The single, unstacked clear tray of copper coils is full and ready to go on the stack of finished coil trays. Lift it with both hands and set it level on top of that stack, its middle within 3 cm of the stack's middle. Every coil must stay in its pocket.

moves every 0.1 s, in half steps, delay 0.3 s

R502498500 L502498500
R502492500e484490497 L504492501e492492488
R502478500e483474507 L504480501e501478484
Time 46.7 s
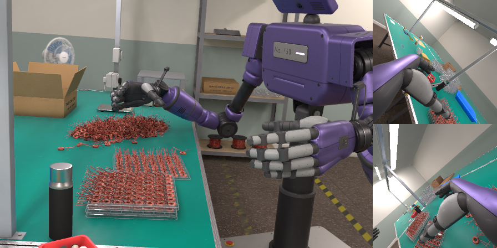C513 R453589737525514404405485473168t526482716i537682718m507683719r478684713l451681680e569639858 L555569536407514534534496594168t526518716i537318718m507317719r478316713l451319680e695641613

R504462503e480456513 L504462501e507460481
R504450503e479444517 L504450501e506448477
R502442502e477440516 L504444501e505444472
R502450502e478444508 L504452501e500450480
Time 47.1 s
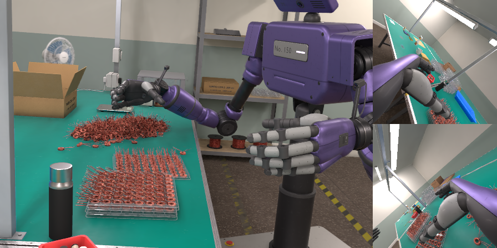C513 R453585736525514404405485473168t526482716i537682718m507683719r478684713l451681680e568634861 L555565536407514535534496594168t526518716i537318718m507317719r478316713l451319680e698637612

R502456502e483450503 L502456500e497454485
R502460500e486452500 L502458500e496454487
R502458500e486452498 L502458500e496454489
R504460503e484450499 L504460501e496454489
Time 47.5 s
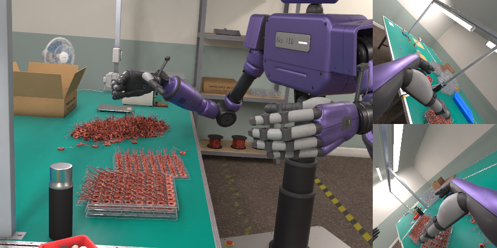C513 R453574737525515404405485473168t526481716i537682718m507683719r478684713l451681680e566623865 L555554536407514534534496594168t526518716i537318718m507317719r478316713l451319680e701625609

R502462502e486452500 L504462501e496454489
R502472502e489454496 L504472501e497458493
Re487472496 Le497474493
hold
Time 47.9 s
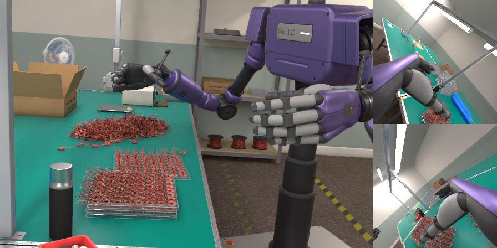C513 R453566737525514404405485473168t526482716i537682718m507683719r478684713l451681680e566612868 L555546536407514535534496594168t526518716i537318718m507317719r478316713l451319680e704615608

R502502500
hold
hold
hold
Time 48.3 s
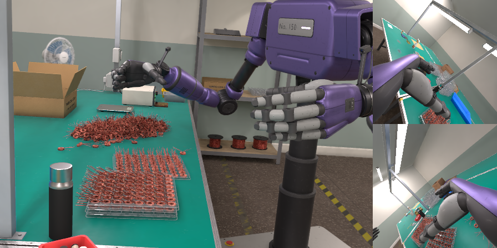C513 R453565737525514404405485473168t526481716i537682718m507683719r478684713l451681680e567609869 L555545536407514534534496594168t526518716i537318718m507317719r478316713l451319680e706612609

L502498500i499500500m500509500r500502500
Li495500500m500550492r500531501l501510505
Li492500499m502591456r501583481l505554510
Li492500499m503584426r504604429l511602479
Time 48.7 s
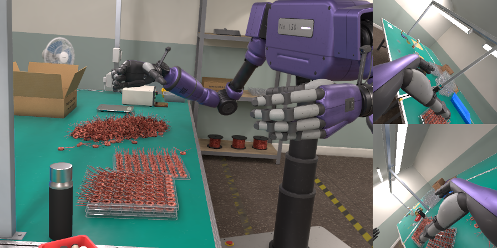C513 R453564737525514404405485473168t526481716i537682718m507683719r478684713l451681680e567609869 L555544536407514534534496594168t526518716i537318718m507320719r478317713l451319680e705612609

Li496499500m501544428r503567414l511594429
Li497499500m501513461r502521435l507543424
Lm501502486r501501474l501505453
Lm501501496r501500492l501498489
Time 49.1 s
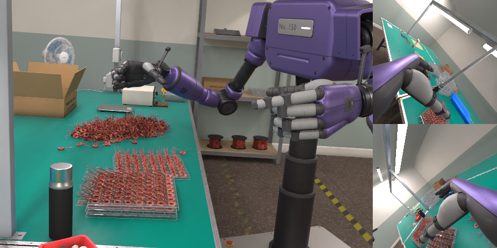C513 R453564737525514404405485473168t526481716i537682718m507683719r478684713l451681680e567609869 L555544536407514535534496594123t526519716i528317717m510422638r481430632l463434634e705612609

Lr501500497l501500497
Ll501500497
Ri498500500m500483500r500494501
Ri494500500m500439486r499460498l502478509 Ll500499497
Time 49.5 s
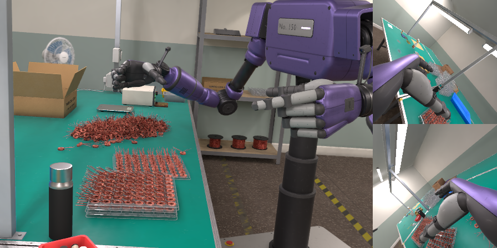C513 R453564737525514404405485473168t526481716i537682718m507683719r478684713l451681680e567609869 L555544536407514534534496594122t526519716i527318717m511424630r483430617l463433609e705612609

Ri492500499m502406447r502402464l508426505
Ri493500499m504423422r504402421l512394464
Rm503464440r504447416l509423420
Rm501492473r502487452l503472432
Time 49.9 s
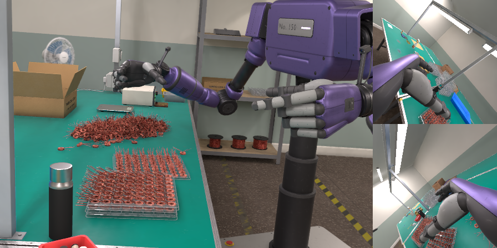C513 R453564737525514404405485473130t526481716i529682718m508594680r479600690l457620689e567609869 L555544536407514534534496594122t526519716i527318717m511424630r483430616l463432604e705612609

Rm500498489r501499487l500502468
Rm500500492r500500496l501500494
Rr500500496l501500497
Rr500500496l501500497
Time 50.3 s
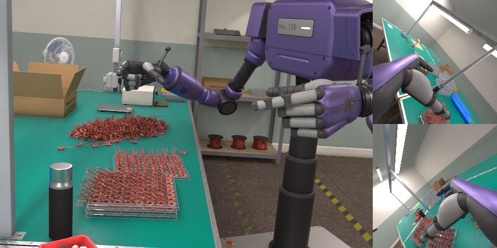C513 R453564737525515404405485473122t526481716i527682717m510576635r482570622l462568611e567609869 L555544536407514534534496594122t526519716i527318717m511424630r483430616l463432604e705612609

Rr500500496l501500497
Rl500500497
hold
hold
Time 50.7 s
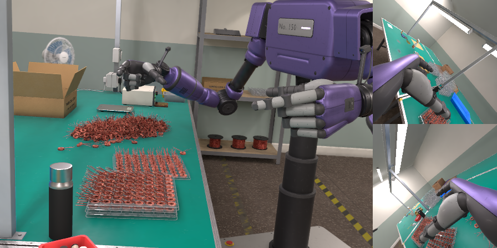C513 R453564737525514404405485473122t526481716i527682717m510576630r482570618l463568607e567609869 L555544536407514534534496594122t526519716i527318717m511424630r483430616l463432604e705612609

hold
hold
hold
hold
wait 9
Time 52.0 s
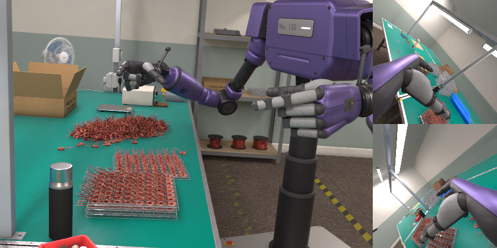C513 R453564737525514404405485473122t526481716i527682717m510576630r482570616l462568605e567609869 L555544536407514534534496594122t526519716i527318717m511424630r483430616l463432604e705612609

hold
hold
hold
hold
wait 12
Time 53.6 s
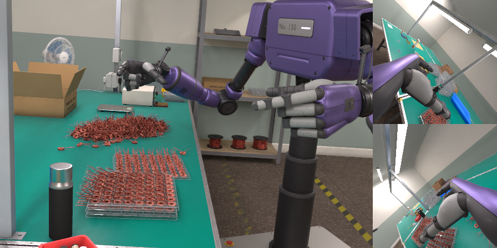C513 R453564737525514404405485473122t526481716i527682717m510576630r482570616l462568605e567609869 L555544536407514534534496594122t526519716i527318717m511424630r483430616l463432604e705612609

hold
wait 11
R504498501 L500498502
R513502494502500500500 L485502514498502500500
R524506488504502499500 L469508527494506499500
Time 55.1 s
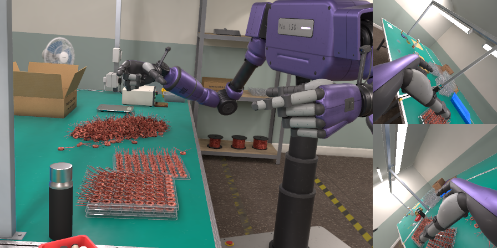C513 R453564737525514404405485473122t526481716i527682717m510576630r482570616l462568605e567609869 L555544536407514534534496594122t526519716i527318717m511424630r483430616l463432604e705612609

R534510480506502499500 L452512542492508499500
R543512475508502499500 L440516550490508498500
R548514472508502499500 L431518557488510498500
R552518471511502498500 L426520562488512498500
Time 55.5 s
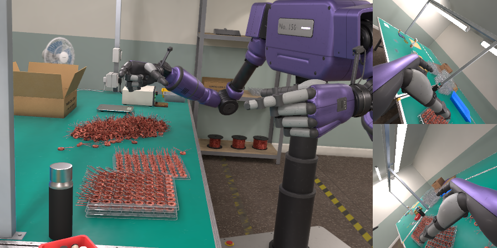C513 R457566734524517405405486473122t526481716i527682717m510576630r482570616l462568605e569609871 L548546541409516538538499592122t526519716i527318717m511424630r483430616l463432604e703612608

R554518469511502498500 L424520564486512498500
R552516469511502498500 L423520566486512498500
R552518469510500500500 L423520566487512496500
R553518467510498500500 L424520564487510496500
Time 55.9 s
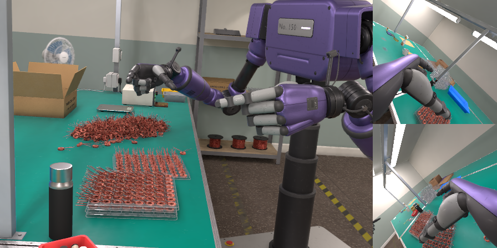C513 R467570728521524405404490476122t526481716i527682717m510576630r482570616l462568605e574610873 L532551555413522544546507588122t526519716i527318717m511424630r483430616l463432604e696613606

R553518467511500498500 L424522564486510498500
R555518467513500498500 L424522564486512498500
R554518469513500498500 L424522564486512498500
R552520469513500498500 L424522564486512498500
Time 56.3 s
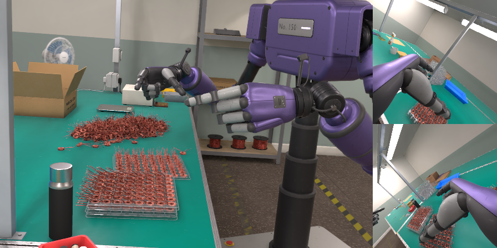C513 R478575721520532407403493477122t526481716i527682717m510576630r482570616l462568605e579613870 L515557569418529549555515582122t526519716i527318717m511424630r483430616l463432604e686613603

R553520467513500498500 L423524566484512497500
R553520467513498498500 L426524564484512497500e419496490
R553520467513498498500 L426524564485512495500e416494493
R553522467515500497500 L424524564484512497500e414490491
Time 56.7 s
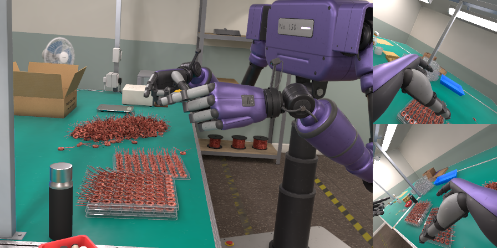C513 R489580714517540410402497480122t526481716i527682717m510576630r482570616l462568605e584617863 L498563583425537555564522573122t526519716i527318717m511424630r483430616l463432604e675612598

R553522467515500497500 L422524563484514497500e414488491
R553524467514500498500 L424528564484514497500e414486493
R551524466514500498500 L424526564484512497500
R553524467515500497500 L424528564482512497500
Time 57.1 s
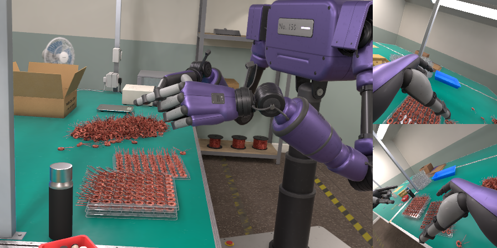C513 R501586707516549414402501482122t526481716i527682717m510576630r482570616l462568605e588620855 L479570599434547559574529561122t526519716i527318717m511424630r483430616l463432604e660609595

R553524467517498497500 L424528564482514497500
R553526465517498497500 L424530562482514497500
R551526464517500495500e476504451 L424530562480514499500
R551526466517500495500e451496467 L426530564480514499500
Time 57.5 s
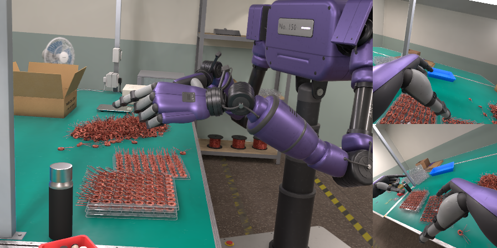C513 R510592701515557419401504485122t526481716i527682717m510576630r482570616l462568605e593623845 L464577611442555560581533548122t526519716i527318717m511424630r483430616l463432604e644605592

R551528466519500495500e435492474 L426532562480514499500
R549532466521500496500e423488476 L426536562478516496500
R549532466521500496500e422486468 L426538562478516498500
R549534466521500494500e411482464 L426540560476516498500
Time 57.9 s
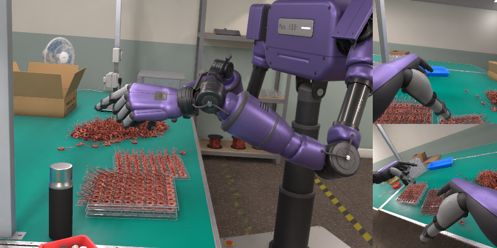C513 R520598694513566426401509490122t526481716i527682717m510576630r482570616l462568605e590623838 L448586625452566559588536531122t526519716i527318717m511424630r483430616l463432604e626598591

R549536466523500494500e397476460 L428546563474518497500
R544538467525500494500e388468454 L430546561474518497500
R540540468526498492500e403468442 L435550556474518497500
R535542472526498490500e439478428 L442552551474518497500
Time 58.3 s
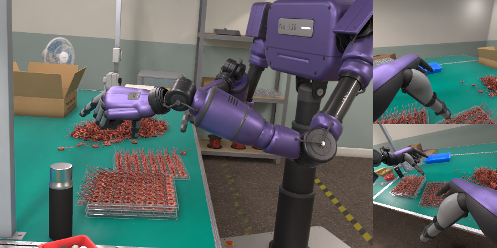C513 R530606687512576436401512496122t526481716i527682717m510576630r482570616l462568605e576621831 L432596638465577553593536509122t526519716i527318717m511424630r483430616l463432604e607587594

R531544475528500491500e469486420 L449554546472518497500
R528542477528500491500e482488420 L458556541472518499500
R522538481526502492500 L470552529476516500500
R515532486521502496500 L480548521480514500500
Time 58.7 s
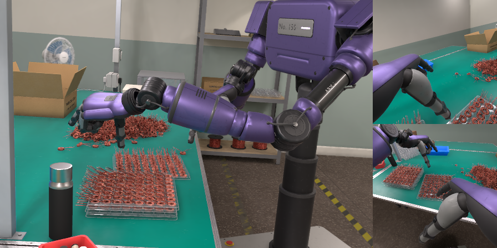C513 R538615682513586450401516503122t526481716i527682717m510576630r482570616l462568605e566617817 L420610648478587543594531485122t526519716i527318717m511424630r483430616l463432604e587575601

R510528492517500497500 L490540512484510501500
R505522497513500496500 L499532508487506502500
R502510498509500497500 L503518505
L504504501
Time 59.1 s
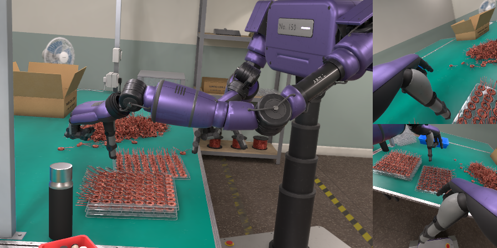C513 R541624680515593465402519508122t526481716i527682717m510576630r482570616l462568605e565616805 L414622653486594532591525467122t526519716i527318717m511424630r483430616l463432604e576567609

L504496501498498502500
hold
hold
hold
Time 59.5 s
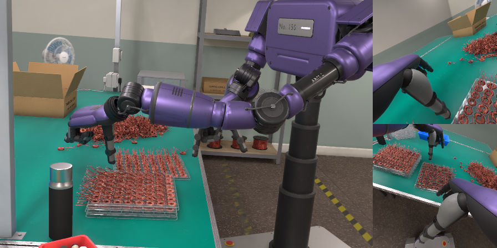C513 R541625680516593468402520509122t526481716i527682717m510576630r482570616l462568605e565615803 L414624653485594530591525467122t526519716i527318717m511424630r483430616l463432604e576568610

hold
R504500501 L504494499
L504492499
hold
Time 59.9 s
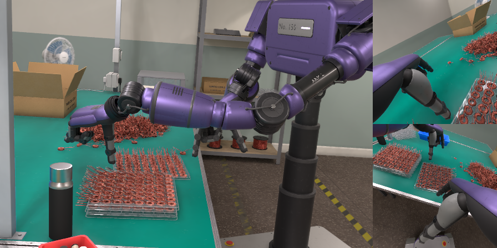C513 R541625680516593468402520509122t526481716i527682717m510576630r482570616l462568605e565616803 L414624653485594529591525467122t526519716i527318717m511424630r483430616l463432604e576568610

L504496501
hold
hold
hold
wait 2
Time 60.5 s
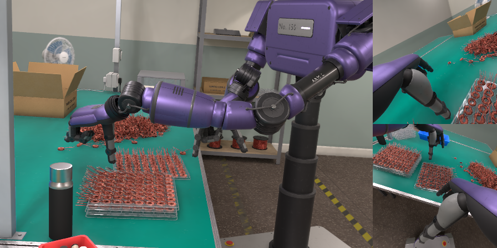C513 R542625680516593468402520509122t526481716i527682717m510576630r482570616l462568605e565616803 L415624653485594529591525467122t526519716i527318717m511424630r483430616l463432604e577568610

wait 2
R491506503 L500504502
R481516503 L497514504
R479528504 L495526505502500500500
R483532505e494502525 L497532506
R493532505e496502524 L501530504
R498524502e499502516 L504524503
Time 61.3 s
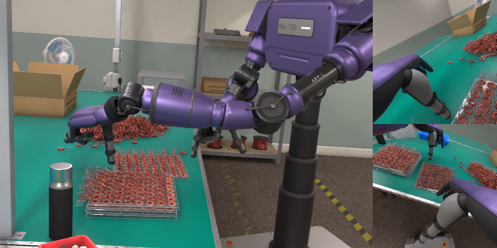C513 R539628680516593468402520509122t526481716i527682717m510576630r482570616l462568605e565616805 L414626653485594529591525466122t526519716i527318717m511424630r483430616l463432604e575567612

R502516500e499500508 L504514501
R502508500e497498504 L504506501
Re496498501
R502500502
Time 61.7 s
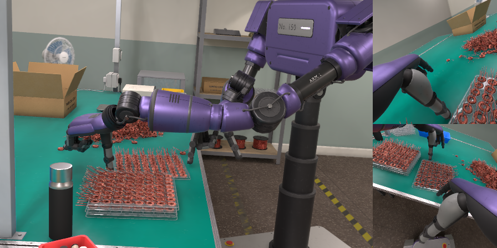C513 R537634681516593468402520509122t526481716i527682717m510576630r482570616l462568605e565617809 L413633654485594530591525466122t526519716i527318717m511424630r483430616l463432604e575568614

R502500500
hold
hold
hold
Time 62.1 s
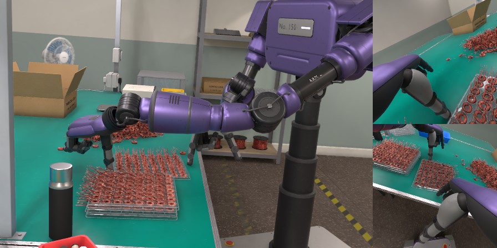C513 R537635681516593468402520509122t526481716i527682717m510576630r482570616l462568605e566617809 L413634654485594530591525467122t526519716i527318717m511424630r483430616l463432604e575568615

hold
hold
hold
hold
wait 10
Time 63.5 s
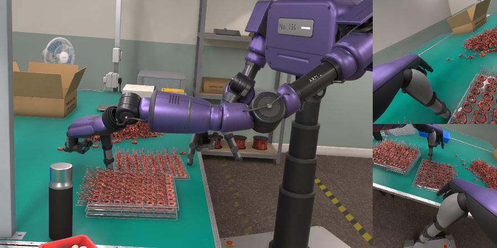C513 R537635681516593468402520509122t526481716i527682717m510576630r482570616l462568605e566617809 L413634654485594530591525467122t526519716i527318717m511424630r483430616l463432604e575568615

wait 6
Lt500499500
hold
hold
hold
R496496499500502500500 L510498504
R490494496 L515496507
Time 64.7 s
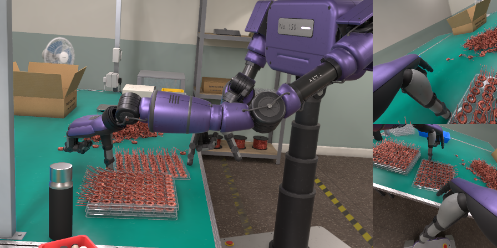C513 R537635681516593468402520509122t526481716i527682717m510576630r482570616l462568605e566617809 L413634654486594530591524467122t526519716i527318717m511424630r483430616l463432604e574568614

R486494498 L517496507500498502500
R487498502 L517498505
R490498510 L514498502t505505499
R491498517 L510500500t507507498
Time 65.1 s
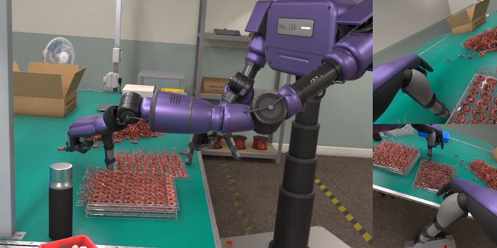C513 R534634680516593468402520510122t526481716i527682717m510576630r482570616l462568605e565616808 L415633654485595529591525467116t522513717i527318717m511424630r483430616l463432604e576570613

R485500526 L509502497500496500500t508510497
R480500535502502500500i499503499e481496525 L509502497500494498500t509511497
R472500546504504503500i499507498e476494532 L511502496498494498500t509509498
R464500553504504503500i499510497e477492537 L516502493498494498500t510507499
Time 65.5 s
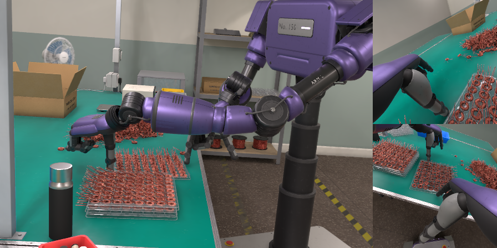C513 R532635684516593468403520509119t526481716i527676719m510576630r482570616l462568605e564616811 L415633654485595528591525467113t523510717i527318717m511424630r483430616l463432604e577570612

R458500556504504503500i500516495e479492541 L518502491498492498500t510505500
R451500558506504503500i499520493e477490541 L520504491499492496500
R448500556506504503500i500522493e473488536 L521504494499492496500t510504500
R446500553506504503500i501519494e472488534 L526506492497492495500t510508498
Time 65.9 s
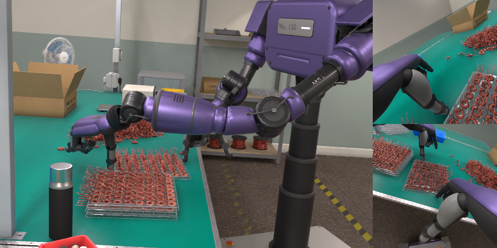C513 R526635694515594469402519511116t526481716i526670721m510576630r482570616l462568605e561616820 L417634652485595526592523468110t526507718i527318717m511424630r483430616l463432604e579572611

R445500549506504503500e472486532 L530506493497492495500
R441500545506502503500i503513495e470484529 L532506493499492496500t509510498
R438500542506502503500i503512497e469482525 L534506492499492496500
R437500538506502503500i504508499e468482521 L538506494499492496500t510509499
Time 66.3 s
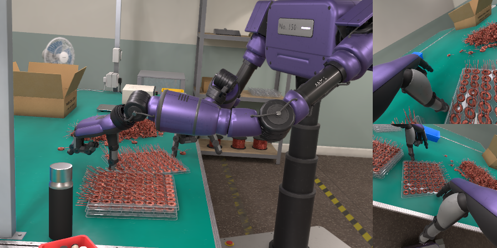C513 R514635706513595472403518515119t526481716i525676718m510576630r482570616l462568605e558614829 L421634649486597522594520472104t528501719i527318717m511424630r483430616l463432604e583574607

R433500533503502505500i504506499e467482516 L539506497499492494500t509510499
R432498527503502505500i504507497e465482512 L543508497499494494500
R434498519503502505500i505511496e467480504 L543508499499494494500
R437498513503502505500i505516495 L540506501499494494500t509511498
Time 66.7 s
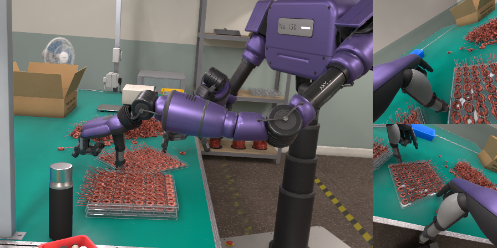C513 R503636714512596475403517518118t526481716i525675720m510576630r482570616l462568605e553611835 L427635647486597519595518475105t529502720i527318717m511424630r483430616l463432604e588577603

R446498507503500505500i505519494 L538506503499494494500t508511497
R457498503i505521493 L534506504499494496500
R466498498501498506500i505520493 L526506504499496496500t508508498
R476496498i504518493 L517504505t507504500
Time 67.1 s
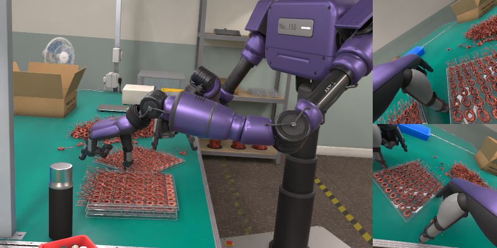C513 R491636718511597478404516522117t526481716i526674720m510576630r482570616l462568605e548608835 L434636645488598517596516478107t529504719i527318717m511424630r483430616l463432604e594581599

R489496504i504516494 L509502497t506505500
R502494513 L504502490t506504500
R507494517499498504500i503512495 L500498486t504507498
R507496517i501506497 L499496484t501507498
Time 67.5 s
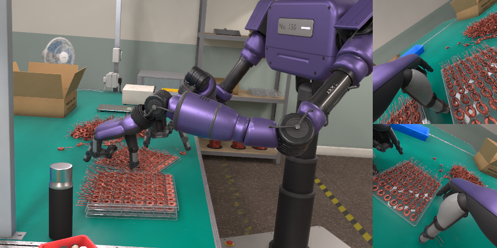C513 R485637719510597479404515522123t526481716i528684717m510576630r482570616l462568605e546607835 L437636645490598516597514478109t531506719i527318717m511424630r483430616l463432604e596581598

Ri497497501 Lt499504498
Ri496494502 Lt493505499
L502496502500498500500t493505499
R502498500i499496501 L502498500
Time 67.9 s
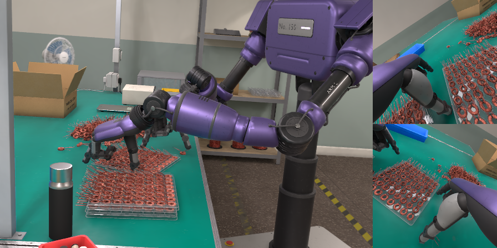C513 R486636722508597478403513522125t526481716i529687716m510576630r482570616l462568605e547607839 L437636642490598516597513479116t534513717i527318717m511424630r483430616l463432604e596581597

Lt498502500
hold
hold
hold
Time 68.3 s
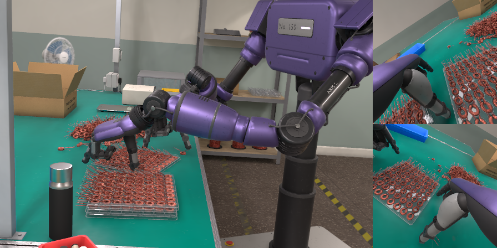C513 R486636722509597479403513522122t526481716i527682717m510576630r482570616l462568605e547607838 L437636642490598516597513480121t527519716i527318717m511424630r483430616l463432604e596581597

hold
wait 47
Re484492497
Re466478508
Re450464518
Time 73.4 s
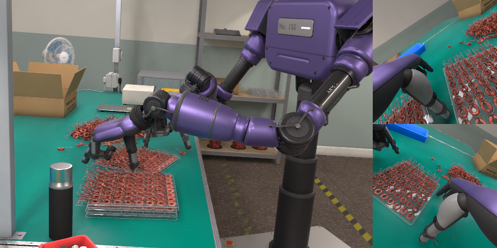C513 R486636722509597479403513522122t526481716i527682717m510576630r482570616l462568605e547607838 L437636642490598516597513480122t527519716i527318717m511424630r483430616l463432604e596581597

Re444458521
Re444456519
Re446454517
Re447452515
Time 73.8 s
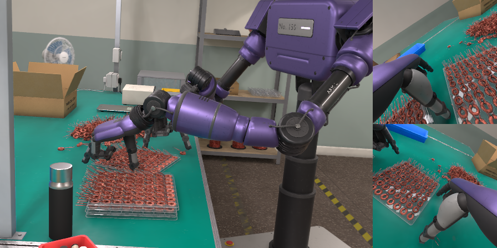C513 R486636722507597479403512522122t526481716i527682717m510576630r482570616l462568605e539601843 L437636642490598516597513480122t527519716i527318717m511424630r483430616l463432604e596581597

Re449452513
Re449450511
R502496500e450448509
Re452448508
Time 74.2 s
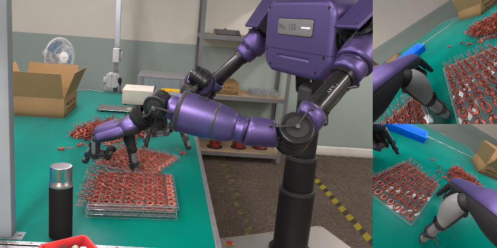C513 R486636722507597479403512522122t526481716i527682717m510576630r482570616l462568605e529592847 L437636642490598516597513480122t527519716i527318717m511424630r483430616l463432604e596581597

Re454448506
Re457448505
Re457446503
Re457446501
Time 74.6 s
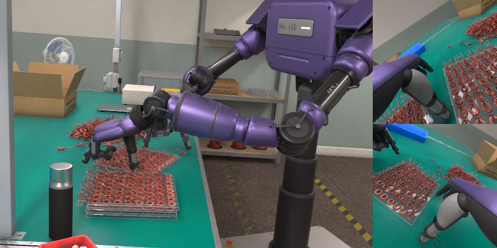C513 R486636722507597479403512522122t526481716i527682717m510576630r482570616l462568605e519581850 L437636642490598516597513480122t527519716i527318717m511424630r483430616l463432604e596581597

Re460446499
Re462446497
Re462444495
Re465444494
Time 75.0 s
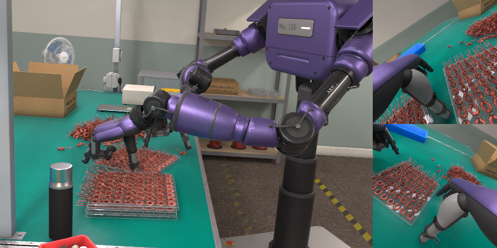C513 R486636722508597478403512522122t526481716i527682717m510576630r482570616l462568605e511570851 L437636642490598516597513480122t527519716i527318717m511424630r483430616l463432604e596581597

Re475458494
hold
hold
hold
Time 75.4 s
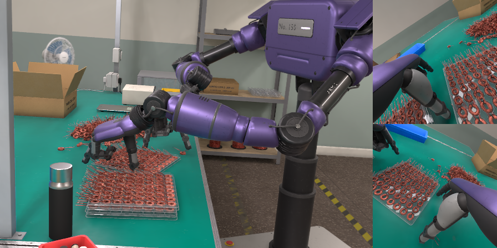C513 R486636722508597478403513522122t526481716i527682717m510576630r482570616l462568605e505560852 L437636642490598516597513480122t527519716i527318717m511424630r483430616l463432604e596581597

hold
R496502497504504503500 L514498502498504498500
R491504492507508505500 L528500505495510493500
R490506488511512508500 L535504506494514491500
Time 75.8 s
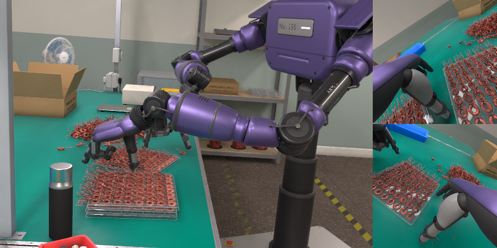C513 R486636722509597478403513522122t526481716i527682717m510576630r482570616l462568605e504559852 L437636642490598516597513480122t527519716i527318717m511424630r483430616l463432604e596581597

R488506490512514510500 L540506505494516489500
R488510490512512510500 L540508505494516489500
R488514490510512510500 L535508506496514489500
R491512492507508507500 L526508504497510491500
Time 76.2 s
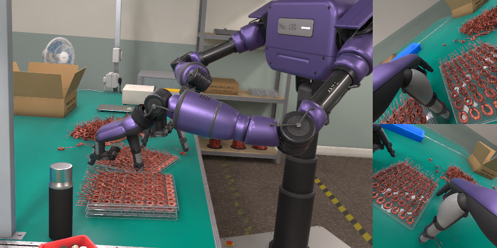C513 R483637720502599484405507530122t526481716i527682717m510576630r482570616l462568605e503561842 L444638642497599512595507471122t527519716i527318717m511424630r483430616l463432604e596580595

R498508498506504503500 L514506502499506494500
R500502498502502502500 L508502501
R502500500
hold
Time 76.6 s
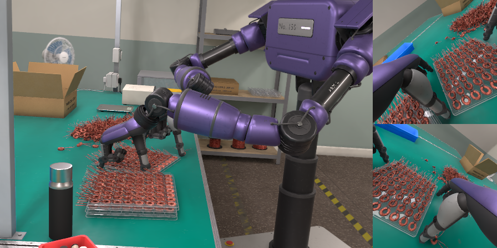C513 R480640719497600490407501536122t526481716i527682717m510576630r482570616l462568605e503563834 L449640643503599510593501463121t527518716i527318717m511424630r483430616l463432604e596579594

hold
Lt499501500
hold
hold
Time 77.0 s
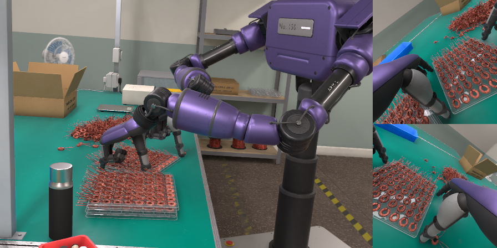C513 R480640719496599490407500537122t526481716i527682717m510576630r482570616l462568605e503563834 L450640643504599510593500463121t527518716i527318717m511424630r483430616l463432604e596578594

L502500502
hold
hold
hold
hold
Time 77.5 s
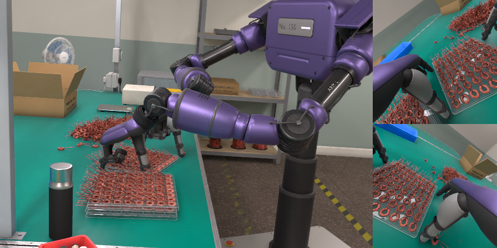C513 R480640719496599490407500537122t527481716i527682717m510576630r482570616l462568605e503563834 L450640643504599510593500463122t526519716i527318717m511424630r483430616l463432604e595578594

R499498494e494494487 L507498505
R496500489i500498500 L508498512500502500500t501499500
R495498485i500497501 L509500516
R497498485500498500500i500496501 L507498516500502500500
R496500487i500493502 L509498518500502500500
R497500485500496502500 L509498520500504500500
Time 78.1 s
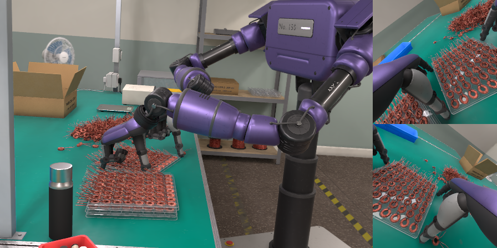C513 R479640718497599490407500537121t526481716i526681717m510576630r482570616l462568605e503563832 L450640645504599510593500462122t525519715i526318717m511424630r483430616l463432604e596579594

R499500484t504501501i504492503 L509500520t505499500i504501501
R499500484498496500500t506502501i506491503 L508500522502506500500t507500500i506501501
Rt507503502 Lt508505499i507501501
Rt509504502i508490504 Lt509506498i508501501
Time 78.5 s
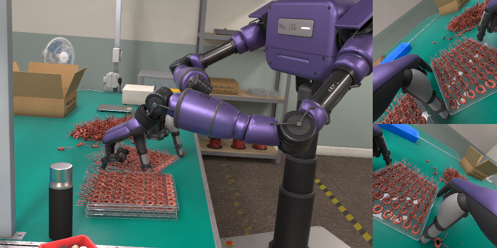C513 R478640716496600492407500536122t521479715i522678718m510576630r482570616l462568605e502562830 L451640646504600509593500462122t521518715i522317716m511424630r483430616l463432604e596579594

Rt511504502i509488504 Lt509506498i509501501
Rt512505502i510489504 Lt510509498i510502502
Rt513506503i511488504 Lt511509498i511506503
Ri511488504 Lt511508498i511508504
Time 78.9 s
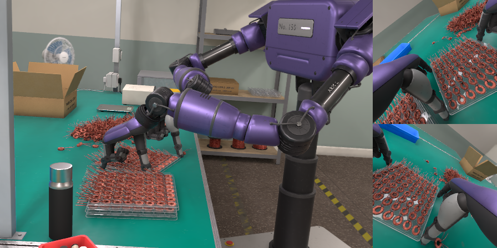C513 R478640716496600492407499537121t521479715i522676718m510576630r482570616l462568605e502562830 L451640646503600509593500462123t522520714i522318716m511424630r483430616l463432604e596579594

Rt513507503i511488504 Lt512503499i512509504
Rt514508503i511488504 Li511510504
Lt511502500i511510504
Rt515509504i511488504 Lt511504499i511511504
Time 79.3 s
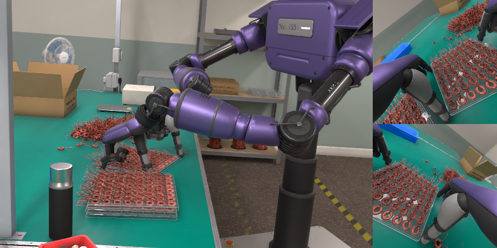C513 R478640716496600492407499537122t522478715i524676719m510576630r482570616l462568605e503562830 L451640646503600509593500463127t524525713i524320717m511424630r483430616l463432604e596579594

Li511512504
Rt515510504 Lt511501500i511513504
Rt515511504 Lt511501500i511513504
Rt516511504 Li511514505
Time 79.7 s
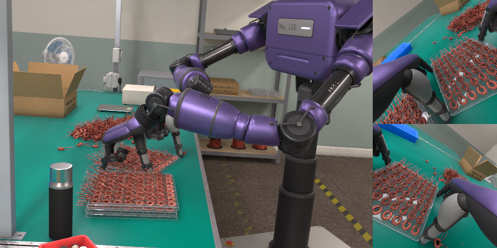C513 R478640717496600492407499537121t524479715i525676719m510576630r482570616l462568605e503562830 L450640645503600509593501463128t525526713i526321718m511424630r483430616l463432604e596579594

Rt516512504i511488504 Lt511501500i510516505
Rt516512504 Li510514504
Rt516512504 Li510514504
hold
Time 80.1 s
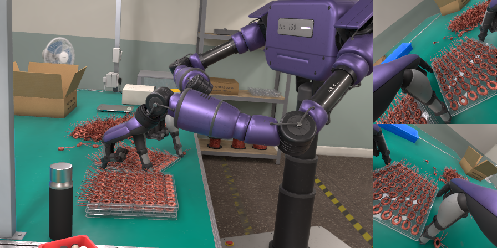C513 R478640717496600492407499537121t524479715i526676719m510576630r482570616l462568605e503562830 L450640645503600509593501464128t526527712i526322719m511424630r483430616l463432604e596579594

Rt516513504
Rt517513504
Rt517514504 Lt509500500
hold
Lt507501500
Rt517515505
Lt506501500
Lt505500500
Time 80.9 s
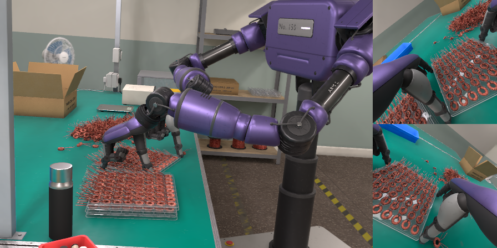C513 R478640717496600492407499536121t526480715i527677719m510576630r482570616l462568605e502562830 L450640645502600509593501464128t525528712i526323719m511424630r483430616l463432604e597580594

Lt505500500
Rt517516505
Li511513504
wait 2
Rt518516505
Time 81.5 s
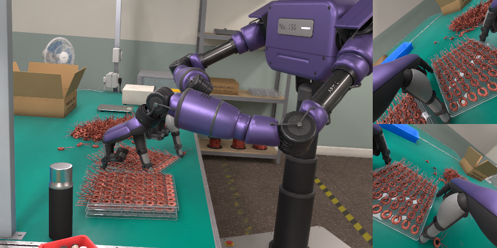C513 R478640717496600492407499536120t526480716i527677719m510576630r482570616l462568605e502562830 L450640645502600509594501465128t523528711i526323719m511424630r483430616l463432604e597580594

R499500484 L511500518502512498500
R503498492 L509500508502508498500
R506496503496498501500t517516505 L505498497
R508494510494500501500t514515504i507487503 L502496488503508496500
R512488514494502501500t510512503i505489502 L501488484505506497500
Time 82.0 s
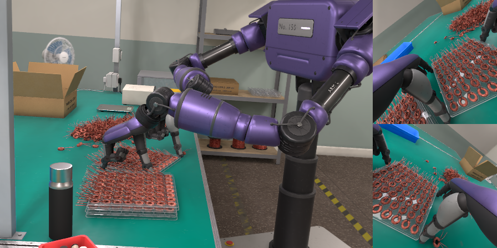C513 R479640718496600492407499536118t529482716i529677719m510576630r482570616l462568605e503562831 L450640645503600509594501466129t524529711i529324719m511424630r483430616l463432604e597580594

R512480514493502503500t506507501i503495501e499494518 L503480482507506497500t499494503i505509502
R513474508493502503500t502500500i496506499 L507474485507504497500t497493504i501505501
R514470500494500501500t497495499i491515496 L510468490506502499500t497493503i499501500
R513478498496500499500t489489497i491514496 L511476496504502499500t498496502i492488497
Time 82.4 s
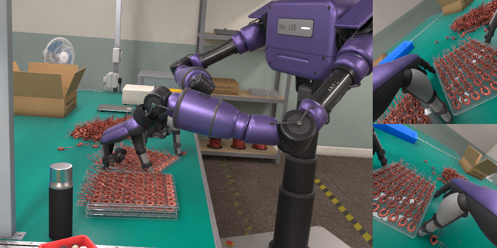C513 R481637720494599487407499536099t540496720i537665722m510576630r482570616l462568605e503563837 L450638641505599513593500464119t529525713i538336723m511424630r483430616l463432604e596578593

Rt488489497i495509497 L507488497i490483495
Ri498504499 Li492486496
R502500500t496496499 Li496493498
Li499497499
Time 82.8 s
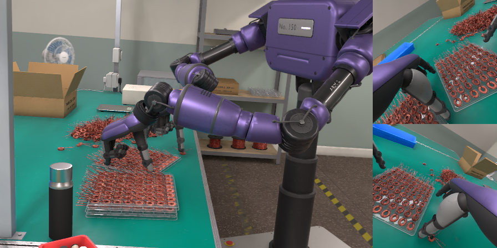C513 R483634720494598484407500536117t530485717i527681718m510576630r482570616l462568605e503562838 L452634641505599516593501463118t526519716i530325720m511424630r483430616l463432604e596577591

hold
R502498500
R502498500 L502496500
hold
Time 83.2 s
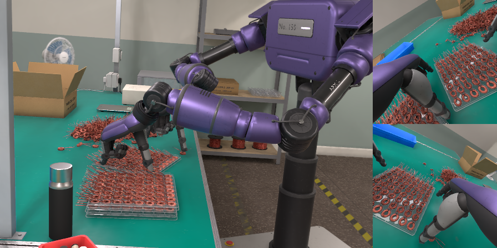C513 R482634720494599484407500536121t527481716i527681718m510576630r482570616l462568605e503562838 L451634640506599516593500463121t526519716i526320718m511424630r483430616l463432604e596576591

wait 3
Lt508495501
Lt510493501
Lt506471505
Lt497476504
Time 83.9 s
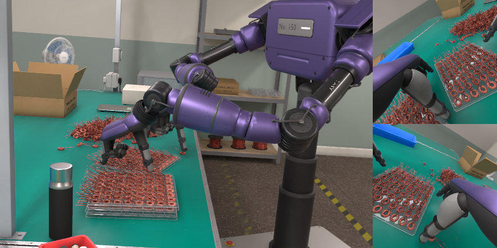C513 R483634720494599484407500536121t527481716i527681718m510576630r482570616l462568605e503562838 L451634640506599516593500463120t526519716i526320718m511424630r483430616l463432604e596576591

Lt497471502
Lt500471500
Lt502473499
Lt503476499
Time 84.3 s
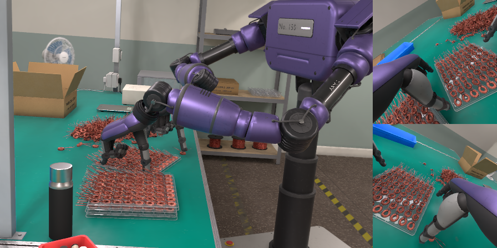C513 R483634720494599484407500536121t527481716i527681718m510576630r482570616l462568605e503562838 L451634640506599516593500463089t531487721i526320718m511424630r483430616l463432604e596576591

Lt503477498
Lt503477497
Lt503477496
Lt503478495
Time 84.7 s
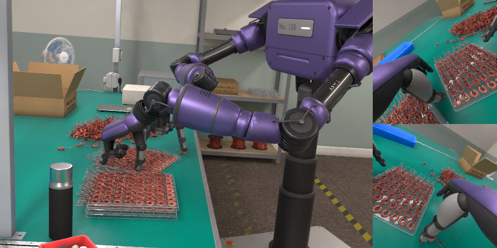C513 R483634720494599484407500536121t527481716i527681718m510576630r482570616l462568605e503562838 L451634640506599516593500463058t534456720i526320718m511424630r483430616l463432604e596576591

Rt513505502 Lt503478494
Rt509497499 Lt503478493
Rt503516504 Lt502481493
Rt494529506 Lt502487494
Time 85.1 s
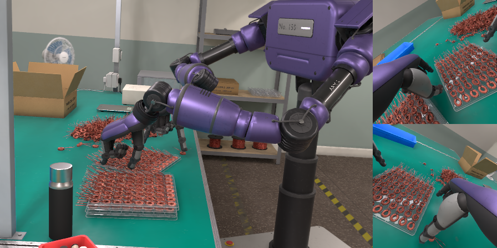C513 R483634720494599484407500536121t527481716i527681718m510576630r482570616l462568605e503562838 L451634640506599516593500463028t538426715i526320718m511424630r483430616l463432604e596576591

Rt495530506 Lt501492495
Rt499530503
Rt503530501 Lt500498498
Rt504530499 Lt500502500
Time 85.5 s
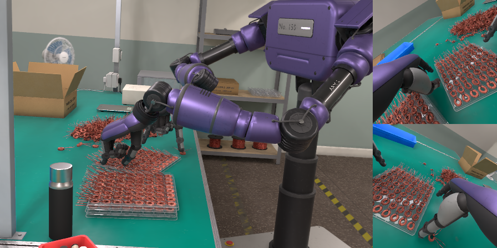C513 R483634720494599484407500536098t531504722i527681718m510576630r482570616l462568605e503562838 L451634640506599516593500463005t541403706i526320718m511424630r483430616l463432604e596576591

Rt504529497 Lt500504501
Rt504527496 Lt499505501
Rt503526495 Lt499504501
Rt503525494
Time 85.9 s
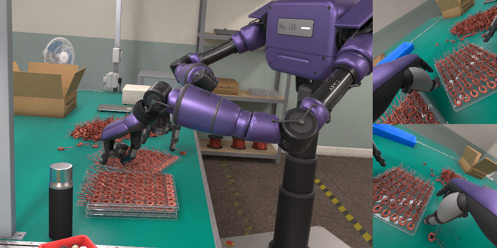C513 R483634720494599484407500536060t534543723i527681718m510576630r482570616l462568605e503562838 L451634640506599516593500463003t542402704i526320718m511424630r483430616l463431604e596576591

Rt503521493
R504498501t502515494 L504498501
R515498497500500502500t501510495 L513498496502500500500
R528500491498500502500t501509495 L526500492502498498500
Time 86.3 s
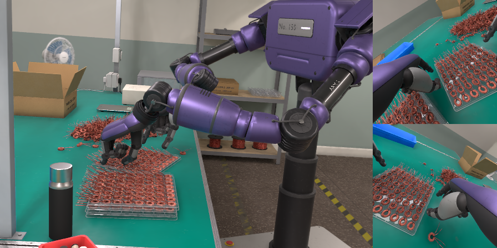C513 R483634720494599484407500536025t538577716i527681718m510576630r482570616l462568605e503562838 L451634640506599516593500463008t541406705i526320718m511424630r483430616l463431604e596576591

R540504483498500502500t501508495 L539504487504498499500
R544506481498500502500t502509494e507516471 L547506486504500499500
R548508482498500502500t501506496e505514470 L550508482
R546506482498500502500 L547506486503502496500
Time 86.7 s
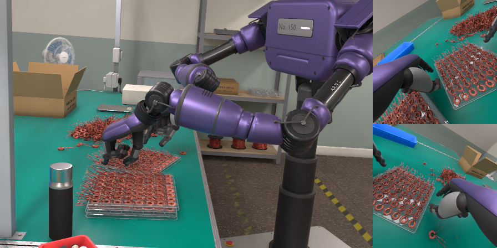C513 R486634718493598483407500536009t541593709i527681718m510576630r482570616l462568605e504564836 L455634639506598517593500464008t541406705i526320718m511424630r483430616l463431604e600578589

R537504486t500498500 L537504488
R526502488498500500500t499495501 L524502492503502496500e494492499
R513502494t499495502 L513500496503500496500
Rt499496501
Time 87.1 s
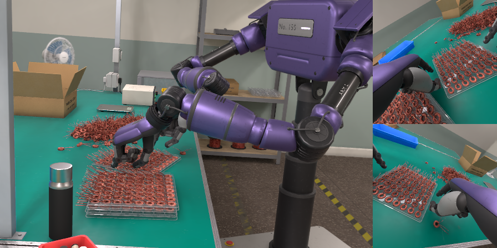C513 R495635714492598481407499537002t542600704i527681718m510576630r482570616l463568605e506568831 L465635636506598518593501464008t541406705i526320718m511424630r483430616l463431604e610582584

R502498502
Rt500498501 L502498500
Rt500499500
hold
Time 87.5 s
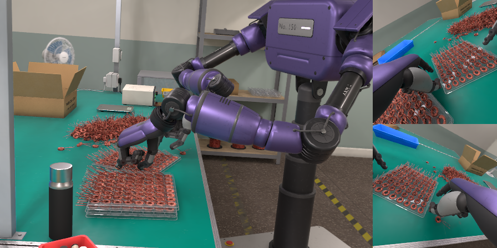C513 R498636713492598480407499537008t541594705i527681718m510576630r482570616l463568605e506569830 L467636635507598520593501464008t541406705i526320718m511424630r483430616l463431604e611581582

R502500500501500496500 L502498500498500498500
R502500498497500491500 L504500503497500491500
R503502496496500489500t500501500 L505500505496500487500
R503504494494500487500 L507502507494502487500
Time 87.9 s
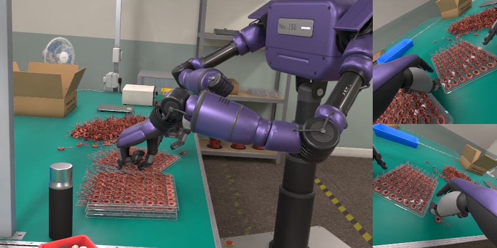C513 R498636713493598480407500537009t541593706i527681718m510576630r482570616l463568605e506569830 L467636635508598519593499464008t541406705i526320718m511424630r483430616l463431604e610581582

R503502494496500489500 L507502507494502489500
R501500492497500491500 L505498507495500493500
R500496490499498496500 L506496509496500497500
R498496487t500499500 L508498514
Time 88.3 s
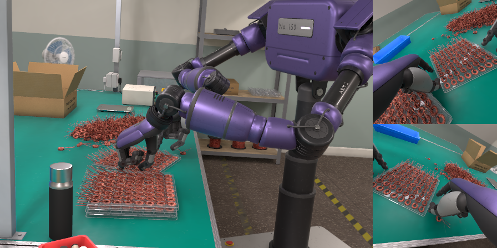C513 R498637712501597478407509537008t541594706i527681718m510576630r482570616l463568605e507569833 L469637636516597517593491463008t541406705i526320718m511424630r483430616l463431604e604578584

R498496487500498502500 L507500516498502502500
R498498489500498502500 L507500516500504500500
R499496492498496502500 L507500516502506498500
R499496492496492501500t500501500 L507500517502508498500
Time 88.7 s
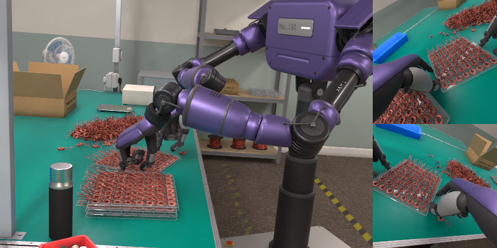C513 R498636710504597477407512536009t541593706i526681718m510576630r482570616l463568605e507569831 L469637637518597514593488464008t541406705i525320718m511424630r483430616l463431604e604578585

R500496490e493488507 L507500519502510498500
R500494490496492501500 L507502519504512499500
L507502519
R499496492t500499500
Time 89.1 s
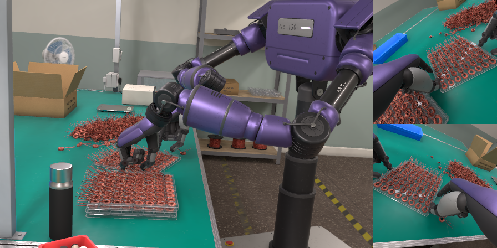C513 R498637709504597477407512535009t541593706i522680717m510576630r482570616l463568605e506568831 L470637639518597514592488464008t541406705i521320717m511424630r483430616l463431604e604578585

hold
hold
hold
R501500492499490504500t500501499 L509504516
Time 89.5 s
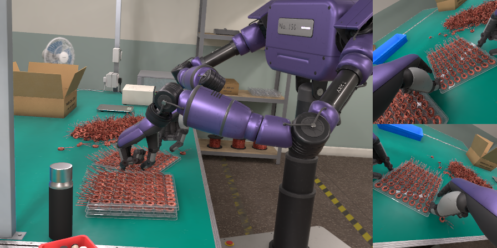C513 R498636708504597476407513535009t541593706i520681717m510576630r482570616l463568605e506568831 L470637639518597515592488463008t541406705i519321717m511424630r483430616l463431604e604578585

R503504492 L509510516
R504506490499492504500 L511514516504512501500
R505510493t500501499 L511518516
R505510493500490502500t500501499 L511520516502512498500
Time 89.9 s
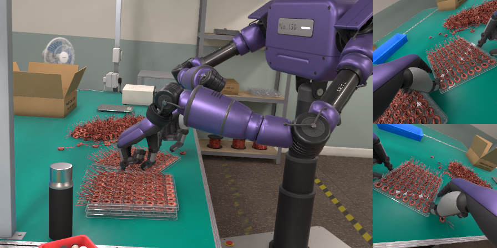C513 R498637708503597477407511535008t541594705i520681717m510576630r482570616l463568605e506568830 L470637639517597515593489464008t541406705i519320717m511424630r483430616l463431604e604578585

R503512492t500502499 L512520514
hold
R503510492t500502499 L509520516499512494500
hold
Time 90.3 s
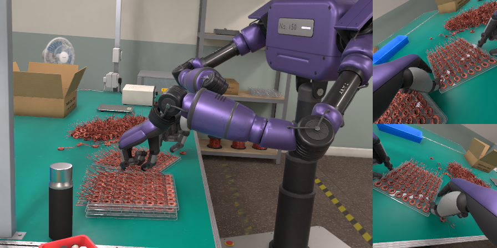C513 R498638708500598478407508535007t541595704i520682717m510576630r482570616l463568605e507569829 L470638639514598516593493464008t541406705i519319717m511424630r483430616l463431604e608580584

L509518516t500501500
R501508494 Lt499506502
Lt499509503
Lt499509503
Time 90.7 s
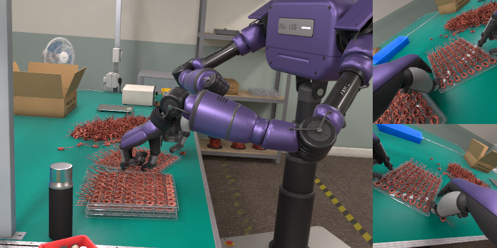C513 R498638708499598479407507535006t541597703i520682717m510576630r482570616l463568605e507569828 L470638639513598516593494464008t541406705i519319717m511424630r483430616l463431604e609581584

Lt499509503
Lt499507502
R501506492496488497500 L509514516501516492500t499503501
R500504490494486499500 L509510516503518492500
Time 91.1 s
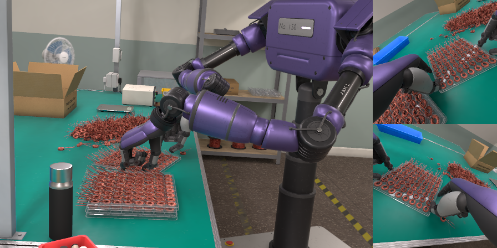C513 R498638708499598479407507535006t541597703i521682717m510576630r482570616l463568605e507569829 L470638639513598516593494464013t540411706i519319717m511424630r483430616l463431604e608581584

R500500488493484503500 L509508520505520495500
R500498486493480505500t500501499 L508506524507522497500
R501496484495480505500 L512504526508524499500t503489499
R500492480495480507500 L511502528510524502500t502495503
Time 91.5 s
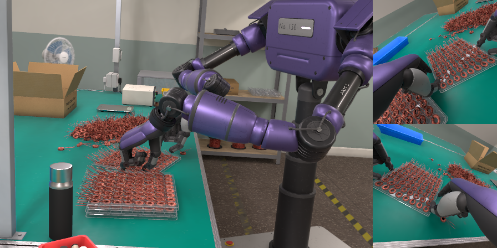C513 R498639708496597477406504533005t541597703i518681716m510576630r482570616l463568605e507570830 L470638639514597518592495461013t541411705i518320717m511424630r483430616l463432604e608581584

R498488477497480508500t500501499 L511498530507522505500t501495503
R498484477496480510500 L513494533507522507500t501489497
R496480477 L511490532t501487493
R498476477497478508500t500501499 L509486532507522507500t496496497
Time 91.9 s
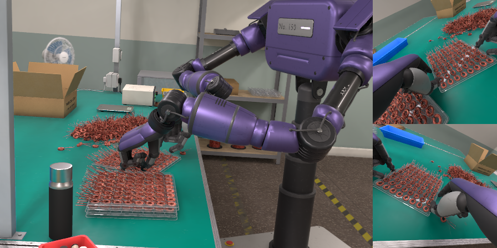C513 R498639708494597477405502532004t541599701i518681717m510576630r482570616l463568605e507570830 L470638638513597521591497460004t544402706i518319717m511424630r483430616l463431604e609581584

R498470477e480468509 L509478532t495507502
R498470479t500501499 L511478532507524505500t497509503
Rt501502499 L511482530t499509503
Lt499509503
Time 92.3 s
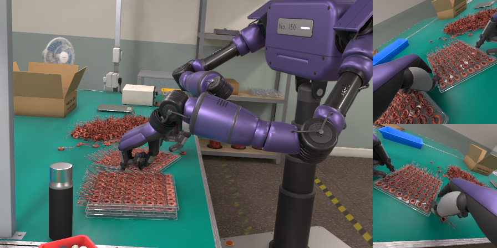C513 R498638708493597477405501533002t542600700i518680717m510576630r482570616l463568605e507570830 L470637638511597521592498460000t541394702i518320717m511424630r483430616l463431604e610582583

Lt499509503
R504496501500500500500t500501499 L504496503500500500500t499509503
Lt498509503
Lt499505501
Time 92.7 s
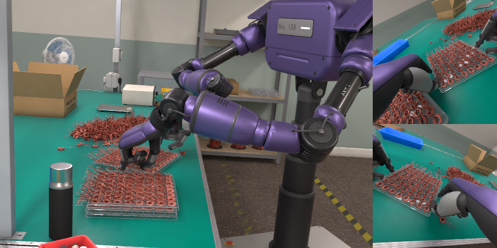C513 R498636708493597477406502534000t542602699i519680717m510576630r482570616l463568605e507569830 L470637638512597521592497461007t540406705i519321717m511424630r483430616l463431604e610581583

Lt502497499
Rt500501499 Lt502493497
R501498504 L502498500500504500500t502493497
R498490512497498493500 L496492499497502495500t501494497
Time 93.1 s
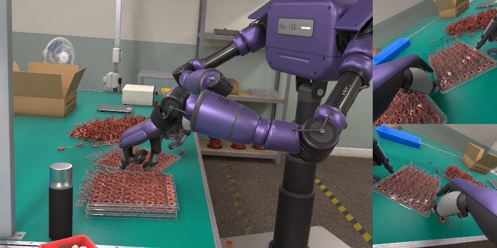C513 R498636708493597477406501534000t542603698i526680718m510576630r482570616l463568605e507570829 L470636638511597521592498461011t540410706i525320718m511424630r483430616l463431604e610581583

R495486517497500485500t500501499 L489486496494500489500t501492496
R492486523497500481500 L483486493491500484500t501495499
R494490521497498483500t500501499e493484537 L483490493490502486500t500496499
Rt500501499e494488523 L491492494493500493500t500498498
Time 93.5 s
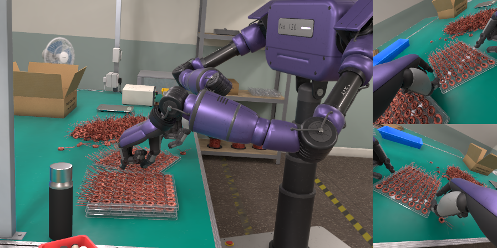C513 R497635710498597476406506533000t542604697i526681718m510576630r482570616l463568605e507569833 L469635638514597519592494461003t542401702i526320718m511424630r483430616l463431604e606579584

R501496504498500498500 Lt500500499
R504498501t500501499
Lt500501500
Rt500501499 Lt500502500
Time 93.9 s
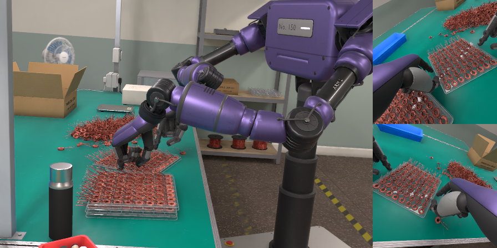C513 R497634713506596474407514532000t543605696i526681718m510576630r482570616l463568605e506567839 L467634636522596515591485461000t542397700i526320718m511424630r483430616l463431604e599574586

Rt500501499
R502500500 L502500500
Rt500501499
hold
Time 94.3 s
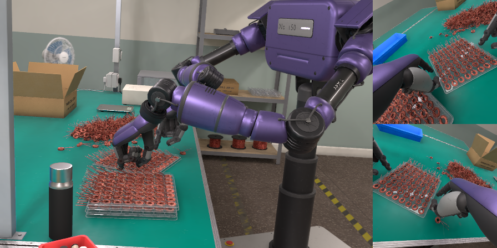C513 R497634713505596474407514533000t543606695i526681718m510576630r482570616l463568605e506567838 L467634636521597515591486461002t542400701i526320718m511424630r483430616l463431604e599575586

Rt500501499
R502498502
Lt501492496
Lt501489494
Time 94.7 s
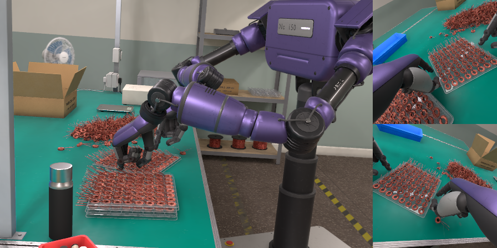C513 R497634713505596474407514533000t543607694i526681718m510576630r482570616l463568605e506567838 L467634636521597515591486461002t542400701i526320718m511424630r483430616l463431604e599575586

hold
Lt501495497
Lt501497498
Lt501497498
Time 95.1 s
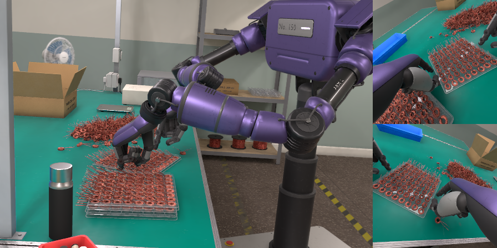C513 R497634713505596474407514533000t543608693i526681718m510576630r482570616l463568605e506567839 L467634636521597515591486461000t543390696i526320718m511424630r483430616l463431604e599575586

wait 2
Lt500499499
hold
Lt500499499
Lt500499499
Lt500499499
Lt500499499
Lt500499499
Lt500499499
Lt500499499
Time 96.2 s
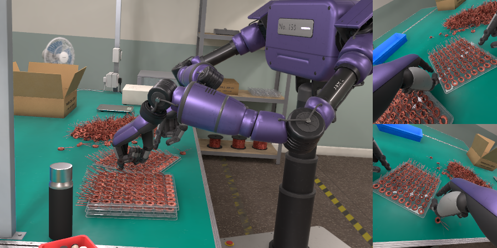C513 R497634713505596474407514533000t543608693i526681718m510576630r482570616l463568605e506567839 L467634636521597515591486461000t544384690i526320718m511424630r483430616l463431604e599575586

Lt500499499
Lt500499499
Lt500499499
Lt500499499
R502502498 L504500503t500499499
R505510497502502502500 L506506503502498502500t500499499
R507516495503504505500 L505512505503496505500t500499499
R505516495503504505500 L506514503503496505500t500499499
R501510492501504504500 L507512507501498504500t500499499
R497504491500500502500 L506504511t500499499
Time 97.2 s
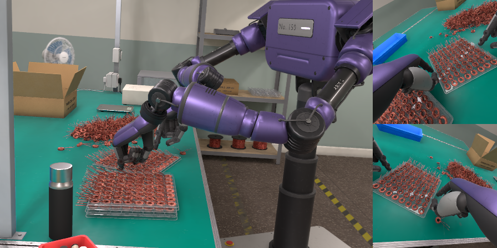C513 R497635712504597475407513534000t543608693i526681718m510576630r482570616l463568605e507568837 L467635637520597515592487462000t544383689i526320718m511424630r483430616l463431604e601576585

R498498489 L507498516500502500500t500499499
R497496485498496500500 L509498520500506498500
R497494481498492500500 L508498524502508498500
R497494481496490501500 L510500526504512499500t501499499
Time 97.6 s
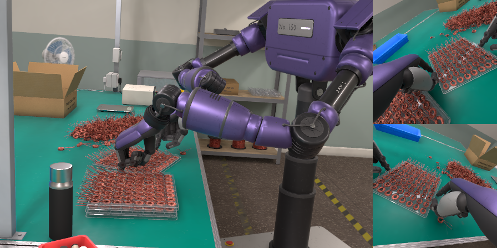C513 R496638710502597476407511535000t543608693i525680718m510576630r482570616l463568605e507569834 L468637638517597516593490463000t544382688i525320718m511424630r483430616l463431604e604578585

R498492479493486503500e493486507 L509500528505516497500
R500492480493484503500 L509500530507518497500t500500499
R498488479493484503500 L510498534506518499500t500500499
R498486479495482505500 L510496534506518501500
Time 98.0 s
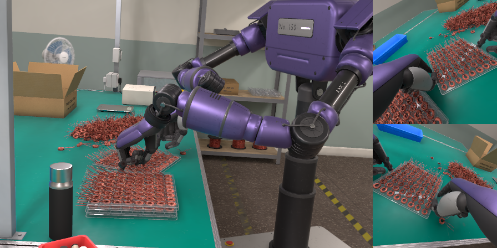C513 R496637709502597476406511534000t543608693i518681717m510576630r482570616l463568605e507569833 L469637639518597517592489462000t545381687i518320717m511424630r483430616l463431604e603578586

R498484479495482507500 L511492532508520503500t500499498
R498480479 L509488532
R498474477495480507500 L507482530t500499498
R498472477496480510500 L507478530506522503500t500499498
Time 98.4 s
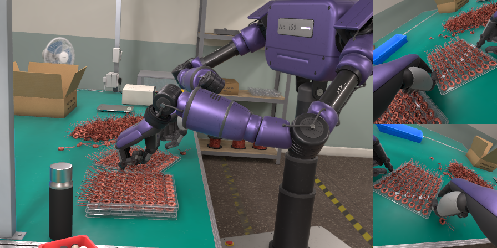C513 R496637709502597476407510534000t543608693i518681717m510576630r482570616l463568605e507569833 L469637640517597518592490463000t545381686i518320717m511424630r483430616l463431604e604579586

R498472479 L509476530t500499498
R500474480 L511478528t500498498
R500476480 L509480528t500498498
R498480479
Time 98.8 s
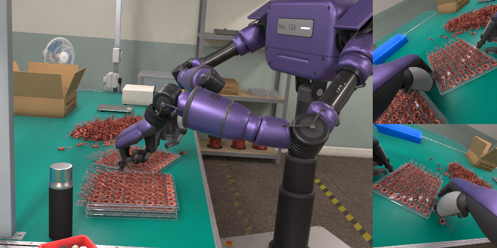C513 R495635709501597475407510535000t543608693i518681716m510576630r482570616l463568605e506569832 L468635640518597518593490463000t545379683i518319717m511424630r483430616l463431604e603578586

R497482481
Lt500499499
hold
hold
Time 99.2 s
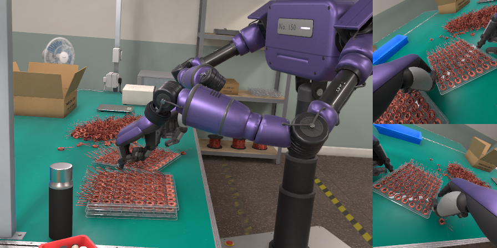C513 R495634708501597475407510535000t543608693i518681716m510576630r482570616l463568605e506568832 L468634640518597518592490463000t545377681i518319717m511424630r483430616l463431604e603578586

Lt500500499
R498480479 L511484528
R498472479 L511476528
R497460481e482468509 L511464528
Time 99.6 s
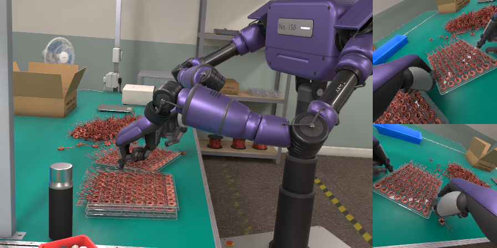C513 R495634709501597475407510535000t543608693i518681716m510576630r482570616l463568605e506568832 L468634640518597518592490463000t545377680i518319717m511424630r483430616l463431604e603578586

R499450482496478510500 L511454530509522508500
R497444483496476510500 L513448531509520508500
R497440483496474510500 L517446529507518505500
R494442487498474510500 L517446529507518505500
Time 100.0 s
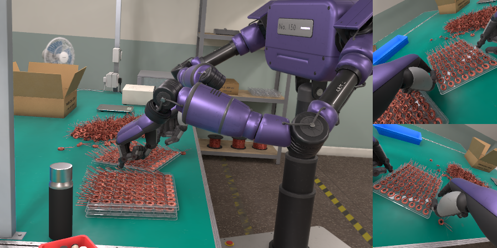C513 R495631709501597475407510535000t543608693i518681716m510576630r482570616l463568605e505566832 L469631640518597518593490463000t545377680i518319717m511424630r483430616l463431604e603577584

R494446487498474510500e478458521 L517450529507518505500
R495452485496474510500 L517458529508518503500
R497460485497474508500 L515466529
R498470486 L513476529508522503500
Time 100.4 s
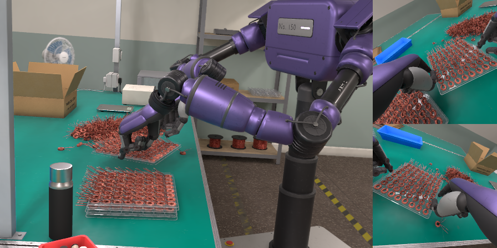C513 R495622710501597476406509532000t543608693i518681716m510576630r482570616l463568605e503562833 L470622641515597519594492467000t545377680i518319717m511424630r483430616l463431604e605576582

L509482528
L509486528
hold
L509488530505522505500
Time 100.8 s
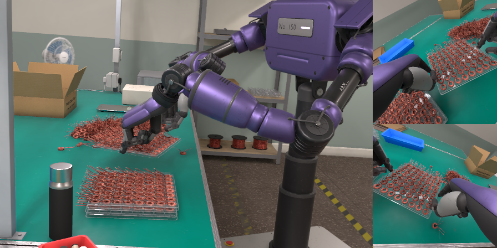C513 R494618711502597476405509530000t543608693i518681716m510576630r482570616l463568605e501560834 L471618641514597520595492469000t545377680i518319717m511424630r483430616l463431604e605575581

hold
hold
R501482474494478509500 L511486520
R500482465494476509500 L512484510507520505500
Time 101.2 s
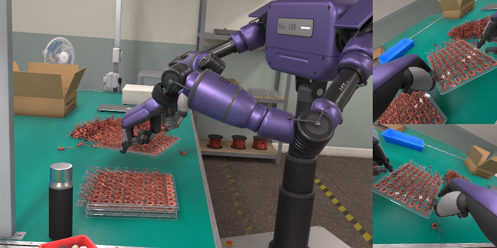C513 R494618711502597476405509530000t543608693i518681716m510576630r482570616l463568605e501560834 L471618641515597520595492469000t545377680i518319717m511424630r483430616l463431604e605575581

R500480455496474510500 L516484501507518505500
R498480451497474508500 L519484495507518505500
R498478443497472508500 L522484488507516505500
R497478437494470509500e485474483 L524484480505516505500
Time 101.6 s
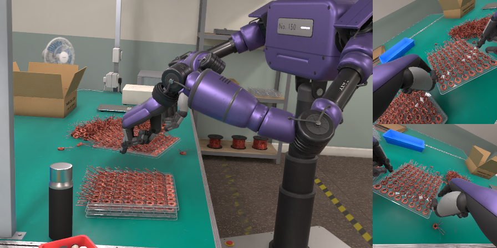C513 R494617709502597476404509528000t543608693i518681716m510576630r482570616l463568605e501560832 L472617639515597520595492470000t545377680i518319717m511424630r483430616l463431604e606575580

R497478426494470511500e484474477 L526486470505514505500
R498480420494468509500e489478472 L527486462507514505500
R497480412494468509500e490478466 L529488452507512505500
R496480406494466511500e490478462 L528490446505512505500
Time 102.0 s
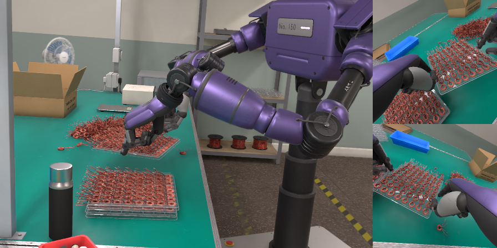C513 R493617700503597476403509523000t543608693i518681716m510576630r482570616l463568605e500558825 L475616629513597520597493475000t545377680i518319717m511424630r483430616l463431604e612575575

R497482402492466511500e493480460 L528492444506512503500
R497480402492468511500e495482460 L528492444506512503500
R499480400492468511500e497482459 L528488446505510505500
R502482399490468510500e499482461 L528490446503510505500
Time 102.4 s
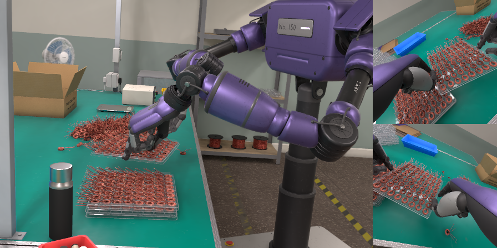C513 R492617686505597478401509515000t543608693i518681716m510576630r482570616l463568605e499555813 L479616613510597522598494483000t545377680i518319716m511424630r483430616l463431604e622574568

R500482398490468510500 L526490444503512505500
R498480398490468510500 L524490443505512505500
R500480398490468510500 L522490445505512507500
R504480397488468512500e503484458 L522490445503512507500
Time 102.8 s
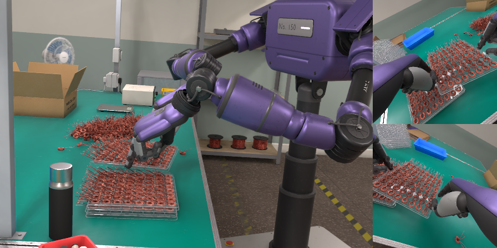C513 R491617668507597479401509507000t543608693i518681717m510576630r482570616l463568605e500553799 L484616595508597523599493492000t545377680i518319717m511424630r483430616l463431604e630572562

R504480397488468512500e504482456 L522490445503512507500t500500499
R503480399488470512500e508484455 L520490447503514507500
R505482403488470512500 L517492452503516505500
R508482410488472512500 L513492460503516507500
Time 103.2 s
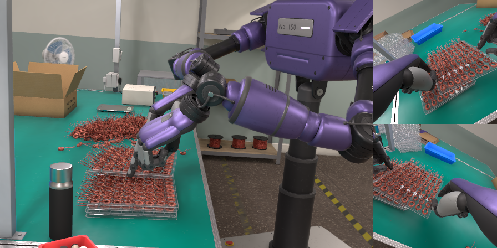C513 R489617651509597480400509499000t543608693i518681717m510576630r482570616l463568605e502550786 L488617577506597524600494499000t545377679i518319716m511424630r483430616l463431604e638570558

R510486422488474512500 L511496471503516507500
R510490431488474510500 L509500481501518506500
R513494439e505494485 L506500489501518506500
R511494447488476510500e496480489 L505500497
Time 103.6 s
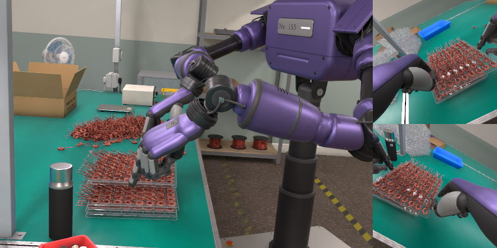C513 R488617635510598480401509493000t543608693i518681717m510576630r482570616l463568605e507548774 L491617562505597524600494504000t545376679i518319716m511424630r483430616l463431604e642567555

R512488455e493478495 L503498505
R512484464e492480501 L502496513
R513482472e491486505
hold
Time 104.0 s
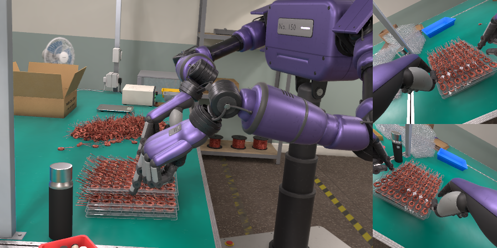C513 R488620627509597479401508491000t543608693i518681717m510576630r482570616l463568605e508545768 L493620554505597524600493507000t545376679i518319716m511424630r483430616l463431604e643567554

hold
hold
hold
R514488480 L501494531503520507500
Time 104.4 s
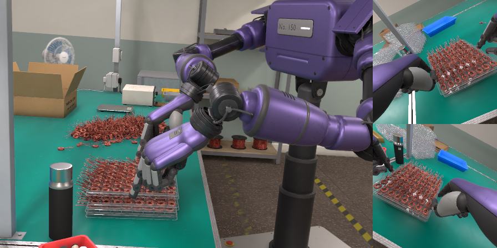C513 R488620626508597478401507491000t543608693i518681717m510576630r482570616l463568605e507543768 L493620552505597524600493507000t545376679i518319716m511424630r483430616l463431604e643567554

R513492482493474505500 L502500533
R513498484 L502506533505520507500
R511498482 L500506533
R514500480 L501506531
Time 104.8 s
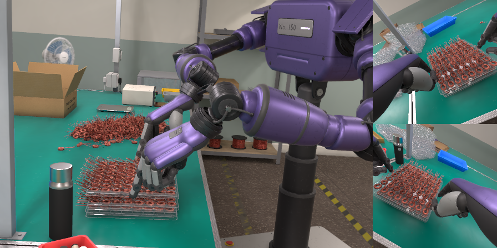C513 R488621626509597478401507491000t543608693i518681716m510576630r482570616l463568605e507544769 L493621553505597523599493508000t545376679i518319716m511424630r483430616l463431604e643567554

R516500480 L501508531503522505500
R516500480495476503500 L501510531
R514502480 L501510529
R514504478 L501512529
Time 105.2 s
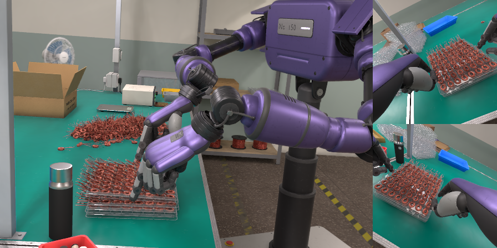C513 R487623626508597477401506490000t543608693i518682716m510576630r482570616l463568605e507545769 L493623553503597524599495509000t545376679i518318716m511424630r483430616l463431604e645569555

R516504478496476497500 L501512529504524499500
R516506480497476495500 L501514529503524494500
R516506480497476493500 L501516531
R516508480499476492500 L501518531503522492500
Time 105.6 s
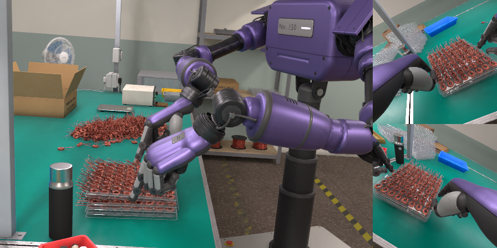C513 R487624626506597477401504490000t543608693i518682716m510576630r482570616l463568605e508546769 L493624553501597524600497509000t545376679i518317716m511424630r483430616l463431604e646569555

R516510480 L503520531
hold
hold
L501518529504524490500
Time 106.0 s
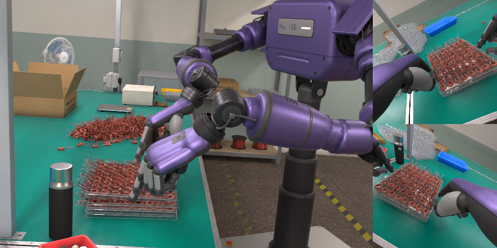C513 R487624626506597477401504490000t543608693i518683716m510576630r482570616l463568605e508546769 L493624554502597524599496509000t545376679i518316716m511424630r483430616l463431604e646569555

hold
hold
R514502480 L501512531
R513496482500476490500 L501506531504524490500
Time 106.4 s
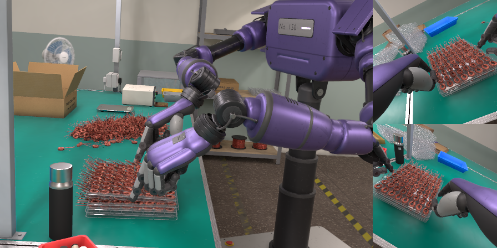C513 R487624626505597477401503490000t543608693i518683716m510576630r482570616l463568605e508546769 L493624554502597523600496509000t545376679i518316715m511424630r483430616l463431604e646569555

R511492482 L499502528
R511492484499478492500 L498500524503522492500
R511494486499482494500e498492502 L498500522503518494500
R508494489499486496500 L499500516501516496500
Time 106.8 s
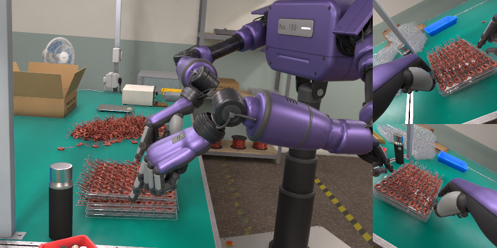C513 R487623626507597477401505490000t543608693i518683716m510576630r482570616l463568605e508546769 L493624554503597524599495509000t545376679i518316715m511424630r483430616l463431604e645569555

R505496495500488498500 L500498510500514498500
R504498501500490498500 L501498504500510500500
R503500507500492500500 L503498496500508500500
R502500513500494500500 L504498490500506500500
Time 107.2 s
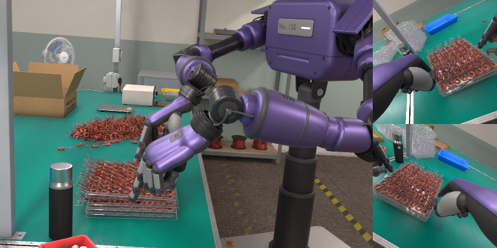C513 R487623626509597478401507491000t543608693i519682716m510576630r482570616l463568605e508544768 L493623554505597523599493510000t545376679i518317716m511424630r483430616l463431604e643568555

R500500520500496500500 L505496483
R501496529 L506494475500504500500
R504486535500498502500 L510482467500502502500e478486498
R508474538499498504500 L516472466501500506500
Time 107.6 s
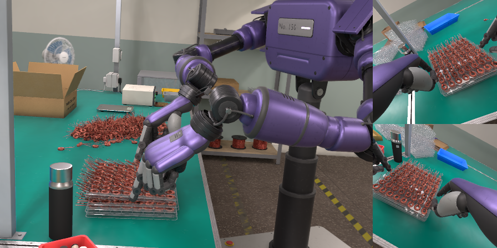C513 R486623629509597479401507492000t543608693i525681718m510576630r482570616l463568605e507545771 L493623552505597523599493510000t545376679i525318717m511424630r483430616l463431604e643567554

R516460535497498506500e483488529 L524458468502500511500
R525450533496498510500e484484524 L531450473504500513500
R534442528498500512500e489488514 L539444476503500515500
R542444526498500512500e493488507 L547444484504500513500
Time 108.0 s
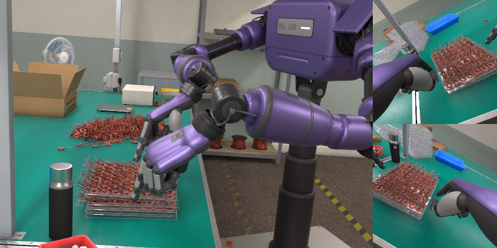C513 R487618637505597476400503491000t543608693i526681718m510576630r482570616l463568605e503544779 L496618544502597524600496509000t545376679i526320718m511424630r483430616l463431604e647564552

R548450518498498510500e496488501 L549450488504500511500
R544458514499498506500e499492496 L546458492505500509500
R535472510501500504500e499494492 L538472494505500505500
R526482504 L529484497504500501500
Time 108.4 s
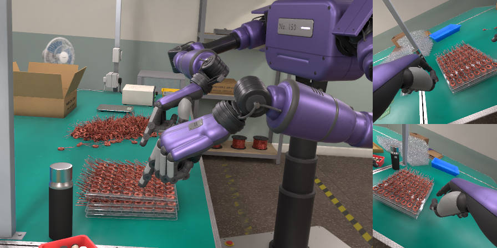C513 R494607641496596472401493491000t543608693i526681718m510576630r482570616l463568605e500541783 L502607541492597525599506509000t545376679i526320718m511424630r483430616l463431604e662562548

R514492500
R506496501502500498500 L506498501502502498500
hold
hold
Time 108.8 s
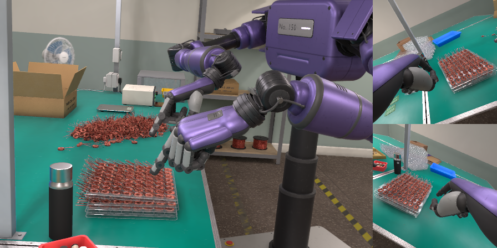C513 R500602643492595471401489491000t543608693i526681718m510576630r482570616l463568605e500540782 L509601540487596526599511510000t545377679i526320718m511424630r483430616l463431604e670561546

hold
hold
R502496500 L504500501
R504496499 L504502499
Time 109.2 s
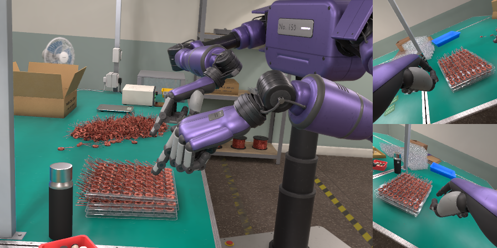C513 R500602643493596472401490491000t543608693i526681718m510576630r482570616l463568605e500540781 L509601540487596527599511509000t545376679i526320718m511424630r483430616l463431604e669561546

hold
hold
hold
hold
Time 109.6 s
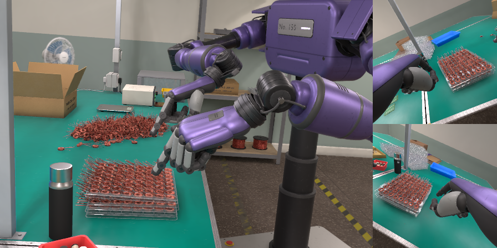C513 R500601643493596472401490491000t543608693i526681718m510576630r482570616l463568605e500540781 L509602540488596527599510509000t545376679i526320718m511424630r483430616l463431604e669561546

hold
hold
hold
hold
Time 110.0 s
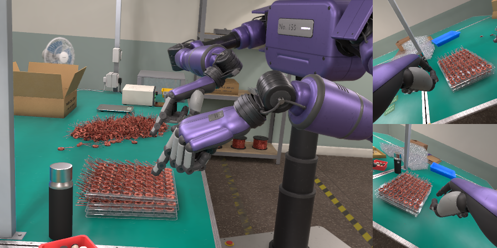C513 R500601643493596472401490491000t543608693i526681718m510576630r482570616l463568605e500540781 L509602540488596527599510509000t545376679i526320718m511424630r483430616l463431604e669561546

hold
hold
hold
hold
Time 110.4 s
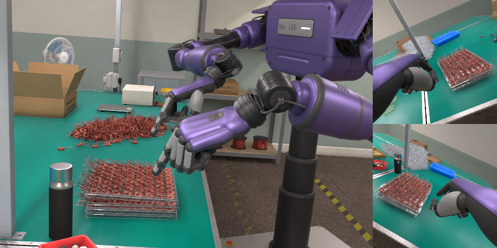C513 R500601643493596472401490491000t543608693i526681718m510576630r482570616l463568605e500540781 L509602540488596527599510509000t545376679i526320718m511424630r483430616l463431604e669561546

done
